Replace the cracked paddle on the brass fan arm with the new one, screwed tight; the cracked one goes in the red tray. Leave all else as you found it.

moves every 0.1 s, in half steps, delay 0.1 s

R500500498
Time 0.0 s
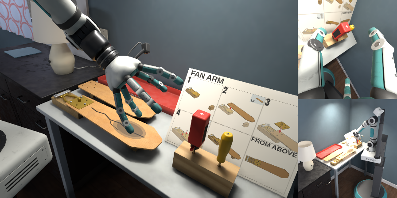C530 R504565362573564474464503407158t500410647i585472647m553573647r447573647l415472647e414454321

R502498498504504500500t500504500i496501500m498497500r502497500l504501500
R506498496510512500500t500507500i493502500m496494500r504494500l507502500
R510498494520522499500t500510500i491503500m494492500r506492500l509503500
R512496492526532499500t500510500i491503500m494492500r506492500l509503500
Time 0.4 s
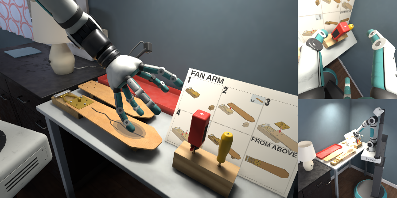C530 R505565362571565473456510411149t500418647i578474647m548567647r452567647l422474647e414454321

R514494490532538499500t500508500i490503500m494492500r506492500l510503500
R516496491536542499500t500506500i490503500m494492500r506492500l510503500
R518496491538546497500t500505500i497501500m498497500r502497500l504501500
R518494491538546497500t500506500i496501500m498497500r502497500l504501500
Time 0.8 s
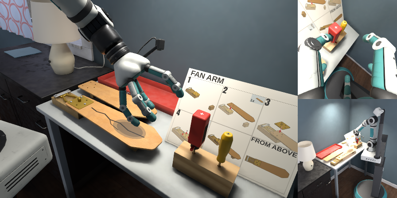C530 R508564360562572470431531434128t500427647i568478647m542558647r458558647l433478647e415454322

R518494489538546499500t500498500i495502500m497496500r503496500l505502500
R518494487538546499500t500509501i478507499m486481499r514481499l522507499
R518496487538548497500t500499500i500501500m500499500r500499500l500501500
R516496489536548497500t500502499i505499499m503504499r497504499l495499499
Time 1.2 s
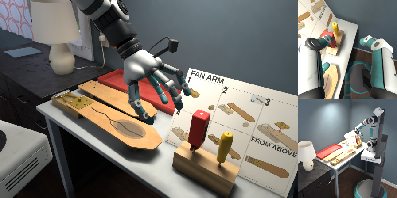C530 R512564358552580472415546474106t500433648i555482647m534547647r466547647l445482647e416454322

R516496489536548497500t500501499i508498500m505507500r495507500l492498500
R516498487534548497500t500501499i504499499m502503499r498503499l496499499
R516498487534548497500l498499500
R516498487534548499500t500499500i501499500m501501500
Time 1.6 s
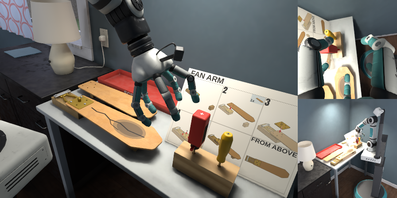C530 R515563355544586476415549519119t500432646i564480646m540554646r460554646l436479646e417454322

R516498487534550499500
R516500487532550499500r500501500
R515500484532550499500
R517500485532550499500
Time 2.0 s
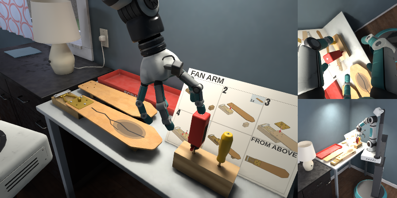C530 R518564353537591483430539560120t500432647i565479647m540555647r460555646l435479647e418454322

R517500485532552499500
R516502487530552499500
R514502486530550499500
R514502486530550501500
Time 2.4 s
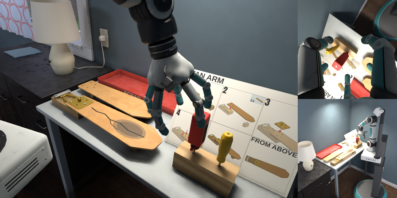C530 R522564350533594492461521589120t500432647i565479647m540555647r460555646l435479647e419454322

R515502484530552501500
R517504485530552501500
R517504485530552501500
R517504485528552503500
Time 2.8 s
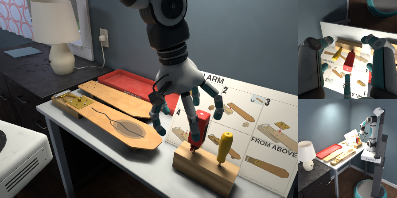C530 R525565347530595501499499600120t500432647i565479647m540555647r460555646l435479647e422455321

R515504484528552503500
R515506484528552503500
R515508484528552505500
R515506484528552505500
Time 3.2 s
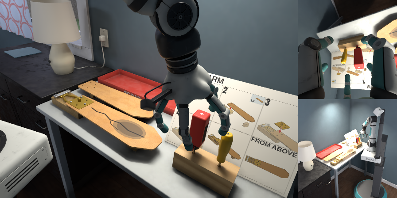C530 R529566344529595510538479590120t500432647i565479647m540555647r460555646l435479647e424455321

R515506484528552505500
R515508484528552505500
R512510486526548505500
R510512488522542503500
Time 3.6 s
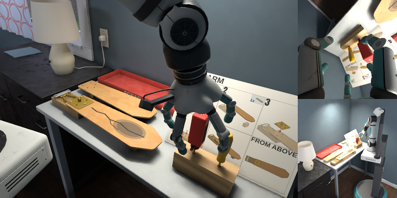C530 R532568341531593518570465563120t500432647i565479647m540555647r460555646l435479647e427455320

R510516492518532503500
R508520496512520502500
R506518498506510500500
hold
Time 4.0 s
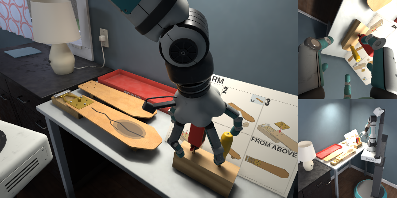C530 R534572340533592521580461546120t500432647i565479647m540555647r460555646l435479647e430456320

hold
hold
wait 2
R498498502
hold
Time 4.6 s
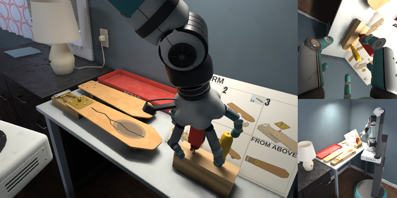C530 R534572340533592521580461546120t500432647i565479647m540555647r460555646l435479647e430456320

hold
R502502500
R508516504
R514536508
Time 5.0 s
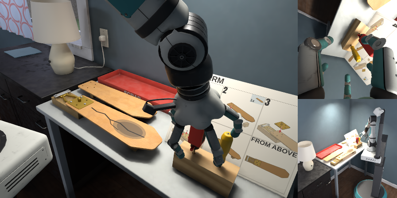C530 R534574341533592521580461546120t500432647i565479647m540555647r460555646l435479647e432456320

R522558513
R526572515
R527576517
R526570515500502500500
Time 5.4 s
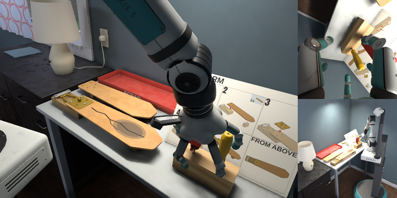C530 R540588344533592521580461546120t500432647i565479647m540555647r460555646l435479647e446461322

R520556513
R514542508
R510530506
R508524506
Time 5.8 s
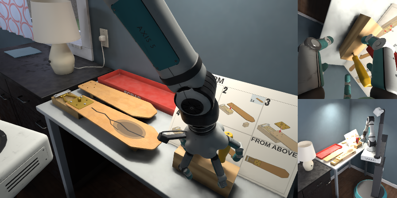C530 R544599346533592521580461545120t500432647i565479647m540555647r460555646l435479647e455465324

R510514512
R511502516
R511498518
R511498516
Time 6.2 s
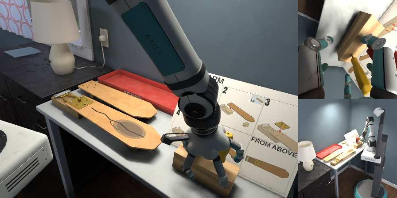C530 R546601349533592521580461545120t500432647i564477647m540555647r460555646l435479647e458467326

R508496512i501503500
R502498504
R492498492
R487498484
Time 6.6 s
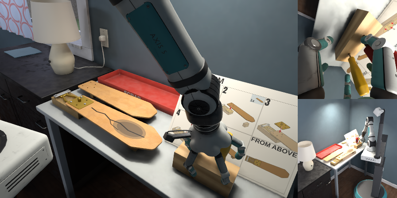C530 R547601350533592521580461545120t500432647i564479647m540555647r460555646l435479647e459468326

R485498481
R488498486
R492498490
R496500496
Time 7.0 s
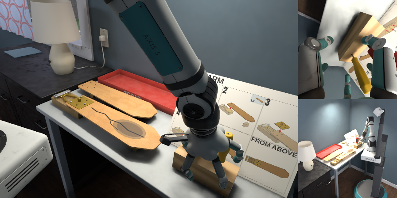C530 R545601347533592521580461545120t500432647i564480647m540555647r460555646l435479647e457467325

Ri500499500
hold
R498494498t500502500i498500500m499499500r501498500l502501500
R490472494498498502500t500506500i495502500m497496500r503495500l505502500
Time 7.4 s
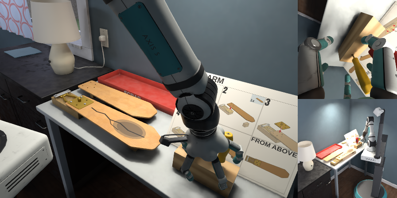C530 R545601347533592521580461545120t500432647i564479647m540555647r461555646l435479647e457466325

R480446489496498506500t500509500i492503500m495493500r505492500l508503500
R471422483494498508500t500510500i490503500m494491500r506491500l510503500
R465406481494498510500t500508500i489504500m493491500r507491500l510503500
R465398485492498512500t500505500i489504500m493491500r507491500l511503500
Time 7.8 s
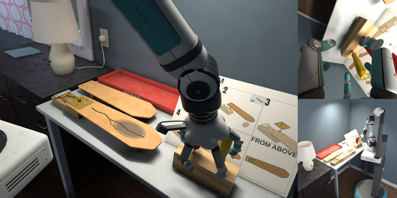C530 R539585344528594518581467548097t500443647i554482647m534546647r467545646l446482647e444460323

R470402499490496514500t500505500i489504500m493491500r507490500l511504500
R489430542487494520500t500507500i489503500m493491500r507490500l511504500
R509460584483494525500t500509500i490503500m493491500r506492500l511504500
R522484609481492527500t500510500i495501500m497496500r503496500l505501500
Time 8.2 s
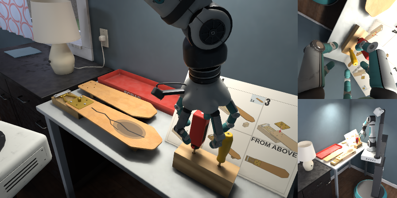C530 R536570351514599509583483553074t500451647i541487647m526535647r475534646l459487647e440459325

R524502607483492525500i499500500r500500501
R515542575489496518500t500508498i488504497m493490497r507490497l511504497
R507580540494498510500t500501500i499501500m499499500r501499500l502501500
R502598514498498504500t500502500i500500501m500499500
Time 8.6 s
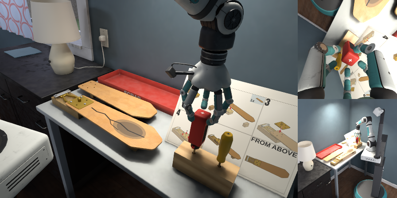C530 R539578368500600499582501557058t500460646i533489645m521529645r479528645l466489645e456467336

R500596502t500509498i490503497m494491497r506491497l511503497
R498578496t500518494i477507490m486480490r514480490l523507490
R498554496t500499501i503499501m502503501r498503501l497499501
R494530498t500492503i511497503m507510504r494510504l490496503
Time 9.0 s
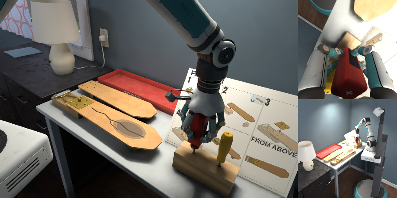C530 R540594368500600499582500558042t500469644i528490643m516522643r482522643l472492643e463472338

Rt500490504i512497504m508512505r494513505l487495504
Rt500496501i505499501m504506502r497508502l494498501
Rt500499500i501500500m501501500r500501500l499500500
hold
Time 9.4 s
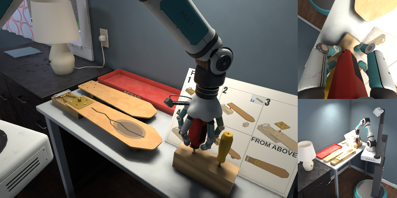C530 R540597368500600499582501558065t500460647i538488647m524533647r476534647l461488647e464473339

Ri499500500r501498499
R498496498l501500500
R498496496r500499500
Rr500499500
hold
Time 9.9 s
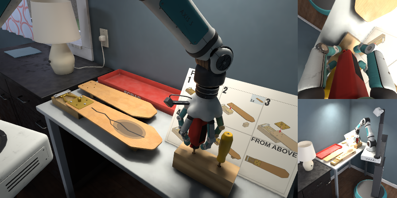C530 R540597368500600499582501558063t500461647i537488647m523532647r477532647l463488647e463473339

hold
Rt500504500i497501500m498497500r502497500l503501500
Rt500505500i495502500m497496500r503496500l505502500
Rt500505500m497496500r503496500
Rt500505500i495502500m497496500r503496500l505502500
Rt500505500i495502500m497496500r503496500l505501500
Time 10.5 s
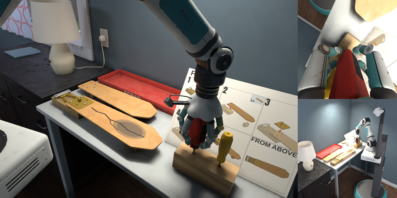C530 R540597368500600499582501558053t500466647i533489647m521529647r480528647l467489647e463473339

Rt500505500i495501500m497496500r503496500l505501500
Rt500505500i495501500m497495500r501499500l505501500
Rt500505500i495502500m500500499l505502500
R496498498t500500499i500500499m500500499l505502500
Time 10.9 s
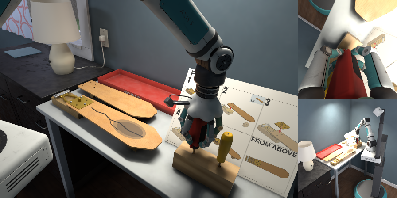C530 R540597368500600499582501558046t500471647i529491647m519526648r481526647l472491647e463473339

Rt500506497i491503496m494491496r506492496l507502497
Rt500517491i476507487m484477487r516478487l522506487
Rt500527485i464511476m477467476r523468476l534510476
R498484500t500529483i462512473m476466474r524467474l536511473
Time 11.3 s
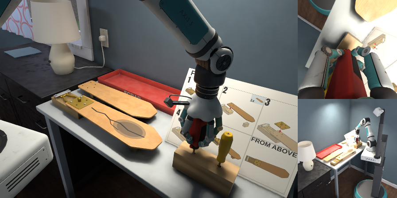C530 R540597368500600499582501558041t500472646i527492646m516524646r483524646l475492646e463473339

R498458500m478467475r522468475l536511474
R498428498t500529483i463511474m479468475
R498406498r521468476
R486406512502500496500m480468476
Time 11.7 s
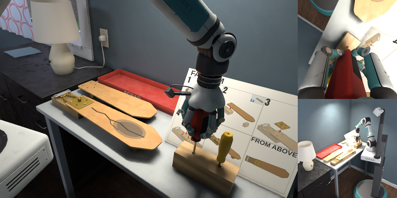C530 R540584368500600499582500558040t500472646i526492646m515524646r484524646l475492646e458469336

R465424533506500488500
R446450554511500480500
R434470568515500476500
R425484573517500477500
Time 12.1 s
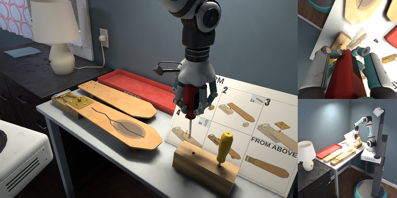C530 R530572379513599507581486557040t500472646i526492646m516524646r484524646l475492646e442461334

R421488571519500479500
R422488569519498483500m481467476r520468476
R420488567518498487500
R420490565518498491500
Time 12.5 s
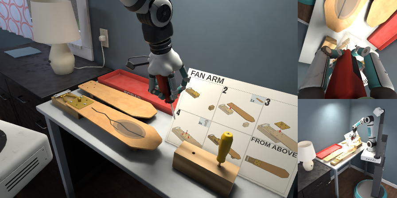C530 R513570395527594520577467554040t500472646i526492646m516523646r484524646l475492646e428456331

R418490561518498495500
R416492559516498499500
R414492559512498502500
R414494557510498506500i462511474m482467476r519468476l536510474
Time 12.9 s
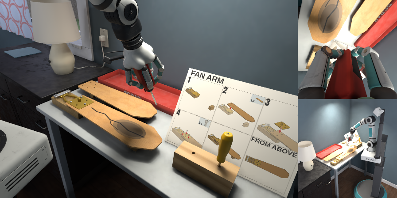C530 R495569409529591530576459551040t500472646i526492646m516523646r484524646l475492646e420455328

R414496555510496508500
R412498551506496510500
R410496549502498512500
R408498549498498514500
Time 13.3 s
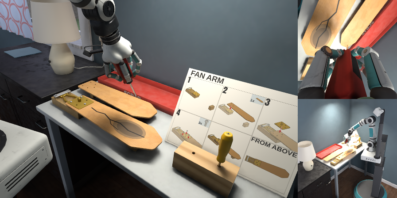C530 R475569421523591534577462551040t500472646i526492646m516523646r484523646l475492646e417455327

R408498547493498516500
R406500545487498518500r518468477
R407502541481498517500
R405502539475498517500
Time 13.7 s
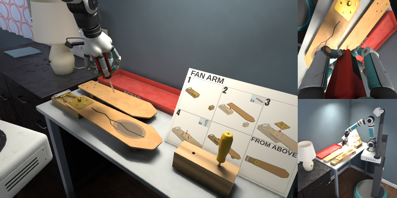C530 R455570431512596526580475554040t500472646i526492646m516523646r484523646l475492646e418455333

R403502537471500517500i462511473m483467477
R409510535469500515500
R419524529472500511500
R441536518478498509500
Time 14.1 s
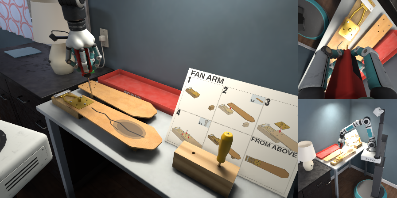C530 R434573438503600505582495557040t500472646i526492646m516523646r484523646l475492646e417459348

R472542507
R494532500498500502500
Rt500530482m484467477r517468477l537511473
R502498496
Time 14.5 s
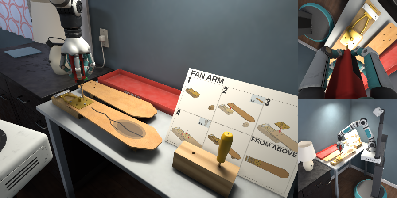C530 R430580439501600500582500558040t500472646i526492646m516523646r484523646l475492646e418462354

hold
hold
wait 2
R504498498
Rm485467478r516468478
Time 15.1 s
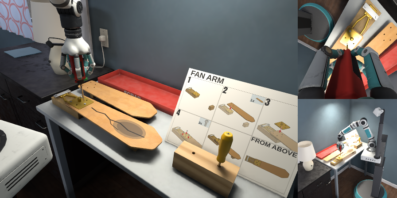C530 R431580439500600500582500558040t500472646i526492646m516523646r484523646l475492646e418462354

hold
hold
R506504496500500504500
R510510496500500508500
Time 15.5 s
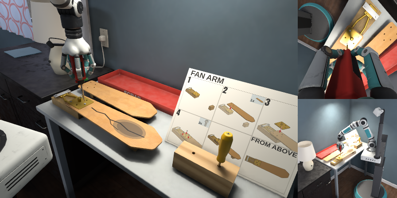C530 R431581439499600500582500558040t500472646i526492646m516523646r484523646l475492646e418462355

R510514498
R506514498500500502500
R500514496
R500514496
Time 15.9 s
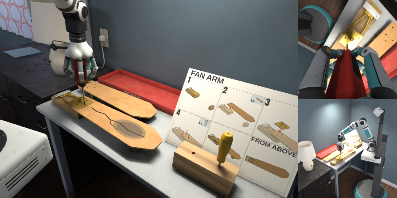C530 R432584439497600500582503558040t500472646i526492646m516523646r484523646l475492646e419463357

R500516496i461510473m486467479r515468479
Rt500529483i463512474m477468475r522469475l535512475
hold
hold
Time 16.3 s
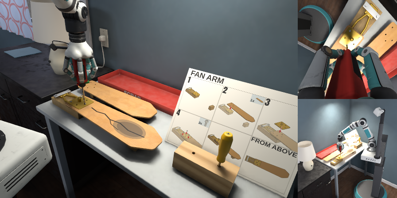C530 R432584439497600500582503558040t500473646i526492646m515524646r484524645l475492645e419463357

hold
hold
hold
hold
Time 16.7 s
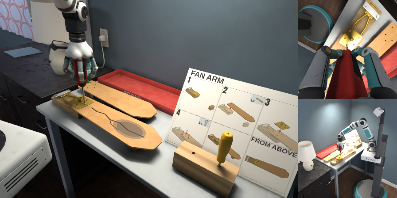C530 R432583439497600500582503558040t500473646i526492646m515524646r484524645l475492645e419463357

hold
hold
hold
hold
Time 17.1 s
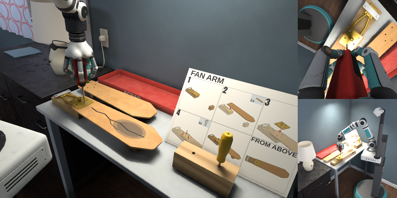C530 R432583439497600500582503558040t500473646i526492646m515524646r484524645l475492645e419463357

hold
hold
hold
R502518494
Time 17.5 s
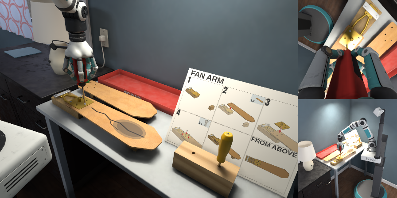C530 R432583440497600500582502558040t500473646i526492646m515524646r484524645l475492645e419463357

hold
hold
hold
hold
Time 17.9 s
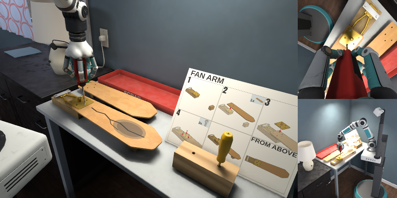C530 R432583439497600500582503558040t500473646i526492646m515524646r484524645l475492645e419463357

hold
hold
hold
hold
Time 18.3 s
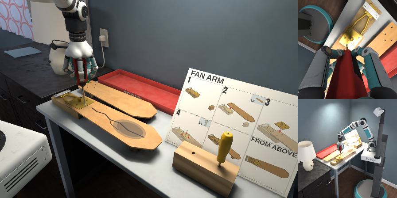C530 R432583439497600500582503558040t500473646i526492646m515524646r484524645l475492645e419463357

hold
R500516496
R500502496
R498484498
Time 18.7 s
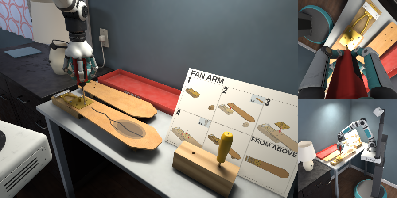C530 R432583439497600500582503558040t500473646i526492646m515524646r484524646l475492645e419463357

R492468512
R483458529
R470470551
R462490567
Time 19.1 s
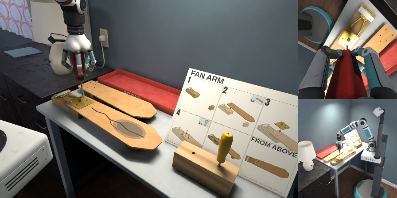C530 R428577446497600500582503558040t500473646i526492646m515524646r484524646l475492645e418464358

R470512553
R485524526
R498514504
hold
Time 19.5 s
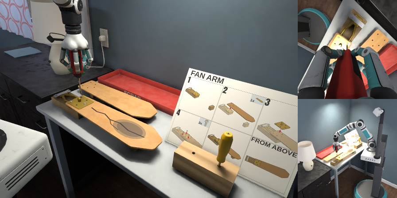C530 R424581454497600499582503558040t500473646i526492646m515524646r484524646l475492645e417468366

R500496496
hold
hold
hold
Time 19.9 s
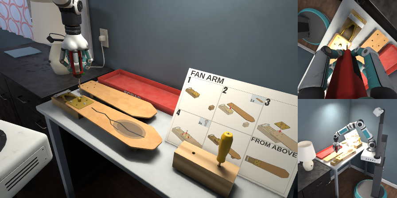C530 R424580454497600500582503558040t500473646i526492646m515524646r484524646l475492645e417468366

R502506496
R502512496502500500500
R500516498
R500514498
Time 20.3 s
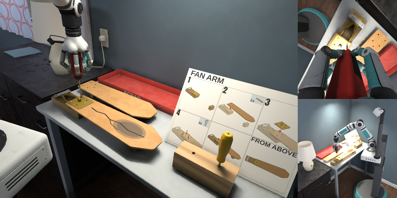C530 R424583454497600500582502558040t500473646i526492646m515524646r484524646l475492645e417468366

R502514496
R502518496
R500520496
hold
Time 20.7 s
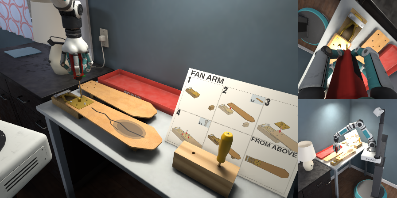C530 R424583454497600501582502558040t500473646i526492646m515524646r484524645l475492645e417468367

hold
hold
hold
R502520496
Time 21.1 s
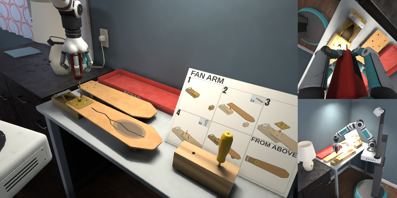C530 R424583454497600501582502558040t500473646i526492646m515524646r484524645l475492645e417468367

hold
hold
hold
hold
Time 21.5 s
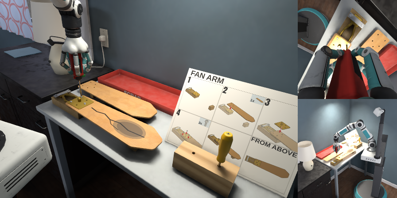C530 R424583454497600501582502558040t500473646i526492646m515524646r484524645l475492645e417468367

hold
hold
hold
hold
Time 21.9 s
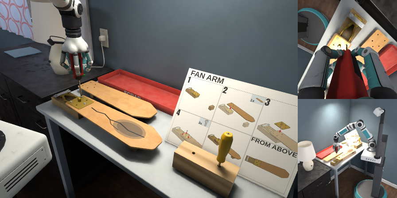C530 R424583454497600501582502558040t500473646i526492646m515524646r484524645l475492645e417468367

hold
R500520496
hold
hold
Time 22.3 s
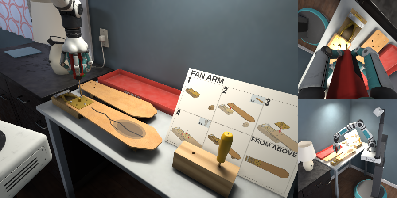C530 R424583454497600501582502558040t500473646i526492646m515524646r484524645l475493645e417468367

hold
hold
hold
hold
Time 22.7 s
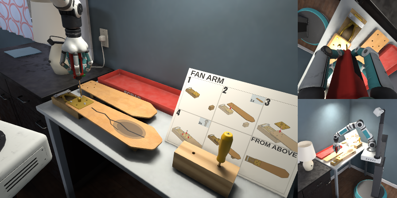C530 R424583454497600501582502558040t500473646i526492646m515524646r484524645l475493645e417468367

hold
hold
hold
R502518494
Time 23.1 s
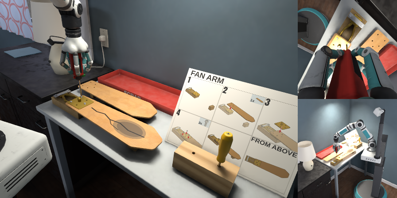C530 R424583454497600501582502558040t500473646i526492646m515524646r484524645l475493645e417468367

R502504494
R500488494
R492472486
R485460473
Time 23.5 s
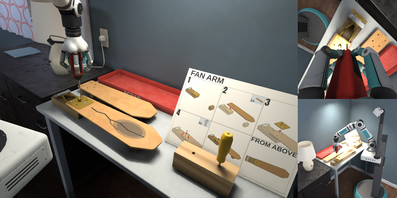C530 R423581453497600500582503558040t500473646i526492646m515524646r484524645l475493645e417467365

R470468453
R460486441
R470508455
R485522477
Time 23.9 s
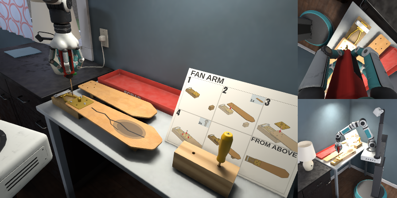C530 R416578443497600501582502558040t500473646i526492646m515524646r484524645l475493645e414462356

R498518492
hold
R502496496500500500500
hold
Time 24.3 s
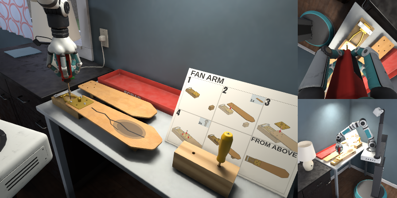C530 R415581443497600500582502558040t500473646i526492646m515524646r484524645l475493645e414463357

R500498498
R500504498
R500510496
R500514496
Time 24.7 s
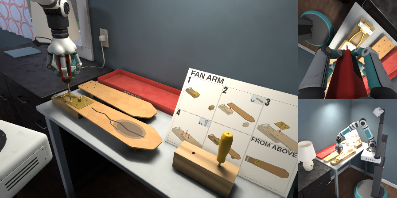C530 R415582443497600500582502558040t500473646i526492646m515524646r484524645l475493645e414463357

R502512496
R502512496
R502516496500500500500
R500516496
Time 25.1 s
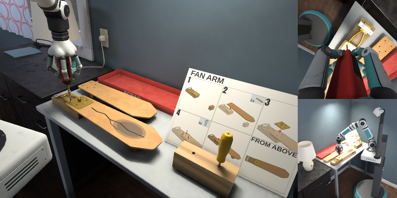C530 R415584443497600501582502558040t500473646i526492646m515524646r484524645l475492645e414463358

hold
R502516496
hold
hold
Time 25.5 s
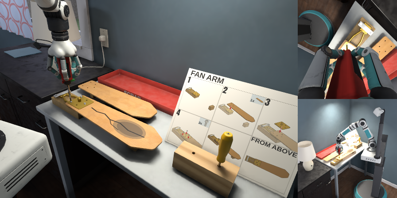C530 R415584443497600501582502558040t500473646i526492646m515524646r484524645l475492645e414463358

hold
hold
hold
hold
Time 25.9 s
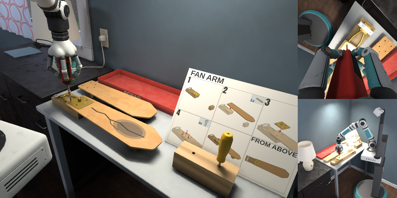C530 R415584443497600501582502558040t500473646i526492646m515524646r484524645l475492645e414463358

hold
hold
hold
hold
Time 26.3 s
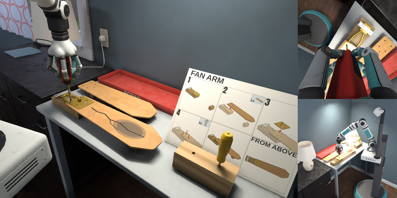C530 R415583443497600501582502558040t500473646i526492646m515524646r484524645l475492645e414463358

hold
hold
hold
hold
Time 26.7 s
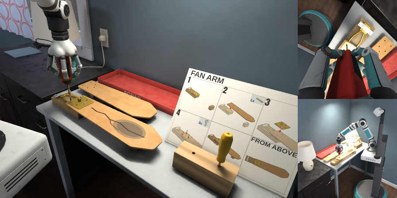C530 R415583443497600501582502558040t500473646i526492646m515524646r484524645l475492645e414463358

hold
hold
hold
hold
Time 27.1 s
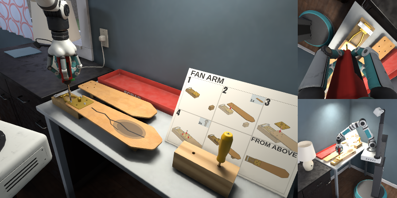C530 R415583443497600501582502558040t500473646i526492646m515524646r484524645l475492645e414463358

R500520494
hold
hold
hold
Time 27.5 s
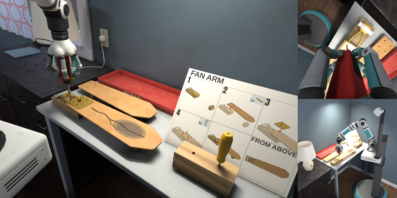C530 R415583443497600501582501558040t500473646i526492646m515524646r484524645l475492645e414463358

R502518496
R502506496
R502494494
R502482496500500500500
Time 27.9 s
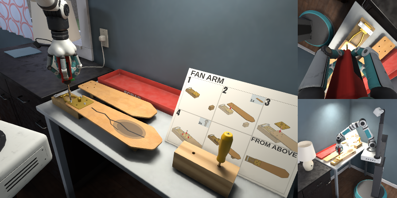C530 R415583443497600500582502558040t500473646i526492646m515524646r484524645l475492645e414463358

R502474496
R500478496
hold
hold
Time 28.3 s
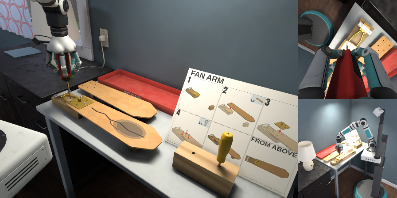C530 R415579443497600501582502558040t500473646i526492646m515524646r484524645l475492645e414462356

hold
R508476494502500500500
R520458493506500498500
R551460484518498495500
R581476475526498491500
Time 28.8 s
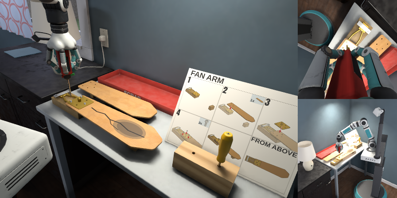C530 R418574442499600505582499558040t500473646i526492646m515524646r484524645l475492645e415459349

R597484469530498489500
R599488469530498487500
R599492467526498487500
R597492463523498485500
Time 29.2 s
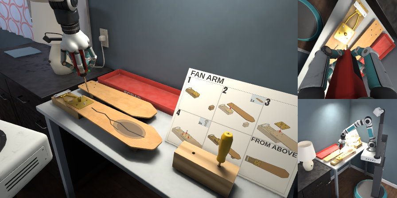C530 R439572437506596526580479557040t500473646i526492646m515524646r484524645l475492645e416456335

R597492461517500485500
R595492459513500484500
R596494457506500486500
R596494453500500486500
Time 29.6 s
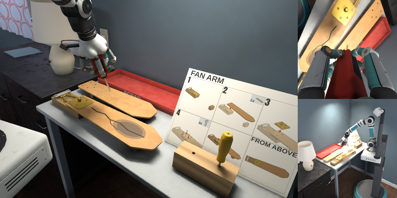C530 R460570429516591538576464554040t500473646i526492646m515524646r484524645l475492645e417455329

R594496451496500488500
R592496451494500490500
R592496449492500490500
R590498445492500490500
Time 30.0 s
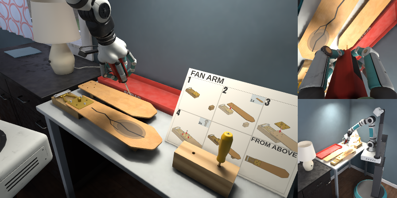C530 R480570419523590536573459555040t500473646i526492646m515524646r484524645l475492645e419455328

R588500443490502492500
R586500441490502494500
R586500439488500496500
R584502437486500500500
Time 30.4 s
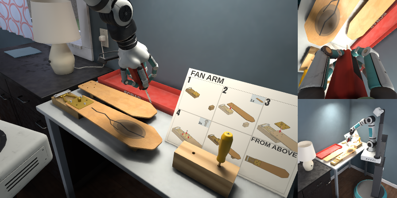C530 R500570407528591530571459558040t500473646i526492646m515524646r484524645l475492645e423455329

R582502437482500503500
R580502435482500507500
R578502431482498511500
R577502429481498515500
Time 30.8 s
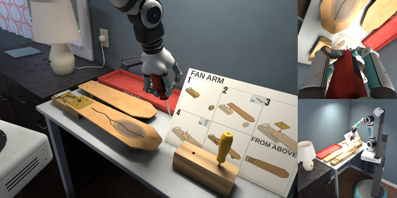C530 R517571392524595519572470563040t500473646i526492646m515524646r484524645l475492645e433458332

R575504427481498519500
R573506426481498521500
R569506426485498526500
R560508432487498526500
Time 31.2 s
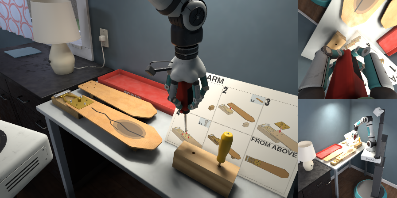C530 R533573376509599506573490567040t500473646i526492646m515524646r484524645l475492645e449464335

R540520453491500518500m478468474l536510474
R519528477496500508500
R502518492
hold
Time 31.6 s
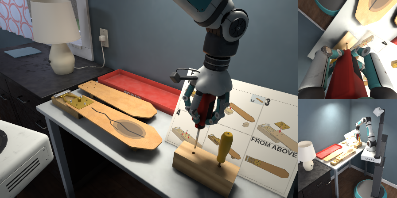C530 R541578368497600501573502568040t500473646i526492646m515524646r484524645l475492645e458469336

hold
hold
hold
hold
hold
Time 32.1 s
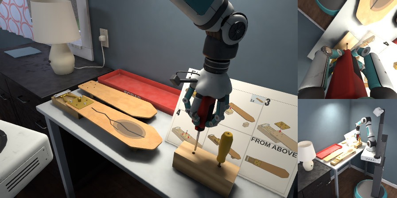C530 R541579368497600501573502568040t500473646i526492646m515524646r484524645l475492645e458468336

R494496500
hold
hold
hold
R498506498
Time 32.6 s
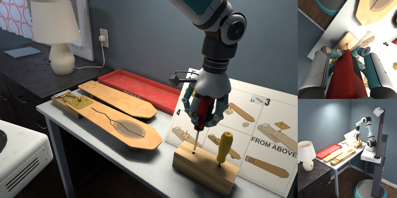C530 R540579368497600501573502568040t500473646i526492646m515524646r484524645l475492645e457468336

R498518498
R498526498
R498532498
R498546498
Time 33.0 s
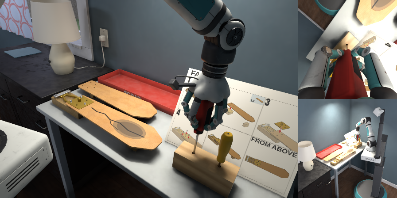C530 R540583368497600501573502568040t500473646i526492646m515524646r484524645l475492645e460470337

R496554498
R496550498
R498538498
R498518498
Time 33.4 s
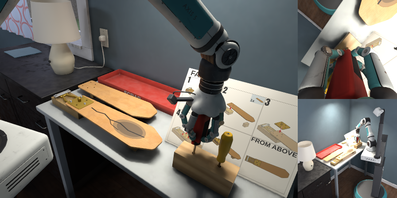C530 R540595368497600501573502568040t500473646i526492646m515524646r484524645l475492645e464474338

R498502498
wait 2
R498498500t500515493i479506490m488482490r512482490l520506490
Rt500501500i499500500m500499500r500499500l501500500
Rt500499500i501500500m500501500r500501500l499500500
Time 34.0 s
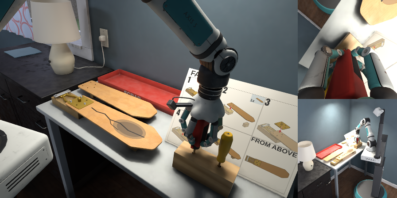C530 R540597368497600501573501568041t500472646i527492646m516524646r484524646l475492646e465474338

hold
Rt500500499i500500499m500500499r500500499
Rt500500499l500500499
Rt500496500i504499500m503503500r498503500l496499500
Rt500490500i509497500m506506500r494507500l490496500
Rt500490500i510496500m507507500r493507500l489496500
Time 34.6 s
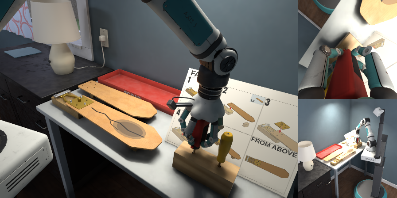C530 R540597368497600501573502568050t500468646i531491646m518528646r482528646l471491646e465474338

Rt500494500i506497500m505504500r495504500l492497500
hold
Rr500500501l499500501
R498482498
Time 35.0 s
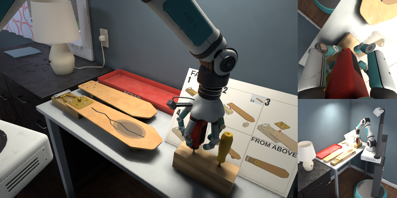C530 R540597368497600501573502568065t500460646i538488646m524532646r476533646l462488646e465474338

R498458498
R498432498
R498416498
R498408500
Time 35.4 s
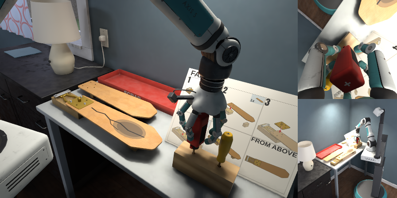C530 R540587368497600501573501568065t500460646i538488646m524532646r476533647l462488647e459470336

R498406500
R498416498
R498434498
R498456498
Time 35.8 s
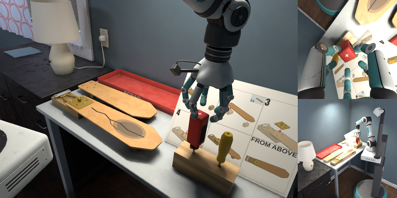C530 R540568368498600501573501568065t500460646i538488646m524532646r476533647l462488647e453466334

R498480500
hold
hold
hold
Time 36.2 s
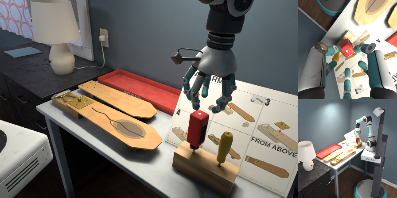C530 R540564368497600501573501568065t500460646i538488646m524532646r476533647l462488647e453465334

hold
R483502515502500494500i499500501m499499501r501498500l502500500
R465506535507500484500t500504501i496501501m497497501r503495500l505501500
R446508556511502476500t500508501i492502500m495494500r505493500l508503500
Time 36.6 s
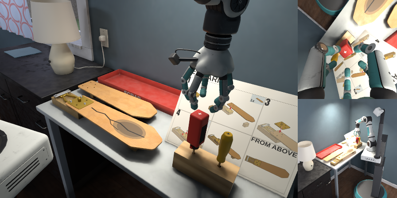C530 R537565372502600503573496568062t500460646i537488647m523532647r478531647l463488647e449463334

R434510570513502472500t500510500i490503500m494492500r506491500l510503500
R425514573515502474500t500511500i489504500m493491500r507491500l511504500
R423516571519502479500t500511500i489504500m493490500r504495500l510503500
R423516571521502483500t500505500i494502500m497495500r504495500l506502500
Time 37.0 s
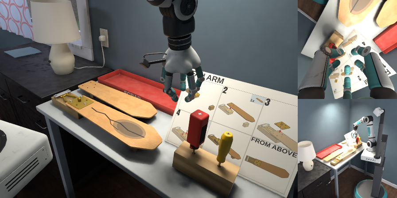C530 R523569388521597513572475565037t500474647i525492647m516522647r484522647l475492647e434458332

R424516569520502487500i498501499m499498499r502498499l502501499
R422518565518502491500t500507497i491503496m494492496r507491496l509503496
R420520563518500495500t500502500i498501500m499498500r501498500l502500500
R418520563516500501500t500503498i495502498m497496498r503496498l505501498
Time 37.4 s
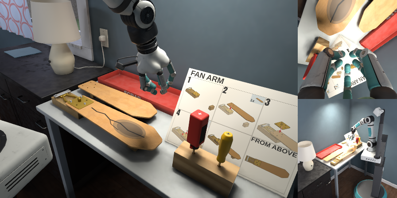C530 R506573403530592526570461559023t500480645i519494645m512516645r489516645l482494645e426456331

R418520561514500504500t500498501i502499501m501502501r498502501l497499501
R418520557512500506500t500499501i502499501m501502501
R416522555510498508500
R414522553508498510500l499500501
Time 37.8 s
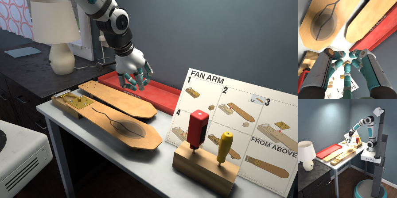C530 R487577417526590534572458556027t500478647i520493646m513517646r487517646l479493646e423456333

R412524551506500510500
R410526549504500512500
R410526547502500512500
R410526545498500514500
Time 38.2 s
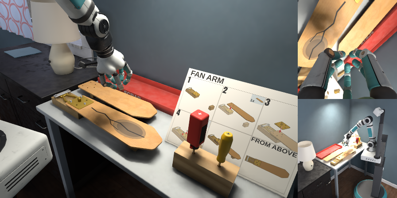C530 R468583428519591536575463555028t500478647i521493647m513518646r487517646l479493647e422457338

R408526543491500516500
R409528539485500518500
R409528537481500517500
R407528537475502515500
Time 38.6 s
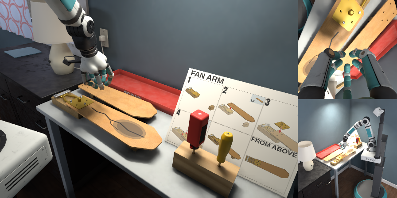C530 R447590437509596526579477557028t500478647i521493647m513518646r487517646l479493647e421460349

R407530533472502513500
R409530529472502511500
R417530525472502509500
R441532516480502507500
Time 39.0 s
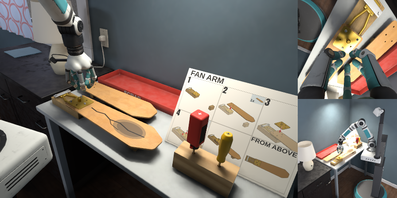C530 R427597443502600504581496559028t500478647i521493647m513518646r487517646l479493647e417467364

R472534507490500504500
R492520500
R498504498500500502500
hold
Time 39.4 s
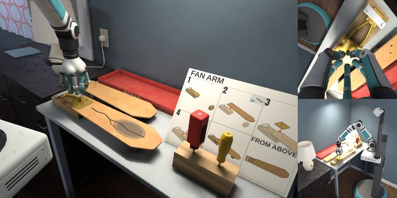C530 R423601444500600499581500559028t500478647i521493647m513518646r487517646l479493647e417470369

R502498498
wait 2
R504498496
R506498496
hold
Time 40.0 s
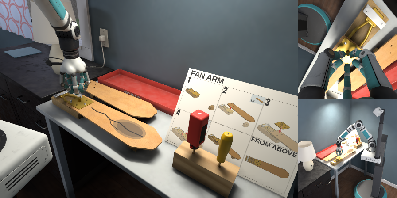C530 R423602444500600499581501558028t500478647i521493647m513518646r487517646l479493647e417470369

hold
hold
R502512500
R502528502
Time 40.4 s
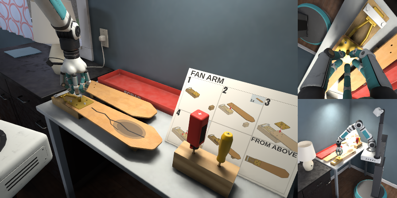C530 R423603444500600500581500558028t500478647i521493647m513518646r487517646l479493647e417470370

R502532502502500500500
R502528500
R502522498
R502520496
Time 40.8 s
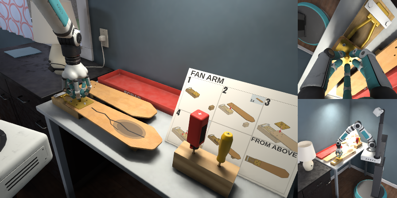C530 R424609445500600500581500558028t500478647i521493647m513518646r487517646l479493647e417473374

R502518496
R502516498
R500508498
hold
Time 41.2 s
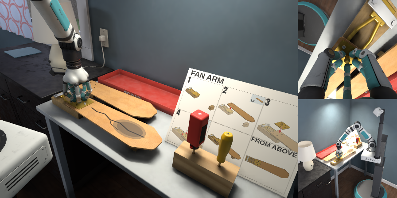C530 R424613445500600500581500558028t500478647i521493647m513518646r487517646l479493647e418475376

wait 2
Rt500502500i498501500m499499500l501500500
Rt500505500i495502500m497496500r502497500l505501500
Rt500505500
Rt500505500i495502500m497496500r503497500l505502500
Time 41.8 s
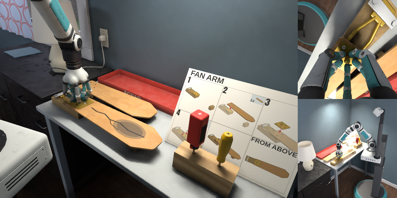C530 R424613445500600500581500558023t500481647i518494647m511516647r488516646l481494647e418475376

Rt500505500i495501500m497496500r503497500l505502500
Rt500505500i495501500m497496500r503497500l505502500
Rt500505500i495502500m497496500r502496500l505502500
Rt500500499i494502499m500499499r502496500l501500499
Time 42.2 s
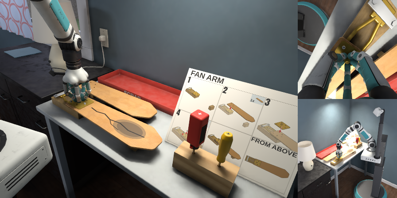C530 R424613445500600500581500558014t500486647i513496647m509512647r491513647l486495648e418475376

Rt500504498i495502497m497496497r502497498l505502497
Rt500507496i491503494m494491494r505493495l510503494
Rt500511494i487504491m491488492r508489492l515505491
Rr508489492
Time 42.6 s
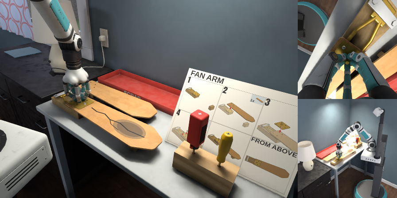C530 R424613445500600500581500558011t500488647i511497647m508511646r491512646l487496647e418475376

hold
R502488498
R502476498
R500462504
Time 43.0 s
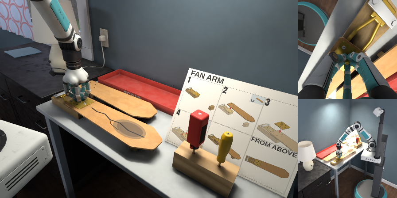C530 R424612445500600500581500558010t500488646i511497646m507510646r492511646l488496646e418474374

R499456516
R498468550
R497488582
R497500598
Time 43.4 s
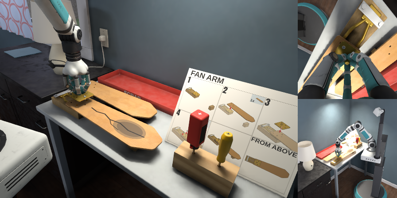C530 R423605453500600500581500558009t500488646i511497646m507510646r492511646l488496646e417477378

R497502598
R497500596
R497498596
R497498596
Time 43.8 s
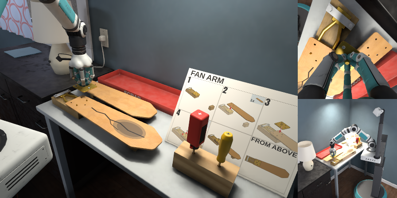C530 R422606475500600500581500558009t500488646i511497646m507510646r492511646l488496646e417490390

R495502594
R495512580
R498524562i488502492r508490492
R501530534
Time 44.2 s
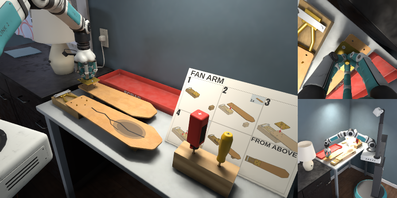C530 R421608494500600499581501558009t500488646i511497646m507510646r492511646l488496646e416509400

R502528510
R502516500
hold
hold
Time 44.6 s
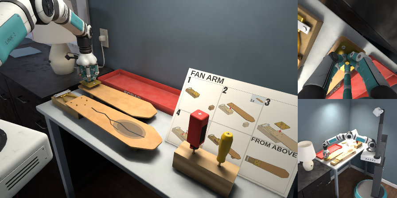C530 R421614497500600500581500558009t500488646i511496646m507510646r492512646l488496646e417513402

hold
R500500496498502498500
R498504496496502496500
R498506498
R500504498
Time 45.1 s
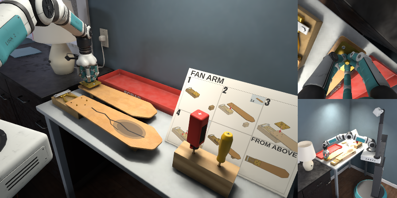C530 R421615497501600498582500558009t500488646i511496646m507510646r492512646l488496646e416515403

R502504496
R502504496
hold
R500498498
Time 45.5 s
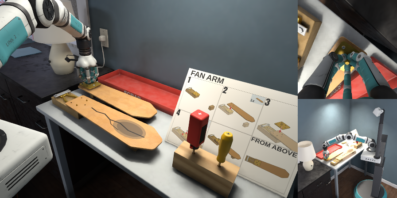C530 R421617497502600498582500558009t500488646i511496646m507510646r492512646l488496646e416515403

hold
hold
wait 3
R500494496
hold
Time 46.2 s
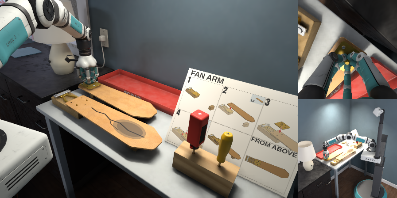C530 R421617497502600498582500558009t500488646i511496646m507510646r492512646l488496646e416515403

Ri488502493
hold
hold
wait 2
R502500498
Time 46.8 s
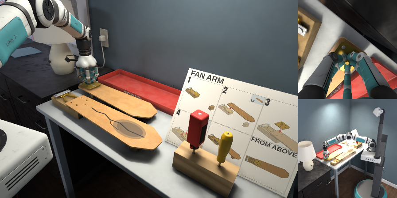C530 R421616497502600498582500558009t500488646i511496646m507510646r492511646l488496646e416515403

R502504498
R500506498
R500504498
hold
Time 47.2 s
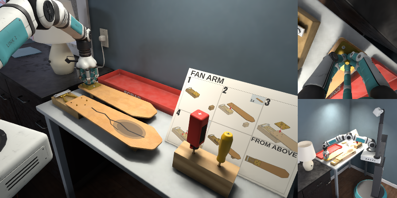C530 R420618497502600498582500558009t500488646i511496646m507510646r492511646l488496646e416517403

hold
R502498496t500507496i491501495m493493494r506492494l511504494
Rt500502499i497500499m498497498r502497498l504501498
Rt500499500i501500500m501500500r500501500l499500500
hold
Rt500499500m500501500r500501500l499500500
Ri501500500m500501500r499500500
Rt500497500i503499500m501503500r498502500l497499500
Rt500493500i507497500m504506500r496505500l494498500
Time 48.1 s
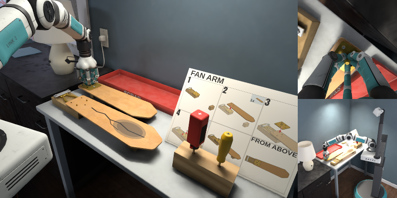C530 R421618497502600498582500558015t500486647i513496646m509512646r490513646l485495647e416517403

Ri506498500m503505500
hold
Rt500498500m501501500r499501500
Rr500499500
Ri501500500
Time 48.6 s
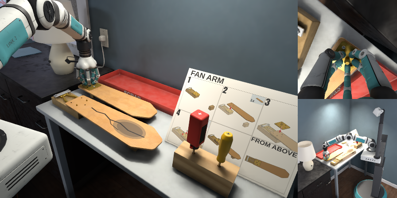C530 R421618497502600498582500558026t500479646i519494646m512517646r487517646l480494647e416517403

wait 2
R500476498t500496500i504499500m503503500r498503500l497499499
R502452494t500493500i507498500m505506500r496506500l493498499
R513434478506500500500t500490500i510497500m506508500r494508500l490497500
R527434459512498500500t500489500i511496500m507509500r493509500l489496500
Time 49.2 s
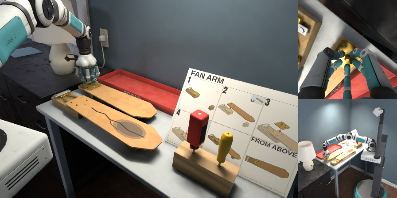C530 R421612497502600499582499558035t500474646i524492646m515520646r485520646l476492646e416509401

R538452441518494501500t500489500i511496500m507510500r493510500l489496500
R542478429520494499500t500489500i511496500m507510500r493510500l489496500
R547488422520494497500t500489500i511496500m507510500r493510500l489496500
R549488414520492495500t500489500i511496500m507510500r493510500l489496500
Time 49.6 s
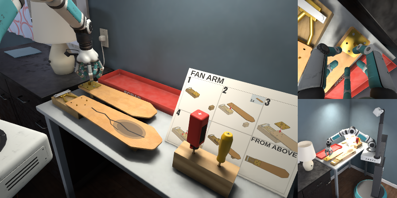C530 R429604484502599513579491560063t500460646i537488646m523532646r477532646l463488646e420487387

R549490408518492495500t500489500i511496500m507509500r493509500l489497500
R549490404516492493500t500489500i511497500m507509500r493509500l489497500
R547492404514492492500t500489500i512497500m507509500r493509500l488497500
R543494403512492492500t500489500i512496500m507510500r493510500l488496500
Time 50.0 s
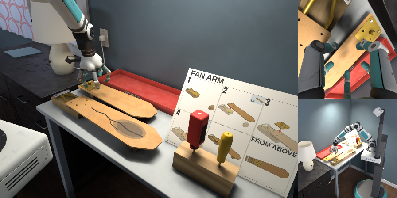C530 R440602465505596527575478563091t500446647i550484646m531543646r469543646l450484646e423472371

R541496403508494490500t500489500i511496500m507510500r493510500l489496500
R541496401502494490500t500489500i511496500m507510500r493510500l489496500
R537496401498492494500t500489500i511497500m507509500r493509500l489496500
R535498401492492496500t500489500i511497500m506509500r494509500l489496500
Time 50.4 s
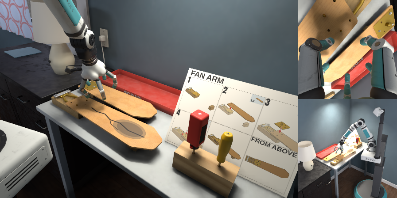C530 R449601444510594533569470565120t500432647i564479647m540555647r460555646l436479647e424464358

R533500401488492496500t500488500i511497500m506509500r494509500l489496500
R531502401482492497500t500489500i511496500m506509500r494509500l489497500
R529504401478492503500t500489500i511496500m507509500r493509500l489497500
R527506401474492507500t500492500i509497500m506508500r494508500l491497500
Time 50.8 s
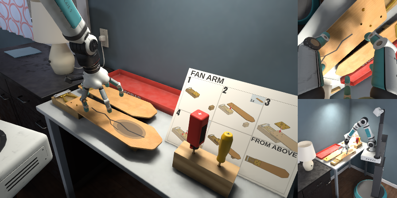C530 R456601423510597524564476572149t500417647i578475647m548566647r452566647l422474647e426460349

R523506403472492509500t500495500
R519506407472492509500
R515514424476494509500
R510526452484496505500
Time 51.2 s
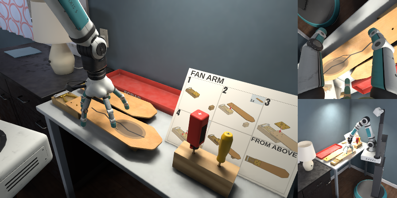C530 R460603402502600506561494579158t500410647i585472647m553573647r447573646l414472647e428460346

R505524478492498504500
R502512492
hold
hold
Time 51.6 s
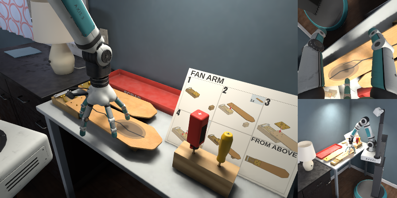C530 R461607398499600500560500580158t500410647i585472647m553573647r447573647l414472647e430461348

hold
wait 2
R500500500
hold
hold
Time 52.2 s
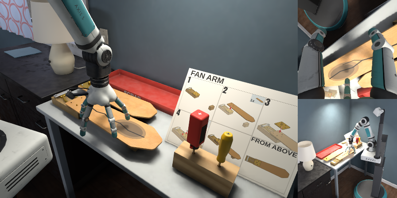C530 R461607398500600500560500580158t500410647i585472647m553573647r447573647l414472647e431461348

hold
R500494498
R500480498e498482500
R500466498e500466502
R500464498e502462504
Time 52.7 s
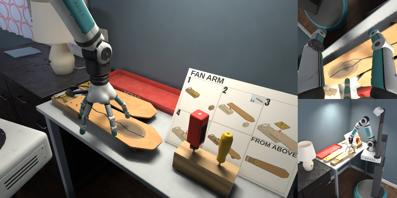C530 R461603398500600500560500580158t500410647i585472647m553573647r447573647l414472647e430457348

R500472496e502472502
Re500486500
R500496498
hold
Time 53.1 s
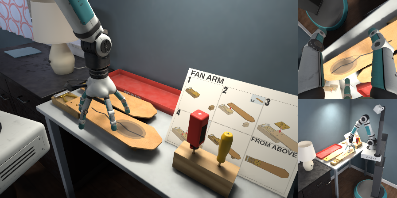C530 R461600398500600500560500580158t500410647i585472647m553573647r447573647l414472647e431454348

hold
hold
B503501500
B513504500
B526508500
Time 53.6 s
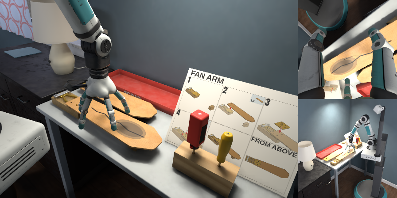C530 R461600399500600500560500580158t500410647i585472647m553573647r447573647l414472647e431454350

B535511500
B538512500
B535510500
B525507500
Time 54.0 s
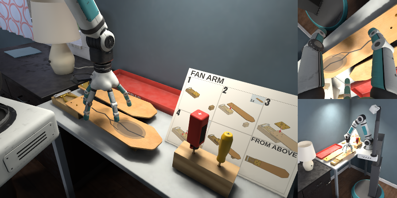C530 R461600415500600500560500580158t500410647i585472647m553573647r447573647l414472647e431454366

B512504500
hold
hold
hold
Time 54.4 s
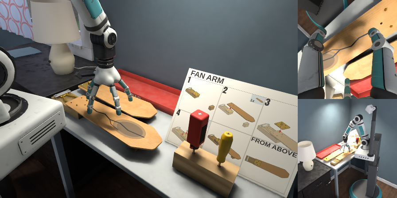C530 R461600419500600500560500580158t500410647i585472647m553573647r447573647l414472647e431453369

hold
hold
hold
hold
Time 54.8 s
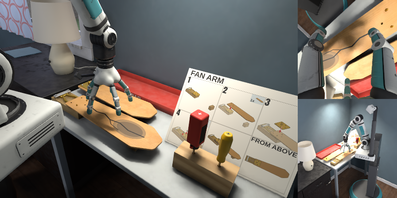C530 R462600420500600500560500580158t500410647i585472647m553573647r447573647l414472647e431454370

R502514494
R504528492
R504534494
R504528496500498498500
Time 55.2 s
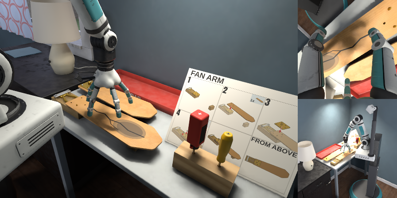C530 R462604419499600500560500580158t500410647i585472647m553573647r447573647l414472647e434456373

R502516496
R498504498500500500500
R498498498
hold
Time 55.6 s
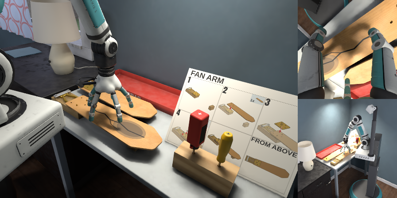C530 R462607419500600500559500581158t500410647i585472647m553573647r447573647l414472647e435457375

Rt500505500i508497496m499499499r501499500l491497496
Ri514495493l486496493
Rt500505500i515495492m499499500r501498500l486496492
Ri513496492m497497500r502498500l489497493
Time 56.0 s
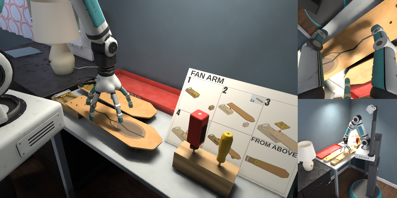C530 R462607419500600500559500580158t500415647i597468641m552571646r448571647l403469641e435457375

Ri509497493r502498500l491497493
Ri508498494m498497500r502498500l491497493
Ri508498493l492497493
Ri506498494l494498494
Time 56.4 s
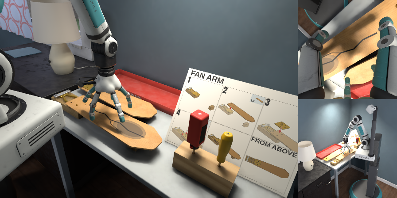C530 R462607419500600500559500580152t500416647i608465633m549568647r451568647l392465633e435457375

hold
hold
R500512498
R500524498
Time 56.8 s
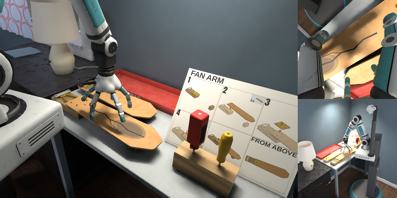C530 R462608419500600500559500580151t500416647i611464630m549568647r451568647l390464630e435457376

R500530498
R502530498
R500530496
R500526496
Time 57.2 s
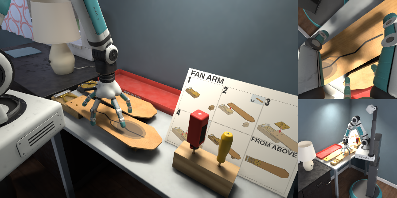C530 R462615419500600500559500580151t500416647i611464630m549568647r451568647l390464630e439461381

R500514498
hold
hold
Rt500505500m496494500r503496500
R500500498t500520504m490486504r510486504
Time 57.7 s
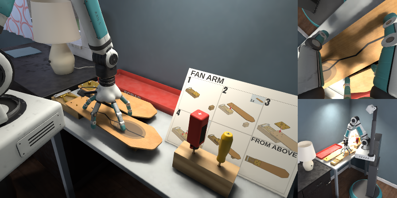C530 R462617419500600500559500580148t500418647i611464630m548566647r452567647l390464630e440462382

Rt500520503m490486503r510486503
Rt500518502m490486502r510486502
Rt500520502m490486501r509485502
Rt500525501m490485501
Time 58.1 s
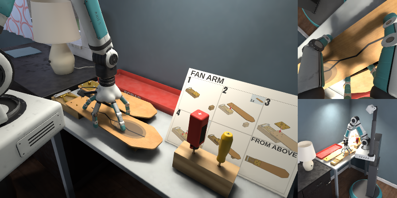C530 R462617419500600500559500581127t500428650i611464630m540557649r458560649l390464630e440462382

Rt500528501m492486501
Rt500530500r507485501
Rt500530500m493486501
Rt500531500r506484502
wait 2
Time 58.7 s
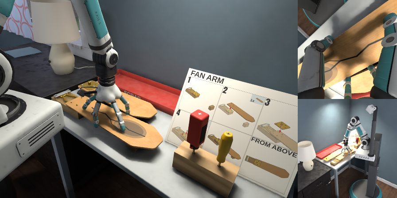C530 R462617419499600499559501581128t500431651i611464630m540559649r459563649l390464630e440462382

R500500496
R498498494
R498490494
R498482496
R500474496
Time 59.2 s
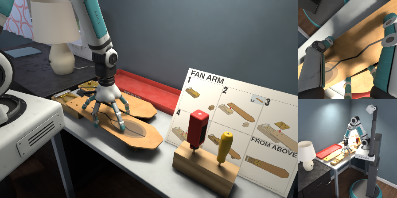C530 R462616418500600499559501581128t500432652i611464630m540560649r458564649l390464630e439461381

R500470500
R502460512
R503458532
R508472562
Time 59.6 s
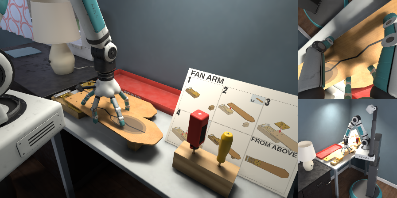C530 R462609420500600500559500581128t500433652i611464630m539560649r458564649l390464630e435458377

R509488588
R510496602
R512496604
R514496603502502500500
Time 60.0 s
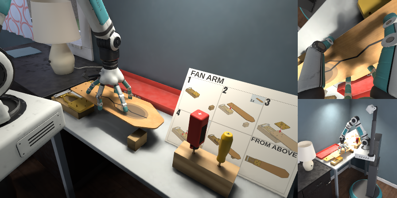C530 R464607440500600499559501580128t500433652i611464630m539561649r458564649l390464630e436463387

R517496601
R523496599
R531496597
R541496595
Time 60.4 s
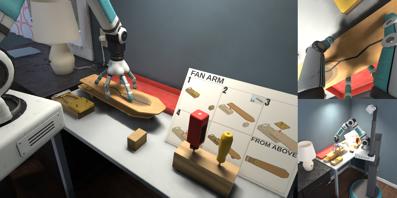C530 R468606462500600500560500580128t500433652i611464630m539561649r458564649l390464630e439473398

R549494592
R555494586
R561496582
R565496580
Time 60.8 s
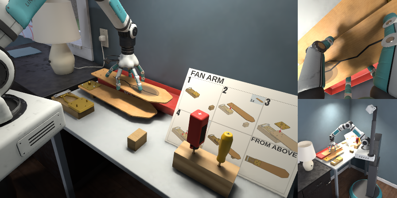C530 R479606482500600500560501580128t500433652i611464630m539561649r458564649l390464630e445487408

R565498578
R556510568
R544526554
R525534529
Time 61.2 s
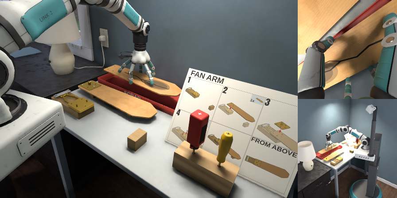C530 R492608499499600500560501580128t500433652i611464630m539561649r458564649l390464630e451507415

R510534508
R500518500
hold
hold
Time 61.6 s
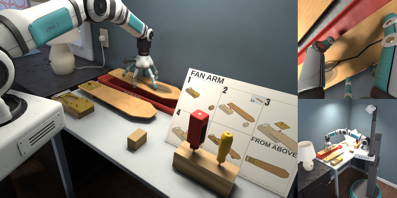C530 R494615501500600500560500580128t500433652i611464630m539561649r458564649l390464630e452512417

R500496498
R500500498
R498514498498500500500
R496528496
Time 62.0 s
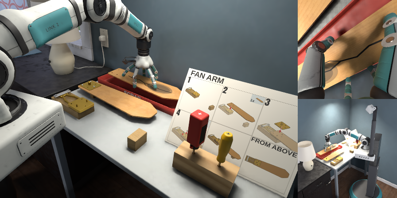C530 R494615501500600500560500580128t500433652i611464630m539561649r458564649l390464630e452513417

R496536496498500500500
R498534496498500500500
R498528496
R498520498
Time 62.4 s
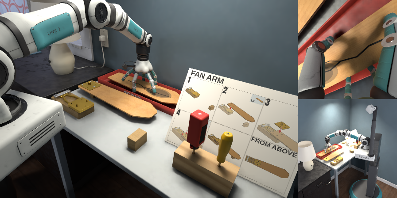C530 R493623501500600498560502580128t500433652i611464630m539561649r458564649l390464630e452519418

hold
hold
hold
hold
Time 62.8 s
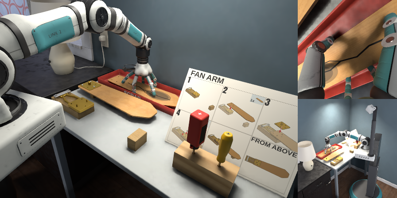C530 R493625501500600498560502580128t500433652i611464630m539561649r458564649l390464630e452520419

hold
hold
R500496496
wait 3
Rt500480495m504505500r497504500
Rt500473492m507507499r494506499
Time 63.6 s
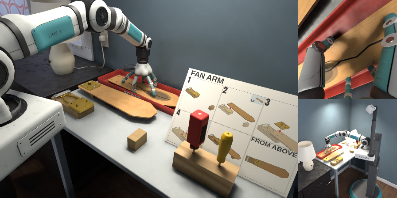C530 R493625501500600498560501580128t500432652i611464630m539561649r458564649l390464630e452520419

Rt500473491m511510497r491508497
Rt500480491m507506497r495503497
Rt500492497m502501499r499499499
Rm499498500r502497500
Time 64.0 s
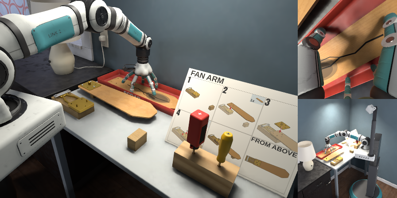C530 R493625501500600498560501580158t500404642i611464630m549569647r451569647l390464630e452520419

Rt500507503
Rt500514505
Rt500512504r500499500
hold
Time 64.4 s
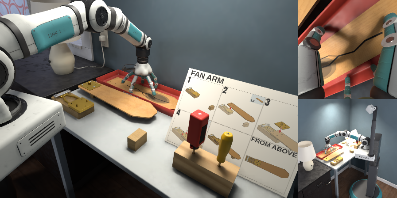C530 R493625501500600498560502580152t500412646i611464630m548567647r452567647l390464630e452520418

Rt500503500
hold
R500496496t500501500
R500478498t500501500
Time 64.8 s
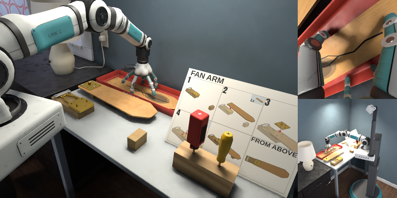C530 R493625501500600498560502580148t500417647i611464630m548567647r452566647l390464630e452520418

R498454498
R488434494
R474426487
R447450476
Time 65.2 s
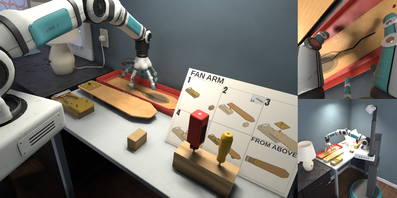C530 R490613500500600499560501580148t500418647i611464630m548567647r452566647l390464630e450508416

R421484465500498502500
R409500461
R409502461
R407502461500500500500
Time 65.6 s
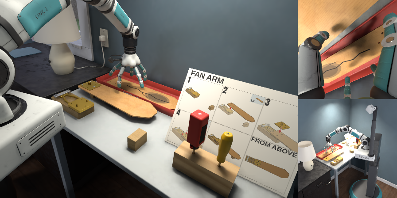C530 R472611492500600499559501580148t500418647i611464630m548567647r452566647l390464630e441493413

R407502461
R409502461
R413502463502500500500
R427500467
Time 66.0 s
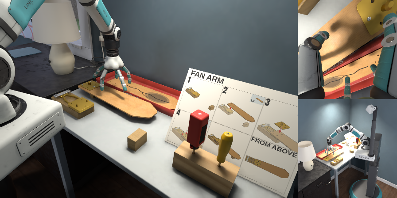C530 R452612484500600500559500580148t500418647i611464630m548567647r452566647l390464630e432483409

R445500474
R471500485500498502500
hold
hold
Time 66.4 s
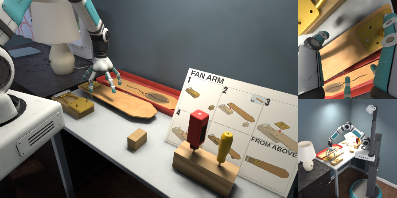C530 R444613481500600500559500581148t500418647i611464630m548567647r452566647l390464630e428480408

hold
R502510498
R500522498
R500526498500502500500
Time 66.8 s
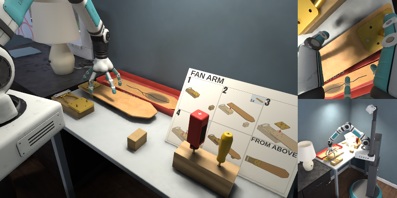C530 R444615481500600500559500581148t500418647i611464630m548567647r452566647l390464630e429482409

R502526498
R502524498
R502524498
R500522496m501499499r500500499
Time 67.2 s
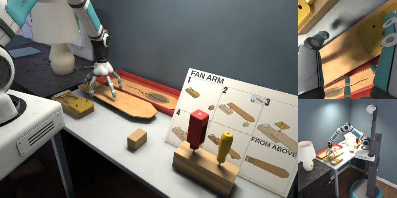C530 R444619482501600502559498580148t500418647i611464630m548567647r451566647l390464630e429484411

Rm501498499
Rm502497499r502499500
hold
Rm503496501r504499503
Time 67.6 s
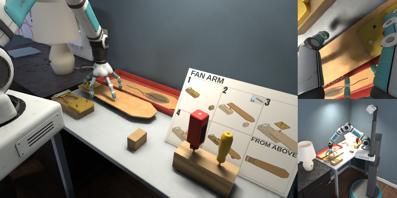C530 R444619482502600503560496580148t500418647i611464630m548566645r451566645l390464630e428484411

R500506494m502496502r505498503
R502500494
R502492496m496500502r501499501
R500488494m493502502r501499500
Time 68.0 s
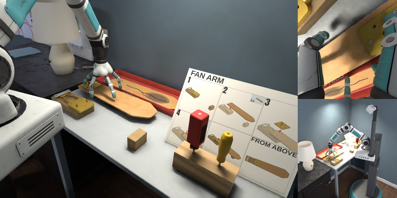C530 R444619482502600501560498580147t500418647i611464630m550565647r453566647l390464630e428483411

R496490490m492503501
R494496486m499501500
R496504490m503499499r499501499
R498506496
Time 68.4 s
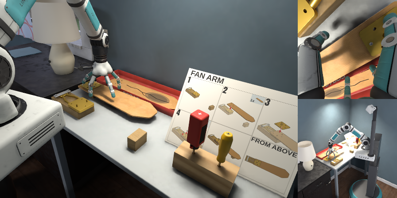C530 R443618480500600500559500580146t500418647i611464630m546567648r453565647l390464630e428483410

R500502498r499501500
hold
hold
R502502496m501500500
R502506498
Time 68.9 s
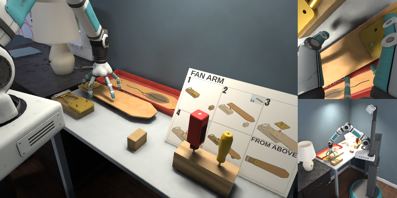C530 R443619480500600500559500580148t500418647i611464630m547566647r452567647l390464630e428483410

R502504500
R506502504
R508500506
R508500508
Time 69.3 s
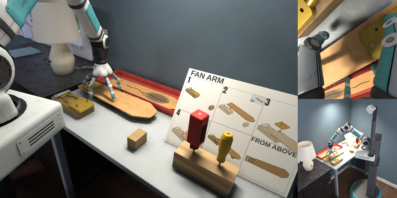C530 R444620481500600500559500580147t500418647i611464630m549565647r452566647l390464630e429484411

R506502504m499502499r500501499
R502506498r500503499
R498506496m499502499r500504498
R498502496r500505498
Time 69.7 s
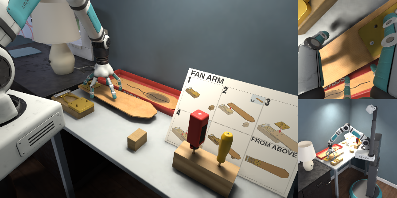C530 R445621482500600500559500580147t500418647i611464630m547567646r452566647l390464630e429485412

R500500496m501500500
Rr499502500
Rr499500501
Rr498497502
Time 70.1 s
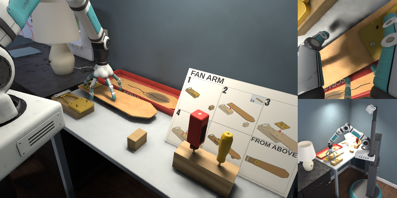C530 R444622481500600500559500580150t500418647i611464630m548567646r452569646l390464630e429486412

R502498498m500499500r499496502
Rr500497501
R502498498r501499500
hold
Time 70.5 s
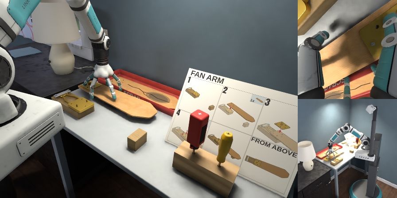C530 R445622482500600500559500580147t500418647i611464630m548566646r452566647l390464630e429486412

Rr501501499
hold
Rt500509501m494491501r505494501
Rt500521503m490486503r510486503
Rt500521503m489486503r510486503
Rt500517501m489486501r510486501
Rt500518500m490486500r510485501
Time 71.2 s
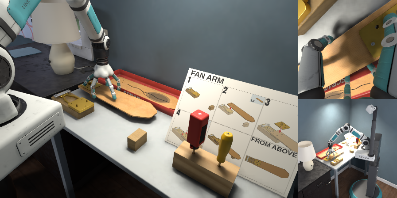C530 R445622482500600500559500581123t500431649i611464630m540555649r459558649l390464630e429486412

Rt500523500m491486500
Rt500529499r507486501
Rt500530498m493486500r506486501
Rt500531498m494486500r505486501
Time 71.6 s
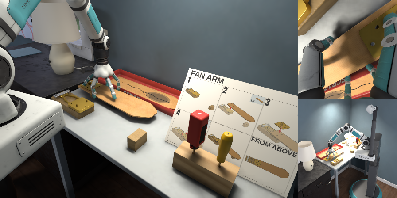C530 R444621481500600499559501581120t500434650i611464630m538555649r460559649l390464630e429486412

Rt500531498
hold
hold
hold
R502478498
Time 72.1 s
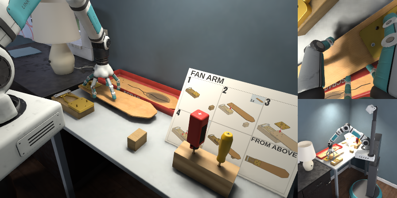C530 R444621481499600499559501581121t500434650i611464630m538556648r460559649l390464630e429486412

R502456496
R502440486
R503434470
R504452440
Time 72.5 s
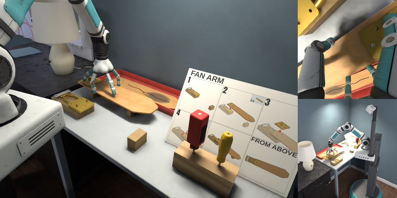C530 R445611479500600500559500581121t500436651i611464630m538558648r460561649l390464630e428478406

R505478410
R506494394
R506496392
R506496392
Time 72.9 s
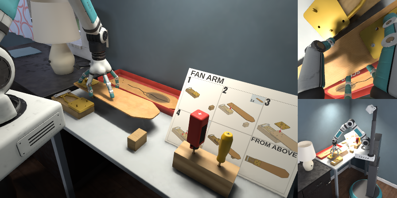C530 R446609458500600501559500581121t500436651i611464630m538558648r460561649l390464630e428467395

R508496392
R508496394
R505498400
R505504424
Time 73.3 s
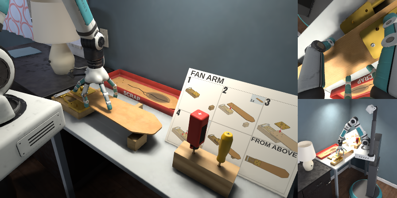C530 R447609435500600501559500580121t500436651i611464630m538558648r460561649l390464630e429460384

R504508452
R503504476
hold
hold
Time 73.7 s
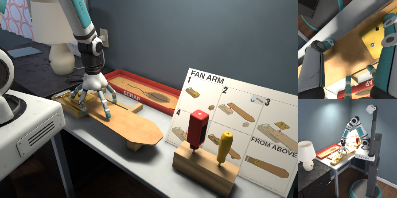C530 R447610429500600500559500580121t500436651i611464630m538558648r460561649l390464630e430459382

hold
R498502498498500500500
R496508496496498502500
R498510496
R500508498500500500500
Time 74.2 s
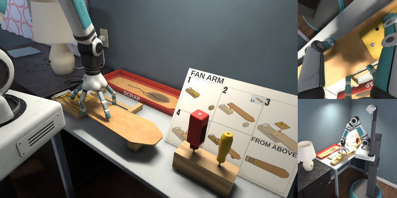C530 R447612429499600498559502581121t500436651i611464630m538558648r460561649l390464630e430460384

R500510498
R500512498
R502512498
R502510498
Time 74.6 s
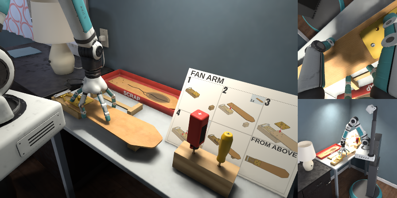C530 R447615429499600498559502581121t500436651i611464630m537558648r460561649l390464630e431462387

hold
hold
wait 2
Rt500478496m504506500r497505500
Rt500473493m506507499r496505500
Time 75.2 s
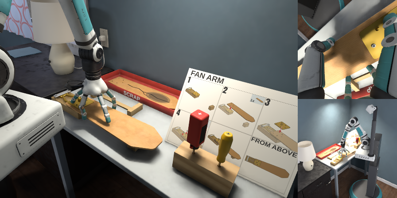C530 R447616429499600498559502581122t500436651i611464630m538558648r460561649l390464630e431462387

Rt500473493m508509499r495506500
R500502498t500482494m507507499r493506499
Rt500496499m506505499r495503498
Rt500506502m504502499
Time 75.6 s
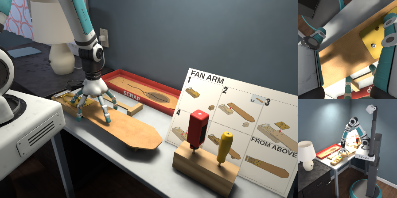C530 R447617429499600498559502581157t500406643i611464630m546567648r453568648l390464630e431463388

Rt500511503r499500499
Rt500509502r499500499
Rm501499500
hold
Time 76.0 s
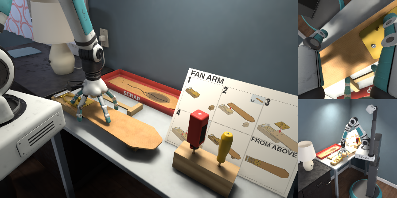C530 R447617429499600498559502581152t500417646i611464630m549568647r451568647l390464630e431463388

Rt500501501
hold
R500494498t500501500i478507515m499499500r501498500l522507515
R500474496t500504500i470510517m497496500r503495500l530510516
R504450496t500507500i470510514m495494500r505493500l530510513
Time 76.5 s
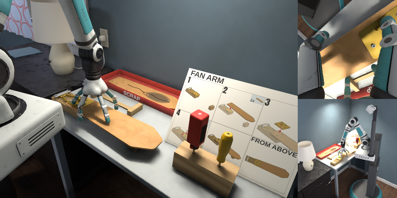C530 R447615429499600498559502581147t500419647i597469640m548566647r452566647l406470642e431461386

R518430491506500496500t500510500i488504507m494493500r506492500l520507505
R537418483512500494500t500508500m494492500r506492500l514504502
R557420476516500491500t500505500i503499500m494491500r506491500l511503501
R575432471520500487500t500503500m494491500r506491500l511503500
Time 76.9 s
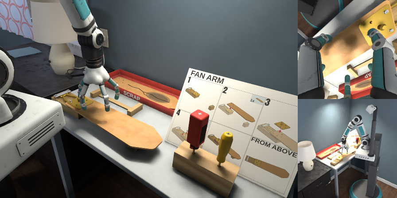C530 R454598426504600507559493581124t500429647i585473647m541557647r460556647l429477647e427453369

R583438469521500485500t500503500m494491500r506491500l511503500
R585440467517500485500t500504500m493491500r507491500l510504500
R581440463511500484500t500505500m493491500r507491500l510504500
R580442457506500486500t500506500m493491500r507490500l511504500
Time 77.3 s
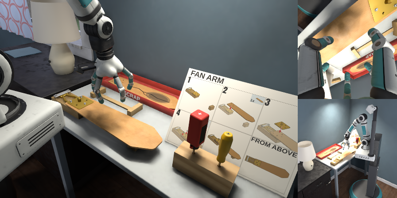C530 R472585419514597519557476579103t500434647i585473647m533546647r467545647l442481647e423448353

R576444449502502488500t500507500m493491500r507490500l511503500
R570444440498502490500t500507500m493491500r507490500l511503500
R566444432494500494500t500507500m497495500r503496500l511503500
R565446428492500498500t500506500m497495500r503496500l511504500
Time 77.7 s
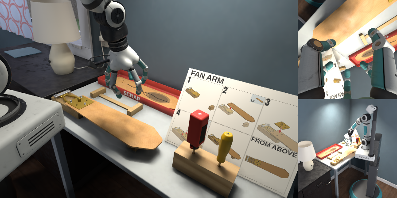C530 R488573407521596520555472579080t500443647i585473647m526536647r475534647l455485647e417447344

R563450428488502502500t500507500m498496500l505502500
R565450428486502506500t500509500l504501500
R567452428484500511500t500511500
R567454428483500517500t500511500
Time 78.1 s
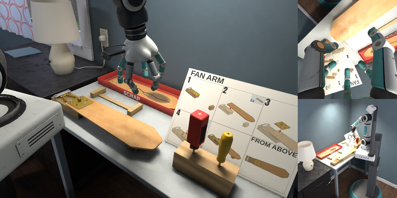C530 R502562391516598511556482581069t500453647i585473647m524532647r476532647l461487647e416447342

R566456430483502521500t500507498i486505504m493491497r506491497l511504497
R560462434485500522500t500501500i498500500m500500499r500501500l501500500
R544486449489500516500t500501500i498501499m501502500r499502500l498500500
R525508471494500510500i499500498r497504501
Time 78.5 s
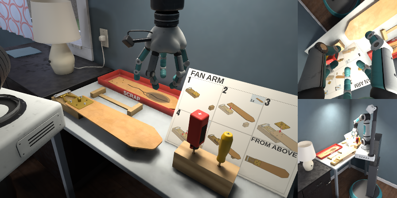C530 R514555377502600502558497582062t500459646i579474648m522530646r478531646l464488646e426448345

R510512486i494502499
Ri491503499
Ri490503499
Ri490503500
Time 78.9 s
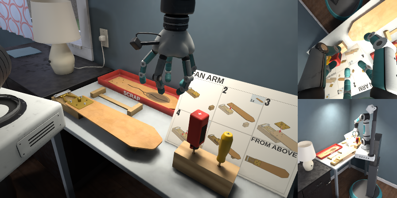C530 R515557376500600500558500582063t500460646i570477646m523532646r477532646l462488646e429448346

Ri490503500
Ri490503500
R498500502i489504500
Ri489504500
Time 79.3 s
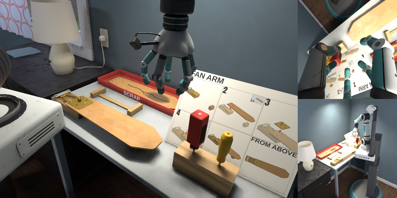C530 R515557376500600500558500582063t500460646i558481646m523532646r477532646l462488646e429448346

Ri489504500
Ri489504500
Ri489503500
Rt500504499i495501500m496495499r503495499l506502499
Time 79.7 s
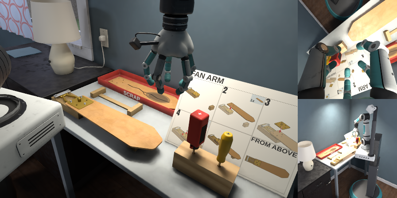C530 R515557376500600500558500582063t500460646i545486646m523532646r477532646l462488646e429448346

R510506506496500500500i498500499m497496499r503496499l505501499
R529516517492498500500t500499500m500500499r501500500l501500500
R551528532488496498500t500494501i500500501m504505501r496505501l494498501
R569538542484494497500t500493501m505507501r495507501l492498501
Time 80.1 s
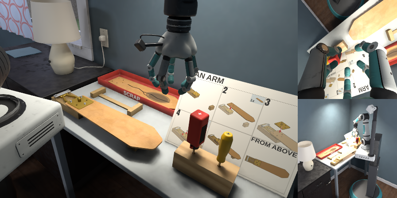C530 R521560379501600495557504582061t500460646i543486646m522531646r478531646l464488646e437450350

R574544547482494497500i499501501
R576546547482494495500l497499500
R561544538484494495500
R533540519
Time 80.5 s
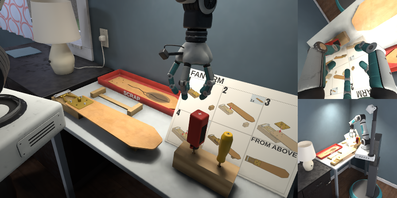C530 R537570389503598482553514584072t500456647i542487647m526535647r474536647l458487647e455460361

R514528504498498498500
R502510498500500498500
R498500498
hold
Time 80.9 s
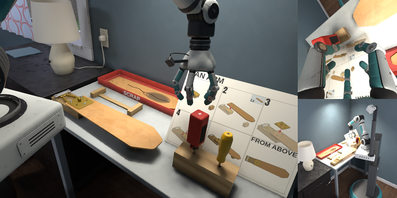C530 R539574390504598480553515584072t500456647i542487647m526535647r474536647l458487647e457462362

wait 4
R496496498
hold
R498498498
hold
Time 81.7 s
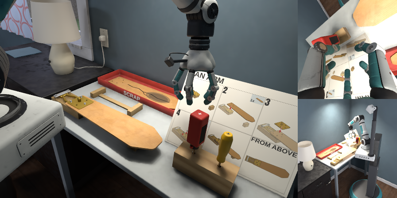C530 R539574390504598480553515584072t500456647i542487647m526535647r474536647l458487647e457462362

R498502496
R500518494
R500538490
R502560486
R503574484
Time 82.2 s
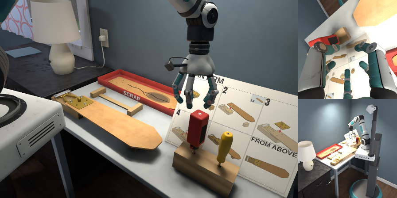C530 R539580388504598480553515584072t500456647i542487647m526535647r474536647l458487647e461464363

R503580482500498498500
R503576482
R500560486
R500544490
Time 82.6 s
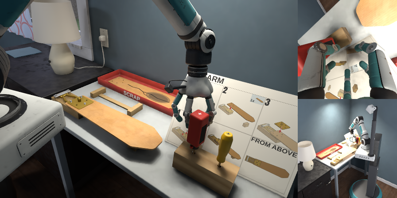C530 R540597385504598480552515584072t500456647i542487647m526535647r474536647l458487647e467470365

R500534492
R498526492
R490514488
R483504483
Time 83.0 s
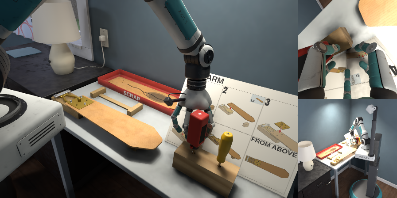C530 R540604383504598480552514584072t500456647i542487647m526535647r474536647l458487647e470472365

R481498481
R483496483
R486498490l501496500
hold
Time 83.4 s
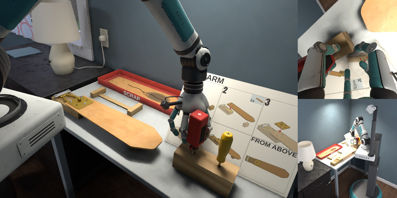C530 R537605380505598481552514584072t500456647i542487647m526535647r474536647l458488646e468470364

R504500504
R512498510
R514498512
R512496512
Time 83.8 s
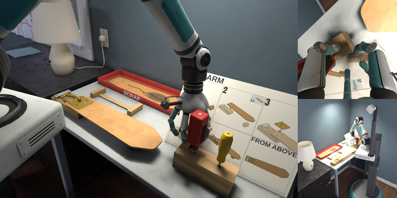C530 R538605382505598480552514584072t500456647i542487647m526535647r474536647l459486646e470472365

R506498506l500501500
R502498502
hold
hold
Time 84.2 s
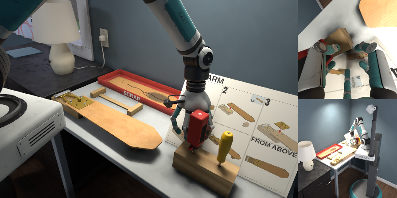C530 R540605383505598480552514584072t500456647i542487647m526535647r474536647l458487646e470472366

R496474502502502500500t500502500i497501500m499499500r501499500l501500500
R496446508502504500500t500505500i495501500m497496500r503496500l505501500
R496420514504506500500t500508498i489503497m494492498r506491498l510503498
R493406516506506500500t500501500i498500500m500499500r500499500l501500500
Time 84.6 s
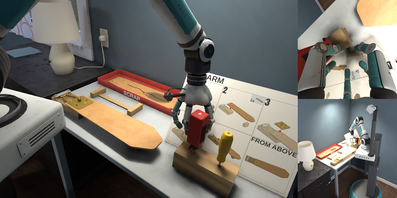C530 R540595385504598482554513583063t500461646i537488646m523532646r477532646l463488646e466468364

R494398514506506500500t500501500i499500500m500499500r500499500l501500500
R494402506506508500500t500499501i503499501m501501501r499501501l498500501
R497418474512514502500
R498440436516518503500
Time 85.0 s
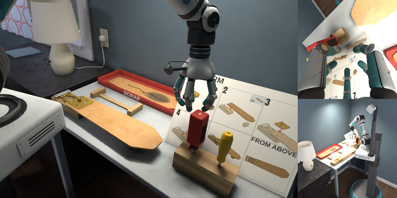C530 R539575385503599488560508579062t500461647i536488646m523531646r477531647l463488646e456460359

R499468410518520503500
R499498406518520503500
R500542436512514502500
R499580472
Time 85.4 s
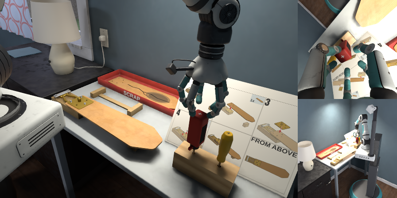C530 R539574368500600500570500571062t500461647i537488647m523531647r477531647l463488647e455457350

R498598494500502500500
R500592500
R498570500
R496548500
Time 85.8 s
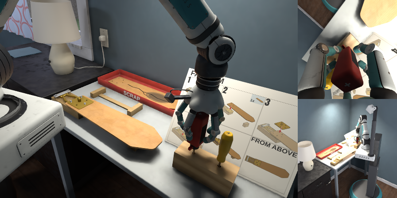C530 R539594368500600500571500570062t500461647i537488647m523531647r477531647l463488647e464464351

R498522500
R498506500
hold
hold
Rt500502500i499501500m499499500r501499500l502500500
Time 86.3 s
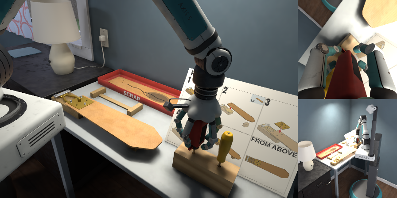C530 R539597368500600500571500570062t500461647i537488647m523531647r477531647l463488647e466465352

Rt500505500i496502500m497496500r503496500l505501500
Rt500505500r503496500
Rt500505500i495501500m497496500r503496500l505502500
Rt500505500i495501500m497496500r503496500l505502500
R498498498t500505500i495501500m497496500r501500500l505502500
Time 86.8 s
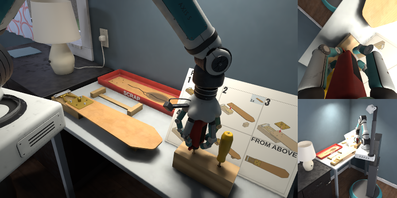C530 R539597368500600500571500571052t500467647i532489647m521528647r479528647l468490647e466465352

Rt500505500i495502500m500501500l505501500
Rt500505500i495502500m500501499l505501500
Rt500505500i495502500l501500500
Rt500505498i493502497m494492497r505492497l507502497
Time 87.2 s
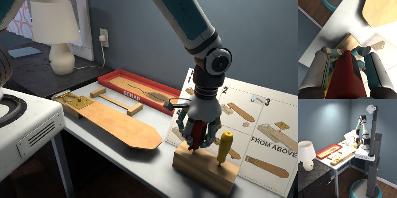C530 R539597367500600500571500571049t500474647i527492647m521528647r480529647l472491647e466465352

Rt500515492i478506488m484478489r515479488l523507488
Rt500525485i466510477m477468478r523468478l535511477
R498492500t500528483i464511474m476466475r524467475l538512473
R498472498m478467475r522468476
R498444498t500527483m479468476r520468477l537511474
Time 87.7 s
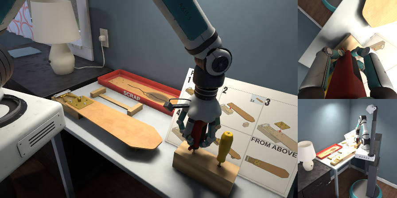C530 R539597368500600500571500570042t500474646i525492646m517526646r483526646l474492646e465464351

R498416500
R494400504500500498500l537510474
R477412525502500490500
R456438549507500482500
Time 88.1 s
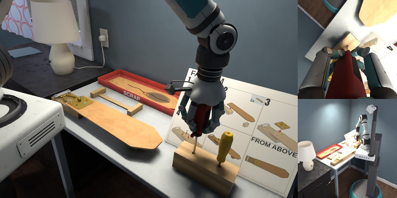C530 R538579368502600500571499570042t500474646i525492646m517526646r483526646l474492646e453457350

R440464568511500476500
R431478576513500474500
R425486577513500476500m480467477r519467477
R425488575515500478500
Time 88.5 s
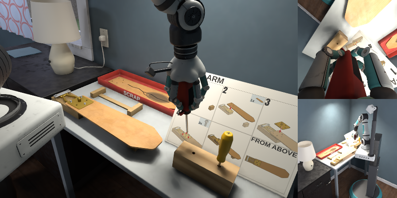C530 R526572384519598508569481570042t500474646i525492646m517526646r483526646l474492646e435450349

R423488573517498483500
R421488571518498487500
R422490569518498491500
R422492567516498497500
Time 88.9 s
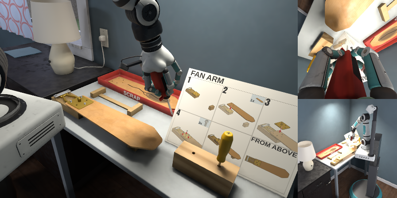C530 R509570400532593520565464567042t500474646i525492646m517525646r483525646l474492646e421447346

R422492567512498502500
R420492567510496506500t500528482i464511474m481467476r518468477
R418494565510496508500
R416496563510498510500
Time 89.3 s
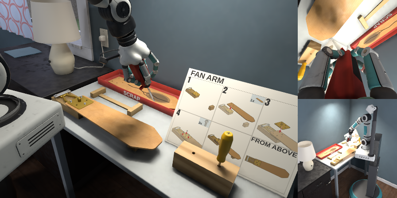C530 R492569415530591528564459564042t500474646i525492646m518525646r483525646l474492646e416447343

R414496559508498512500
R412496555504496512500
R406498547500496514500m482467477r517467477
R403500541495498516500
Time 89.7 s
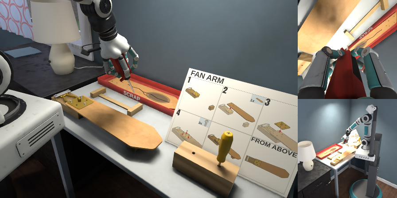C530 R472569428523592532566461564042t500474646i525492646m518525646r483525646l474492646e414447342

R401500535489498520500
R401500529481498521500
R401502525475498519500
R403504525471498517500
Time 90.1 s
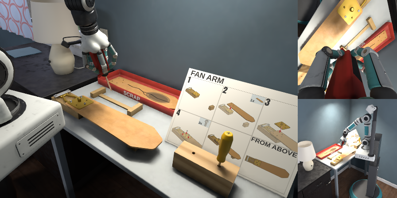C530 R450569435511597522570477568042t500474646i525492646m518525646r483525646l474492646e415447346

R413518523469500517500
R429530520472500513500m483467478r516468478l537511473
R458540513482500509500
R484540503492500504500
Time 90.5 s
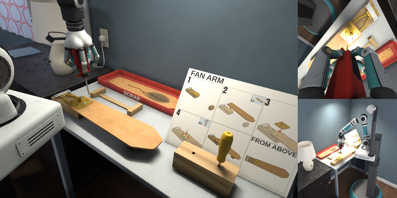C530 R432575439501600502571497570042t500474646i525492646m518525646r483525646l474492646e417449360

R498524498498500502500
hold
hold
hold
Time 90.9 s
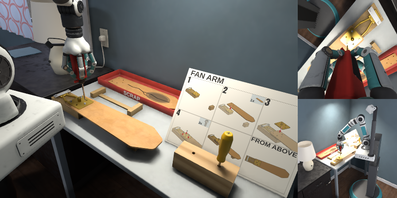C530 R431580439500600500571500570042t500474646i525492646m518525646r483525646l474492646e417450364

hold
hold
R504496498
Rm484467478r515467479
hold
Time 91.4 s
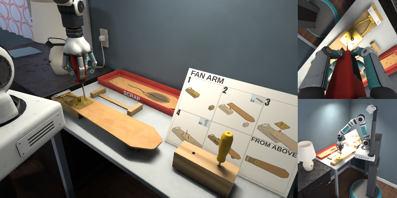C530 R431579440500600500571500570042t500474646i525492646m518525646r482525646l474492646e417450364

hold
R502506494498500504500
R502514494498500508500
R502516496
R502514496
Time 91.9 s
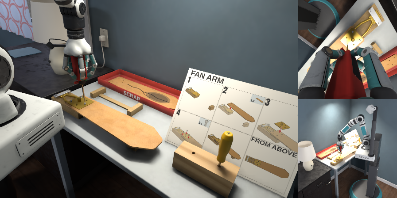C530 R431582439497600499571503570042t500474646i525492646m518525646r482525646l474492646e419451366

R502514496
R502516496
Ri463511473m485467479r514468479l538510473
R500516496t500528483i464512475m477469476r522469476l536512474
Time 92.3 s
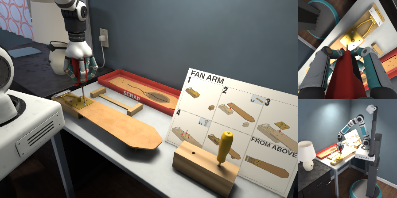C530 R432583439497600499571503570042t500474646i525492645m518525646r483525646l474492646e419451367

R500518496
hold
hold
R502518496
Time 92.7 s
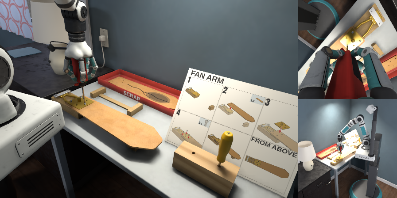C530 R431583439497600499571503570042t500474646i525492645m517525645r483525645l474492645e419451367

hold
hold
R500520496
hold
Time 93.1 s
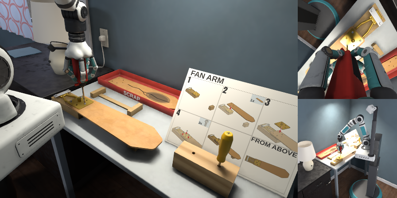C530 R431584439497600499571503570042t500474646i525492645m517525645r483525645l474492645e419451368

hold
R502520496
hold
hold
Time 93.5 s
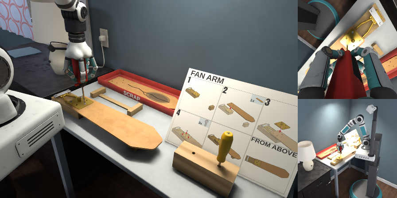C530 R431584439497600499571503570042t500474646i525492645m517525645r483525645l474492645e419451368

R500520496
hold
R502520496
R502522496
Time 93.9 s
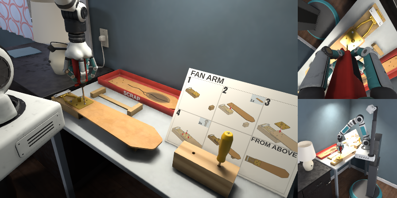C530 R431584439497600499571503570042t500474646i525492645m517525645r483525645l474492645e419451368

hold
hold
hold
R500522498t500527484l536506476
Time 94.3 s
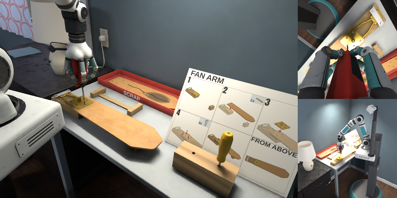C530 R432584439497600499570503571042t500474645i525488645m522522645r489528645l475496645e419451368

hold
hold
R500514498500496500500
R500506498500488500500
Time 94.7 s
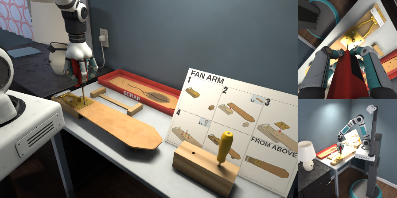C530 R432584439497600499568503573042t500474645i525489646m522522645r489528645l475496645e419451368

R502498496500484500500
R502488496500484500500
R502480496500488500500i464513474m476469476r518468477l535509475
R500472502
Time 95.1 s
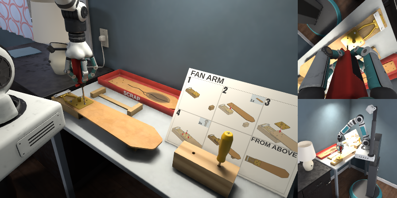C530 R432582439497600498559503581042t500474646i526490646m519524646r486526645l475494645e418451366

R489470516500502500500i464511475m478469476r520469477l536511475
R479468535500506500500
R468478555500514500500
R464492563500520500500
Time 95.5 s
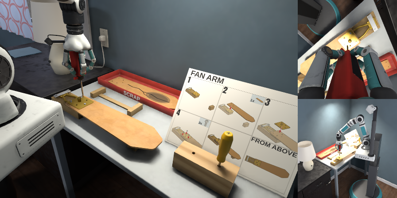C530 R427577447497600498563503577042t500474646i526490646m520523646r487527645l475494645e417451368

R472510547500516500500
R487520524500510502500m478469476l535511475
R496514506m478468476r520469477
R500502498502502500500i463511475l535512475
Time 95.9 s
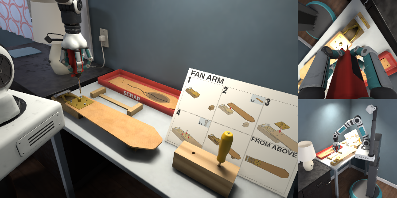C530 R423580454496600498570504572042t500474646i526490646m521523646r488527645l475495645e417454376

R502496496
hold
R502498498
R502504496502500500500
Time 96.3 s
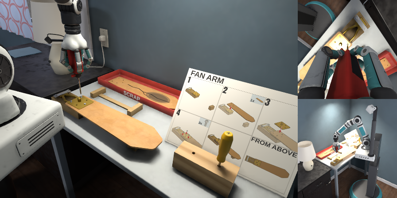C530 R423580454497600498570503571042t500474646i526489646m522522646r489528645l475496645e417454375

R502510496
R502514496502498500500
R502514496
R502512496
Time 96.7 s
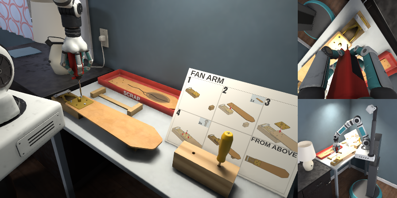C530 R423583454497600500569502572042t500474646i526489646m522522646r489528645l475496645e417454376

R502516496
R502518498
Ri464515474m473471476r515467478l535506476
hold
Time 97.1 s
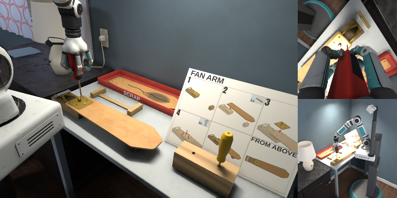C530 R423583454497600500569502572042t500474646i526489646m522522646r489527645l475496645e417455377

R502518496
hold
hold
R502520496
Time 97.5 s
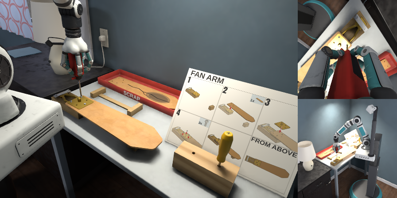C530 R423583454497600500569502572042t500474646i526489646m521523646r488527645l475495645e417455377

hold
hold
hold
R502520494
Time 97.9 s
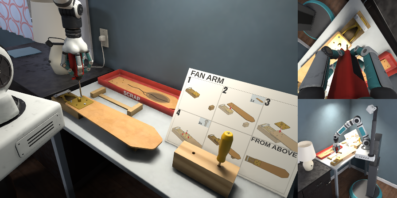C530 R423584454497600500569502572042t500474646i526489646m521523646r488527645l475495645e417455377

hold
R502520496500502500500
R502520496
hold
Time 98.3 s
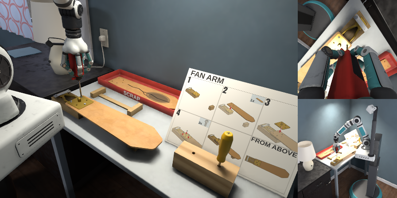C530 R423584454496600500570503572042t500474646i526490646m521523646r488527645l475495645e417455377

R500522496
hold
hold
R502522496
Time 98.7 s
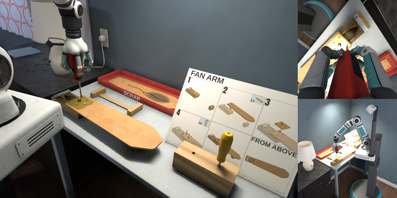C530 R423584454496600500570502572042t500474646i526490646m521523646r488527645l475495645e417455377

hold
hold
R500522496
hold
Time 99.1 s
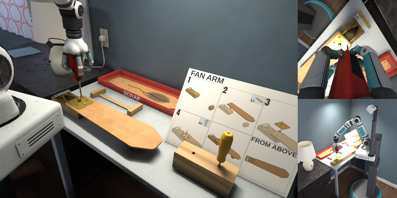C530 R424584454496600500569503573042t500474645i526487646m523521645r491529644l475497644e417455378

hold
R500514496500496500500
R502506498500490500500
R502498498502486500500
R502490498502482500500
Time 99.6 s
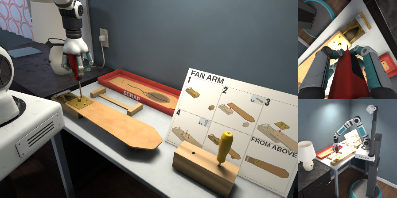C530 R424584454496600499564503577042t500474645i526489646m522522646r490528645l476496645e417455377

R502482496500488500500
R500472494500494498500i463513474m475470475r517467476l535508475
R493468484
R481468469500504500500
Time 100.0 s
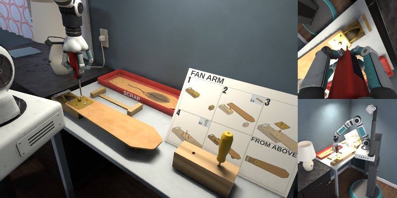C530 R423580454497600499557502582042t500474645i526489646m521523646r489527645l475495645e417453374

R470478453500514500500i463512474m476469475r518468476l535509475
R462492445500522500500
R471508457500518502500
R485516475500510502500
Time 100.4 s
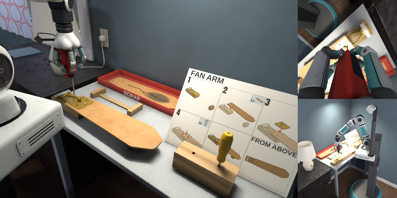C530 R416578444497600500566502575042t500474645i526489646m522522646r490528645l475496645e414450365

R496514490
R500504496500502500500i463512474m476469475l534510476
hold
hold
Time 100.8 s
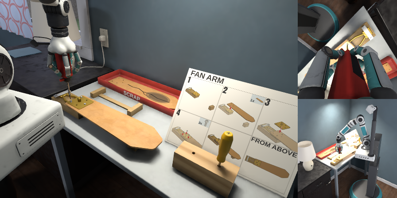C530 R415580442497600500569502573042t500474645i526489646m522522646r490528645l475496645e414450366

R502496498
hold
R502502498i463512474r518468477
R502508496502500502500
R502512496
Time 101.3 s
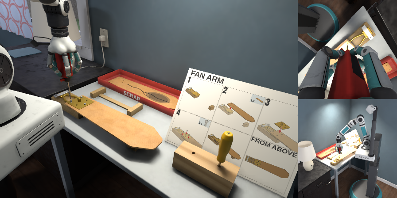C530 R415581442497600500569502573042t500474645i526488646m523522646r490528645l475497645e414451366

R502514498
R500514498
R500512498
R500516496
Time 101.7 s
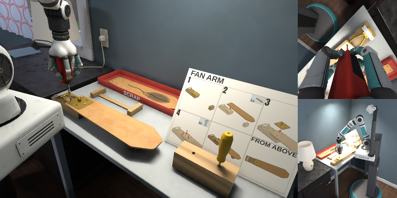C530 R415583442496600500569502573042t500474645i526488646m523522646r490528645l475497645e414451368

hold
R502516498i464515474m473472475r514466477l535505476
R502518498
hold
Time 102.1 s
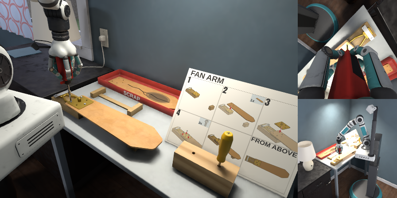C530 R415583443496600501568502573042t500474645i526489646m522522646r489528645l475496645e414451368

hold
hold
R500518496
hold
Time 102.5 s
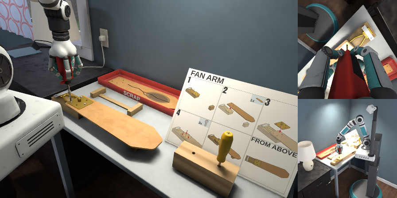C530 R415584443496600501568502573042t500474645i526489646m521523646r489527645l475496645e414451368

R502520496
hold
hold
R500520496
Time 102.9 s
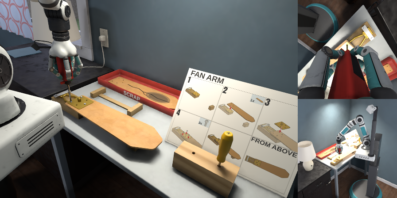C530 R415584443496600501568502573042t500474645i526489646m521523646r489527645l475496645e415451369

hold
hold
R502520496
hold
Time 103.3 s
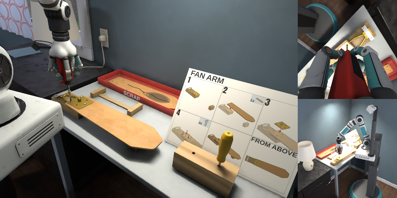C530 R415584443496600501568502573042t500474645i526489646m521523646r489527645l475496645e414451369

R500520496
hold
R500522494
hold
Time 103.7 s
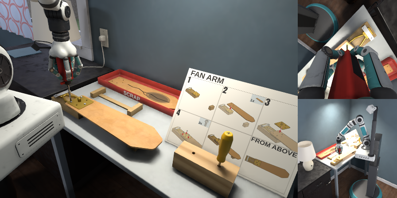C530 R415584443496600500568502573042t500474645i526488646m522522645r490528645l475497645e415451369

R500522496502502500500
hold
hold
R500514498500496500500
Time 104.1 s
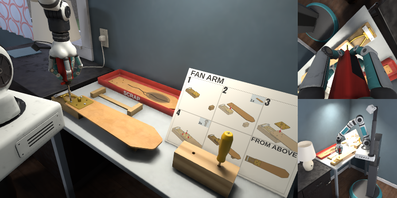C530 R415584442496600500567502574042t500474645i526487646m523521645r491528644l476497644e414451369

R502504498500486500500
R502496498502482500500
R502486498502484500500
R502474498m474470476r516467477l535507476
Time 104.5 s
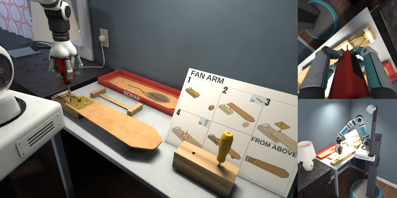C530 R415584443496600500558502581042t500474646i526489646m521523646r489527645l475496645e414451368

R504466496500504500500
R510458494504516500500
R520452493508524498500i463513474m475470475l535508475
R548462488518518495500
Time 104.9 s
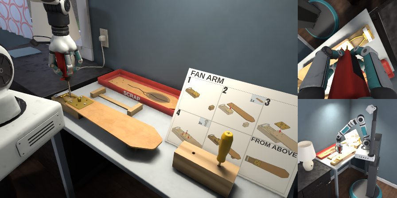C530 R417576442496600502563500578042t500474645i526489646m521523646r489528645l475496645e414449360

R577480485528508489500
R595490481533504485500i463512474m476469475r517468476l534509475
R603490484533502485500
R605492484527502485500
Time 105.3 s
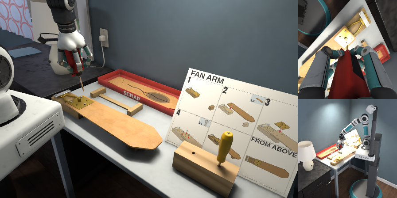C530 R434572440505597523567480571042t500474645i526488646m522522646r490528645l475496645e415447347

R605492484521502485500
R605494478513502484500
R603494470507504484500
R599494461502504486500
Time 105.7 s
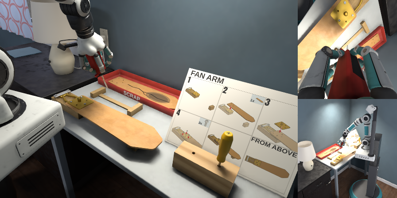C530 R456571436515592535565464566042t500474646i526488646m522522646r490528645l475497645e415447344

R598494455498504488500
R596496447494504488500i463512474r517468477l534509476
R592496443492504490500
R590496439492504490500
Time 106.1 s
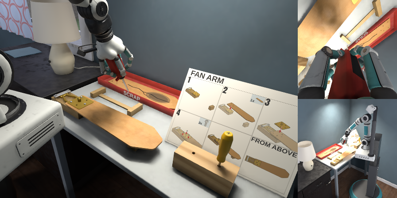C530 R477571427524591533564459565042t500474645i526488646m523522646r490528645l475497645e416447344

R588498437492504490500
R586500435492504492500
R584502433490504494500
R582502431488504496500
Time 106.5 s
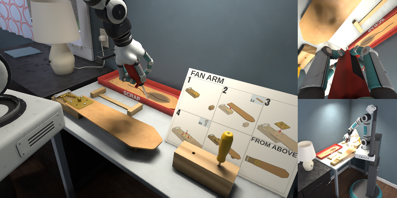C530 R496571413530591528564459565042t500474645i526488646m523522646r491528645l475497645e419447345

R583502429486504498500
R583502429486504504500
R581504427484504509500
R579504425484502513500
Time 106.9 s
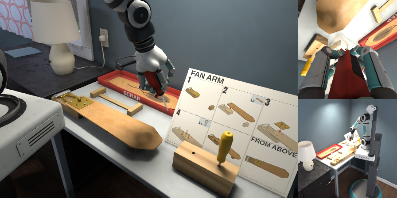C530 R513572398529594519566466567042t500474645i526488646m523522646r491528645l475497645e428448348

R577504425483502517500
R575504423483502523500i463511474m476469475r518469477l534510476
R573506420485502527500
R569508420489502530500
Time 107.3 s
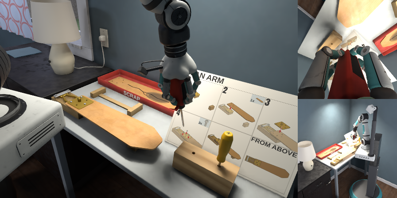C530 R530573381515599507570484569042t500474645i526488646m523521646r492528645l476498644e444453350

R561510426491502530500
R540520449493500520500
R517528477496500510500i463513474m474470475r515468478l533507476
R502518494
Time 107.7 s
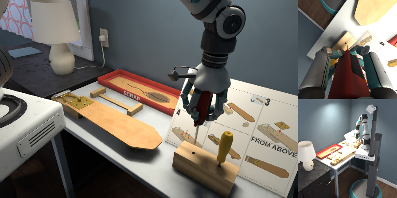C530 R541577368496600502572501569042t500474645i526487646m524521646r493529644l476498644e459460350

hold
hold
hold
R498498498
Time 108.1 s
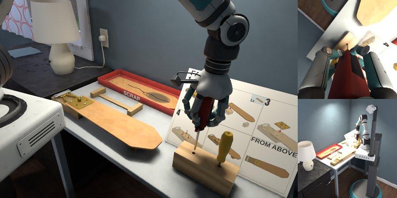C530 R541579368496600501572502569042t500474645i526487646m524521646r492529644l476498644e460460350

R496498498
R494498498
hold
Ri463514474m473471475r514468478l534506476
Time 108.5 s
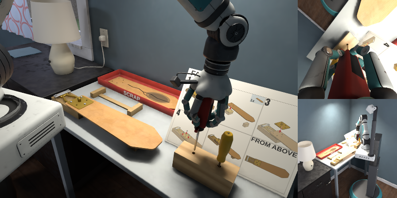C530 R540579367496600501572502569042t500474645i526487646m524521646r492529644l476498644e460460350

hold
hold
R498500500500506500500
R496506498498510500500
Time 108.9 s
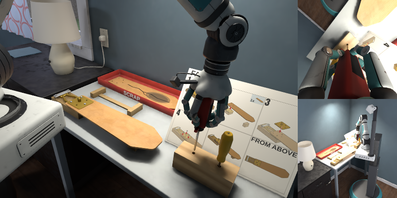C530 R540580367496600501574502568042t500474645i526488646m524521646r492528644l476498644e460460350

R496512498498508500500
R498516498500504500500
R498524500
R498534500
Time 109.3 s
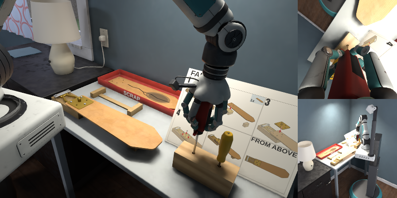C530 R540584367496600501576503565042t500474645i526488646m524521646r492528644l476498644e462462350

R498546500
R498550498
R498544498
R498530500
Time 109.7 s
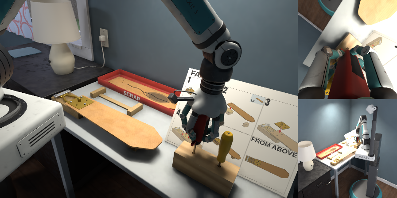C530 R540595367496600501576503565042t500474645i526488646m524521646r492528644l476498644e467466351

R496514500
hold
hold
hold
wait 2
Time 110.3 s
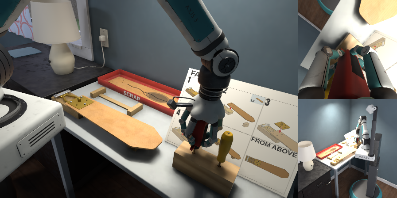C530 R540597367496600501576503565042t500474645i526488646m524521646r492528644l476498644e468467352

hold
R498494500
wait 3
R498498500t500514493i479508490m485483490r508482491l519504490
Rt500501500i499500500m500499500r500499500l501500500
Rt500499500i500500501m500501500r500501500l499500500
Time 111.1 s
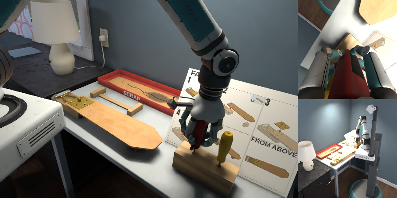C530 R540597367496600500576503565043t500474646i527487646m524522646r492529645l476497645e468467352

Ri500500499
Rt500500499i499500499m499500499r500500499l500500499
Rt500500499i500500499m500500499l500500499
Rt500496500i503499500m502503500r496503500l496498500
Rt500490500i508499500m502509500r491506501l489494501
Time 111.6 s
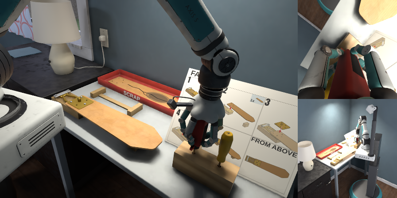C530 R540597368496600501576503565048t500471646i529487647m525524646r491531645l473497645e468467352

Rt500488500i510500499m501510500r487504501l488492501
Rt500492500i507501500m499507500r490501501l492494501
Rt500497501i503501500m498502501r494498501l496496501
hold
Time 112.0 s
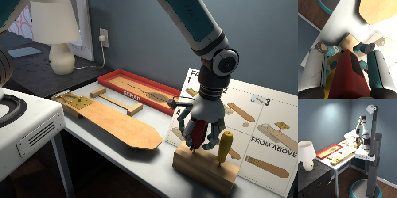C530 R540597368496600501576503565066t500459646i538487646m526533646r478534646l462489646e468467352

R496484498
R496462498
R498438498
R498422500r499500500
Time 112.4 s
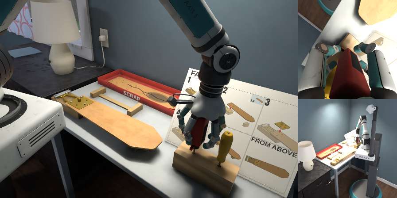C530 R540592367496600501576503565065t500459647i538487646m525533647r477533647l462488647e464464351

R498412500
R498408500
R486412498500500498500
R466418493500500494500
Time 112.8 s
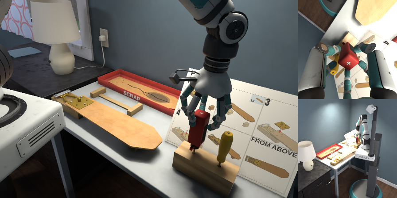C530 R540573367496600501576502565065t500459647i538487646m524533647r476533647l462488647e455457349

R440430486502500488500
R417450481505500482500
R403464479505500478500
R401470479505500478500
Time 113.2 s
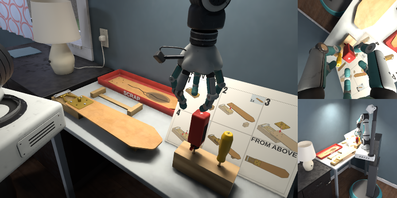C530 R526560364507600503576493565065t500459647i538487646m524533647r476533647l462488647e430448344

R411474481505500482500
R430480486502500486500
R456486492500500492500
R482494497500500498500
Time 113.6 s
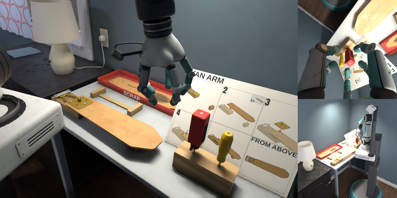C530 R509555361521598506574480564065t500459647i538487646m524533647r476533647l462488647e407447339

hold
hold
hold
hold
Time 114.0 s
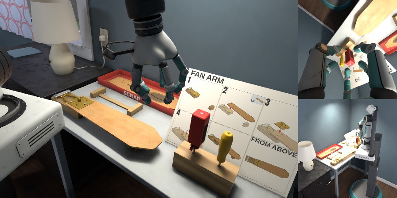C530 R508555361521598506574480564065t500459647i538487646m524533647r476533647l462488647e406447339

hold
R504500500
hold
hold
hold
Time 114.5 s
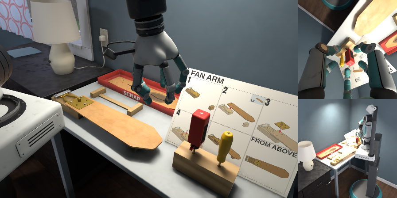C530 R508555361521598506574480564065t500459647i538487646m524533647r476533647l462488647e407447339

hold
hold
hold
hold
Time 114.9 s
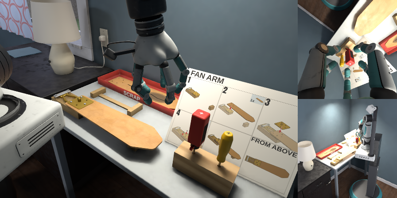C530 R508555361521598506574480564065t500459647i538487646m524533647r476533647l462488647e407447339

hold
hold
hold
hold
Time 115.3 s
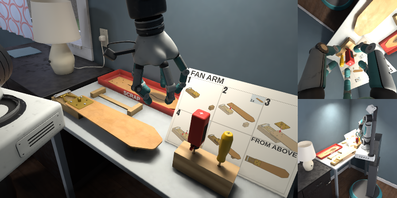C530 R508555361521598506574480564065t500459647i538487646m524533647r476533647l462488647e407447339

done
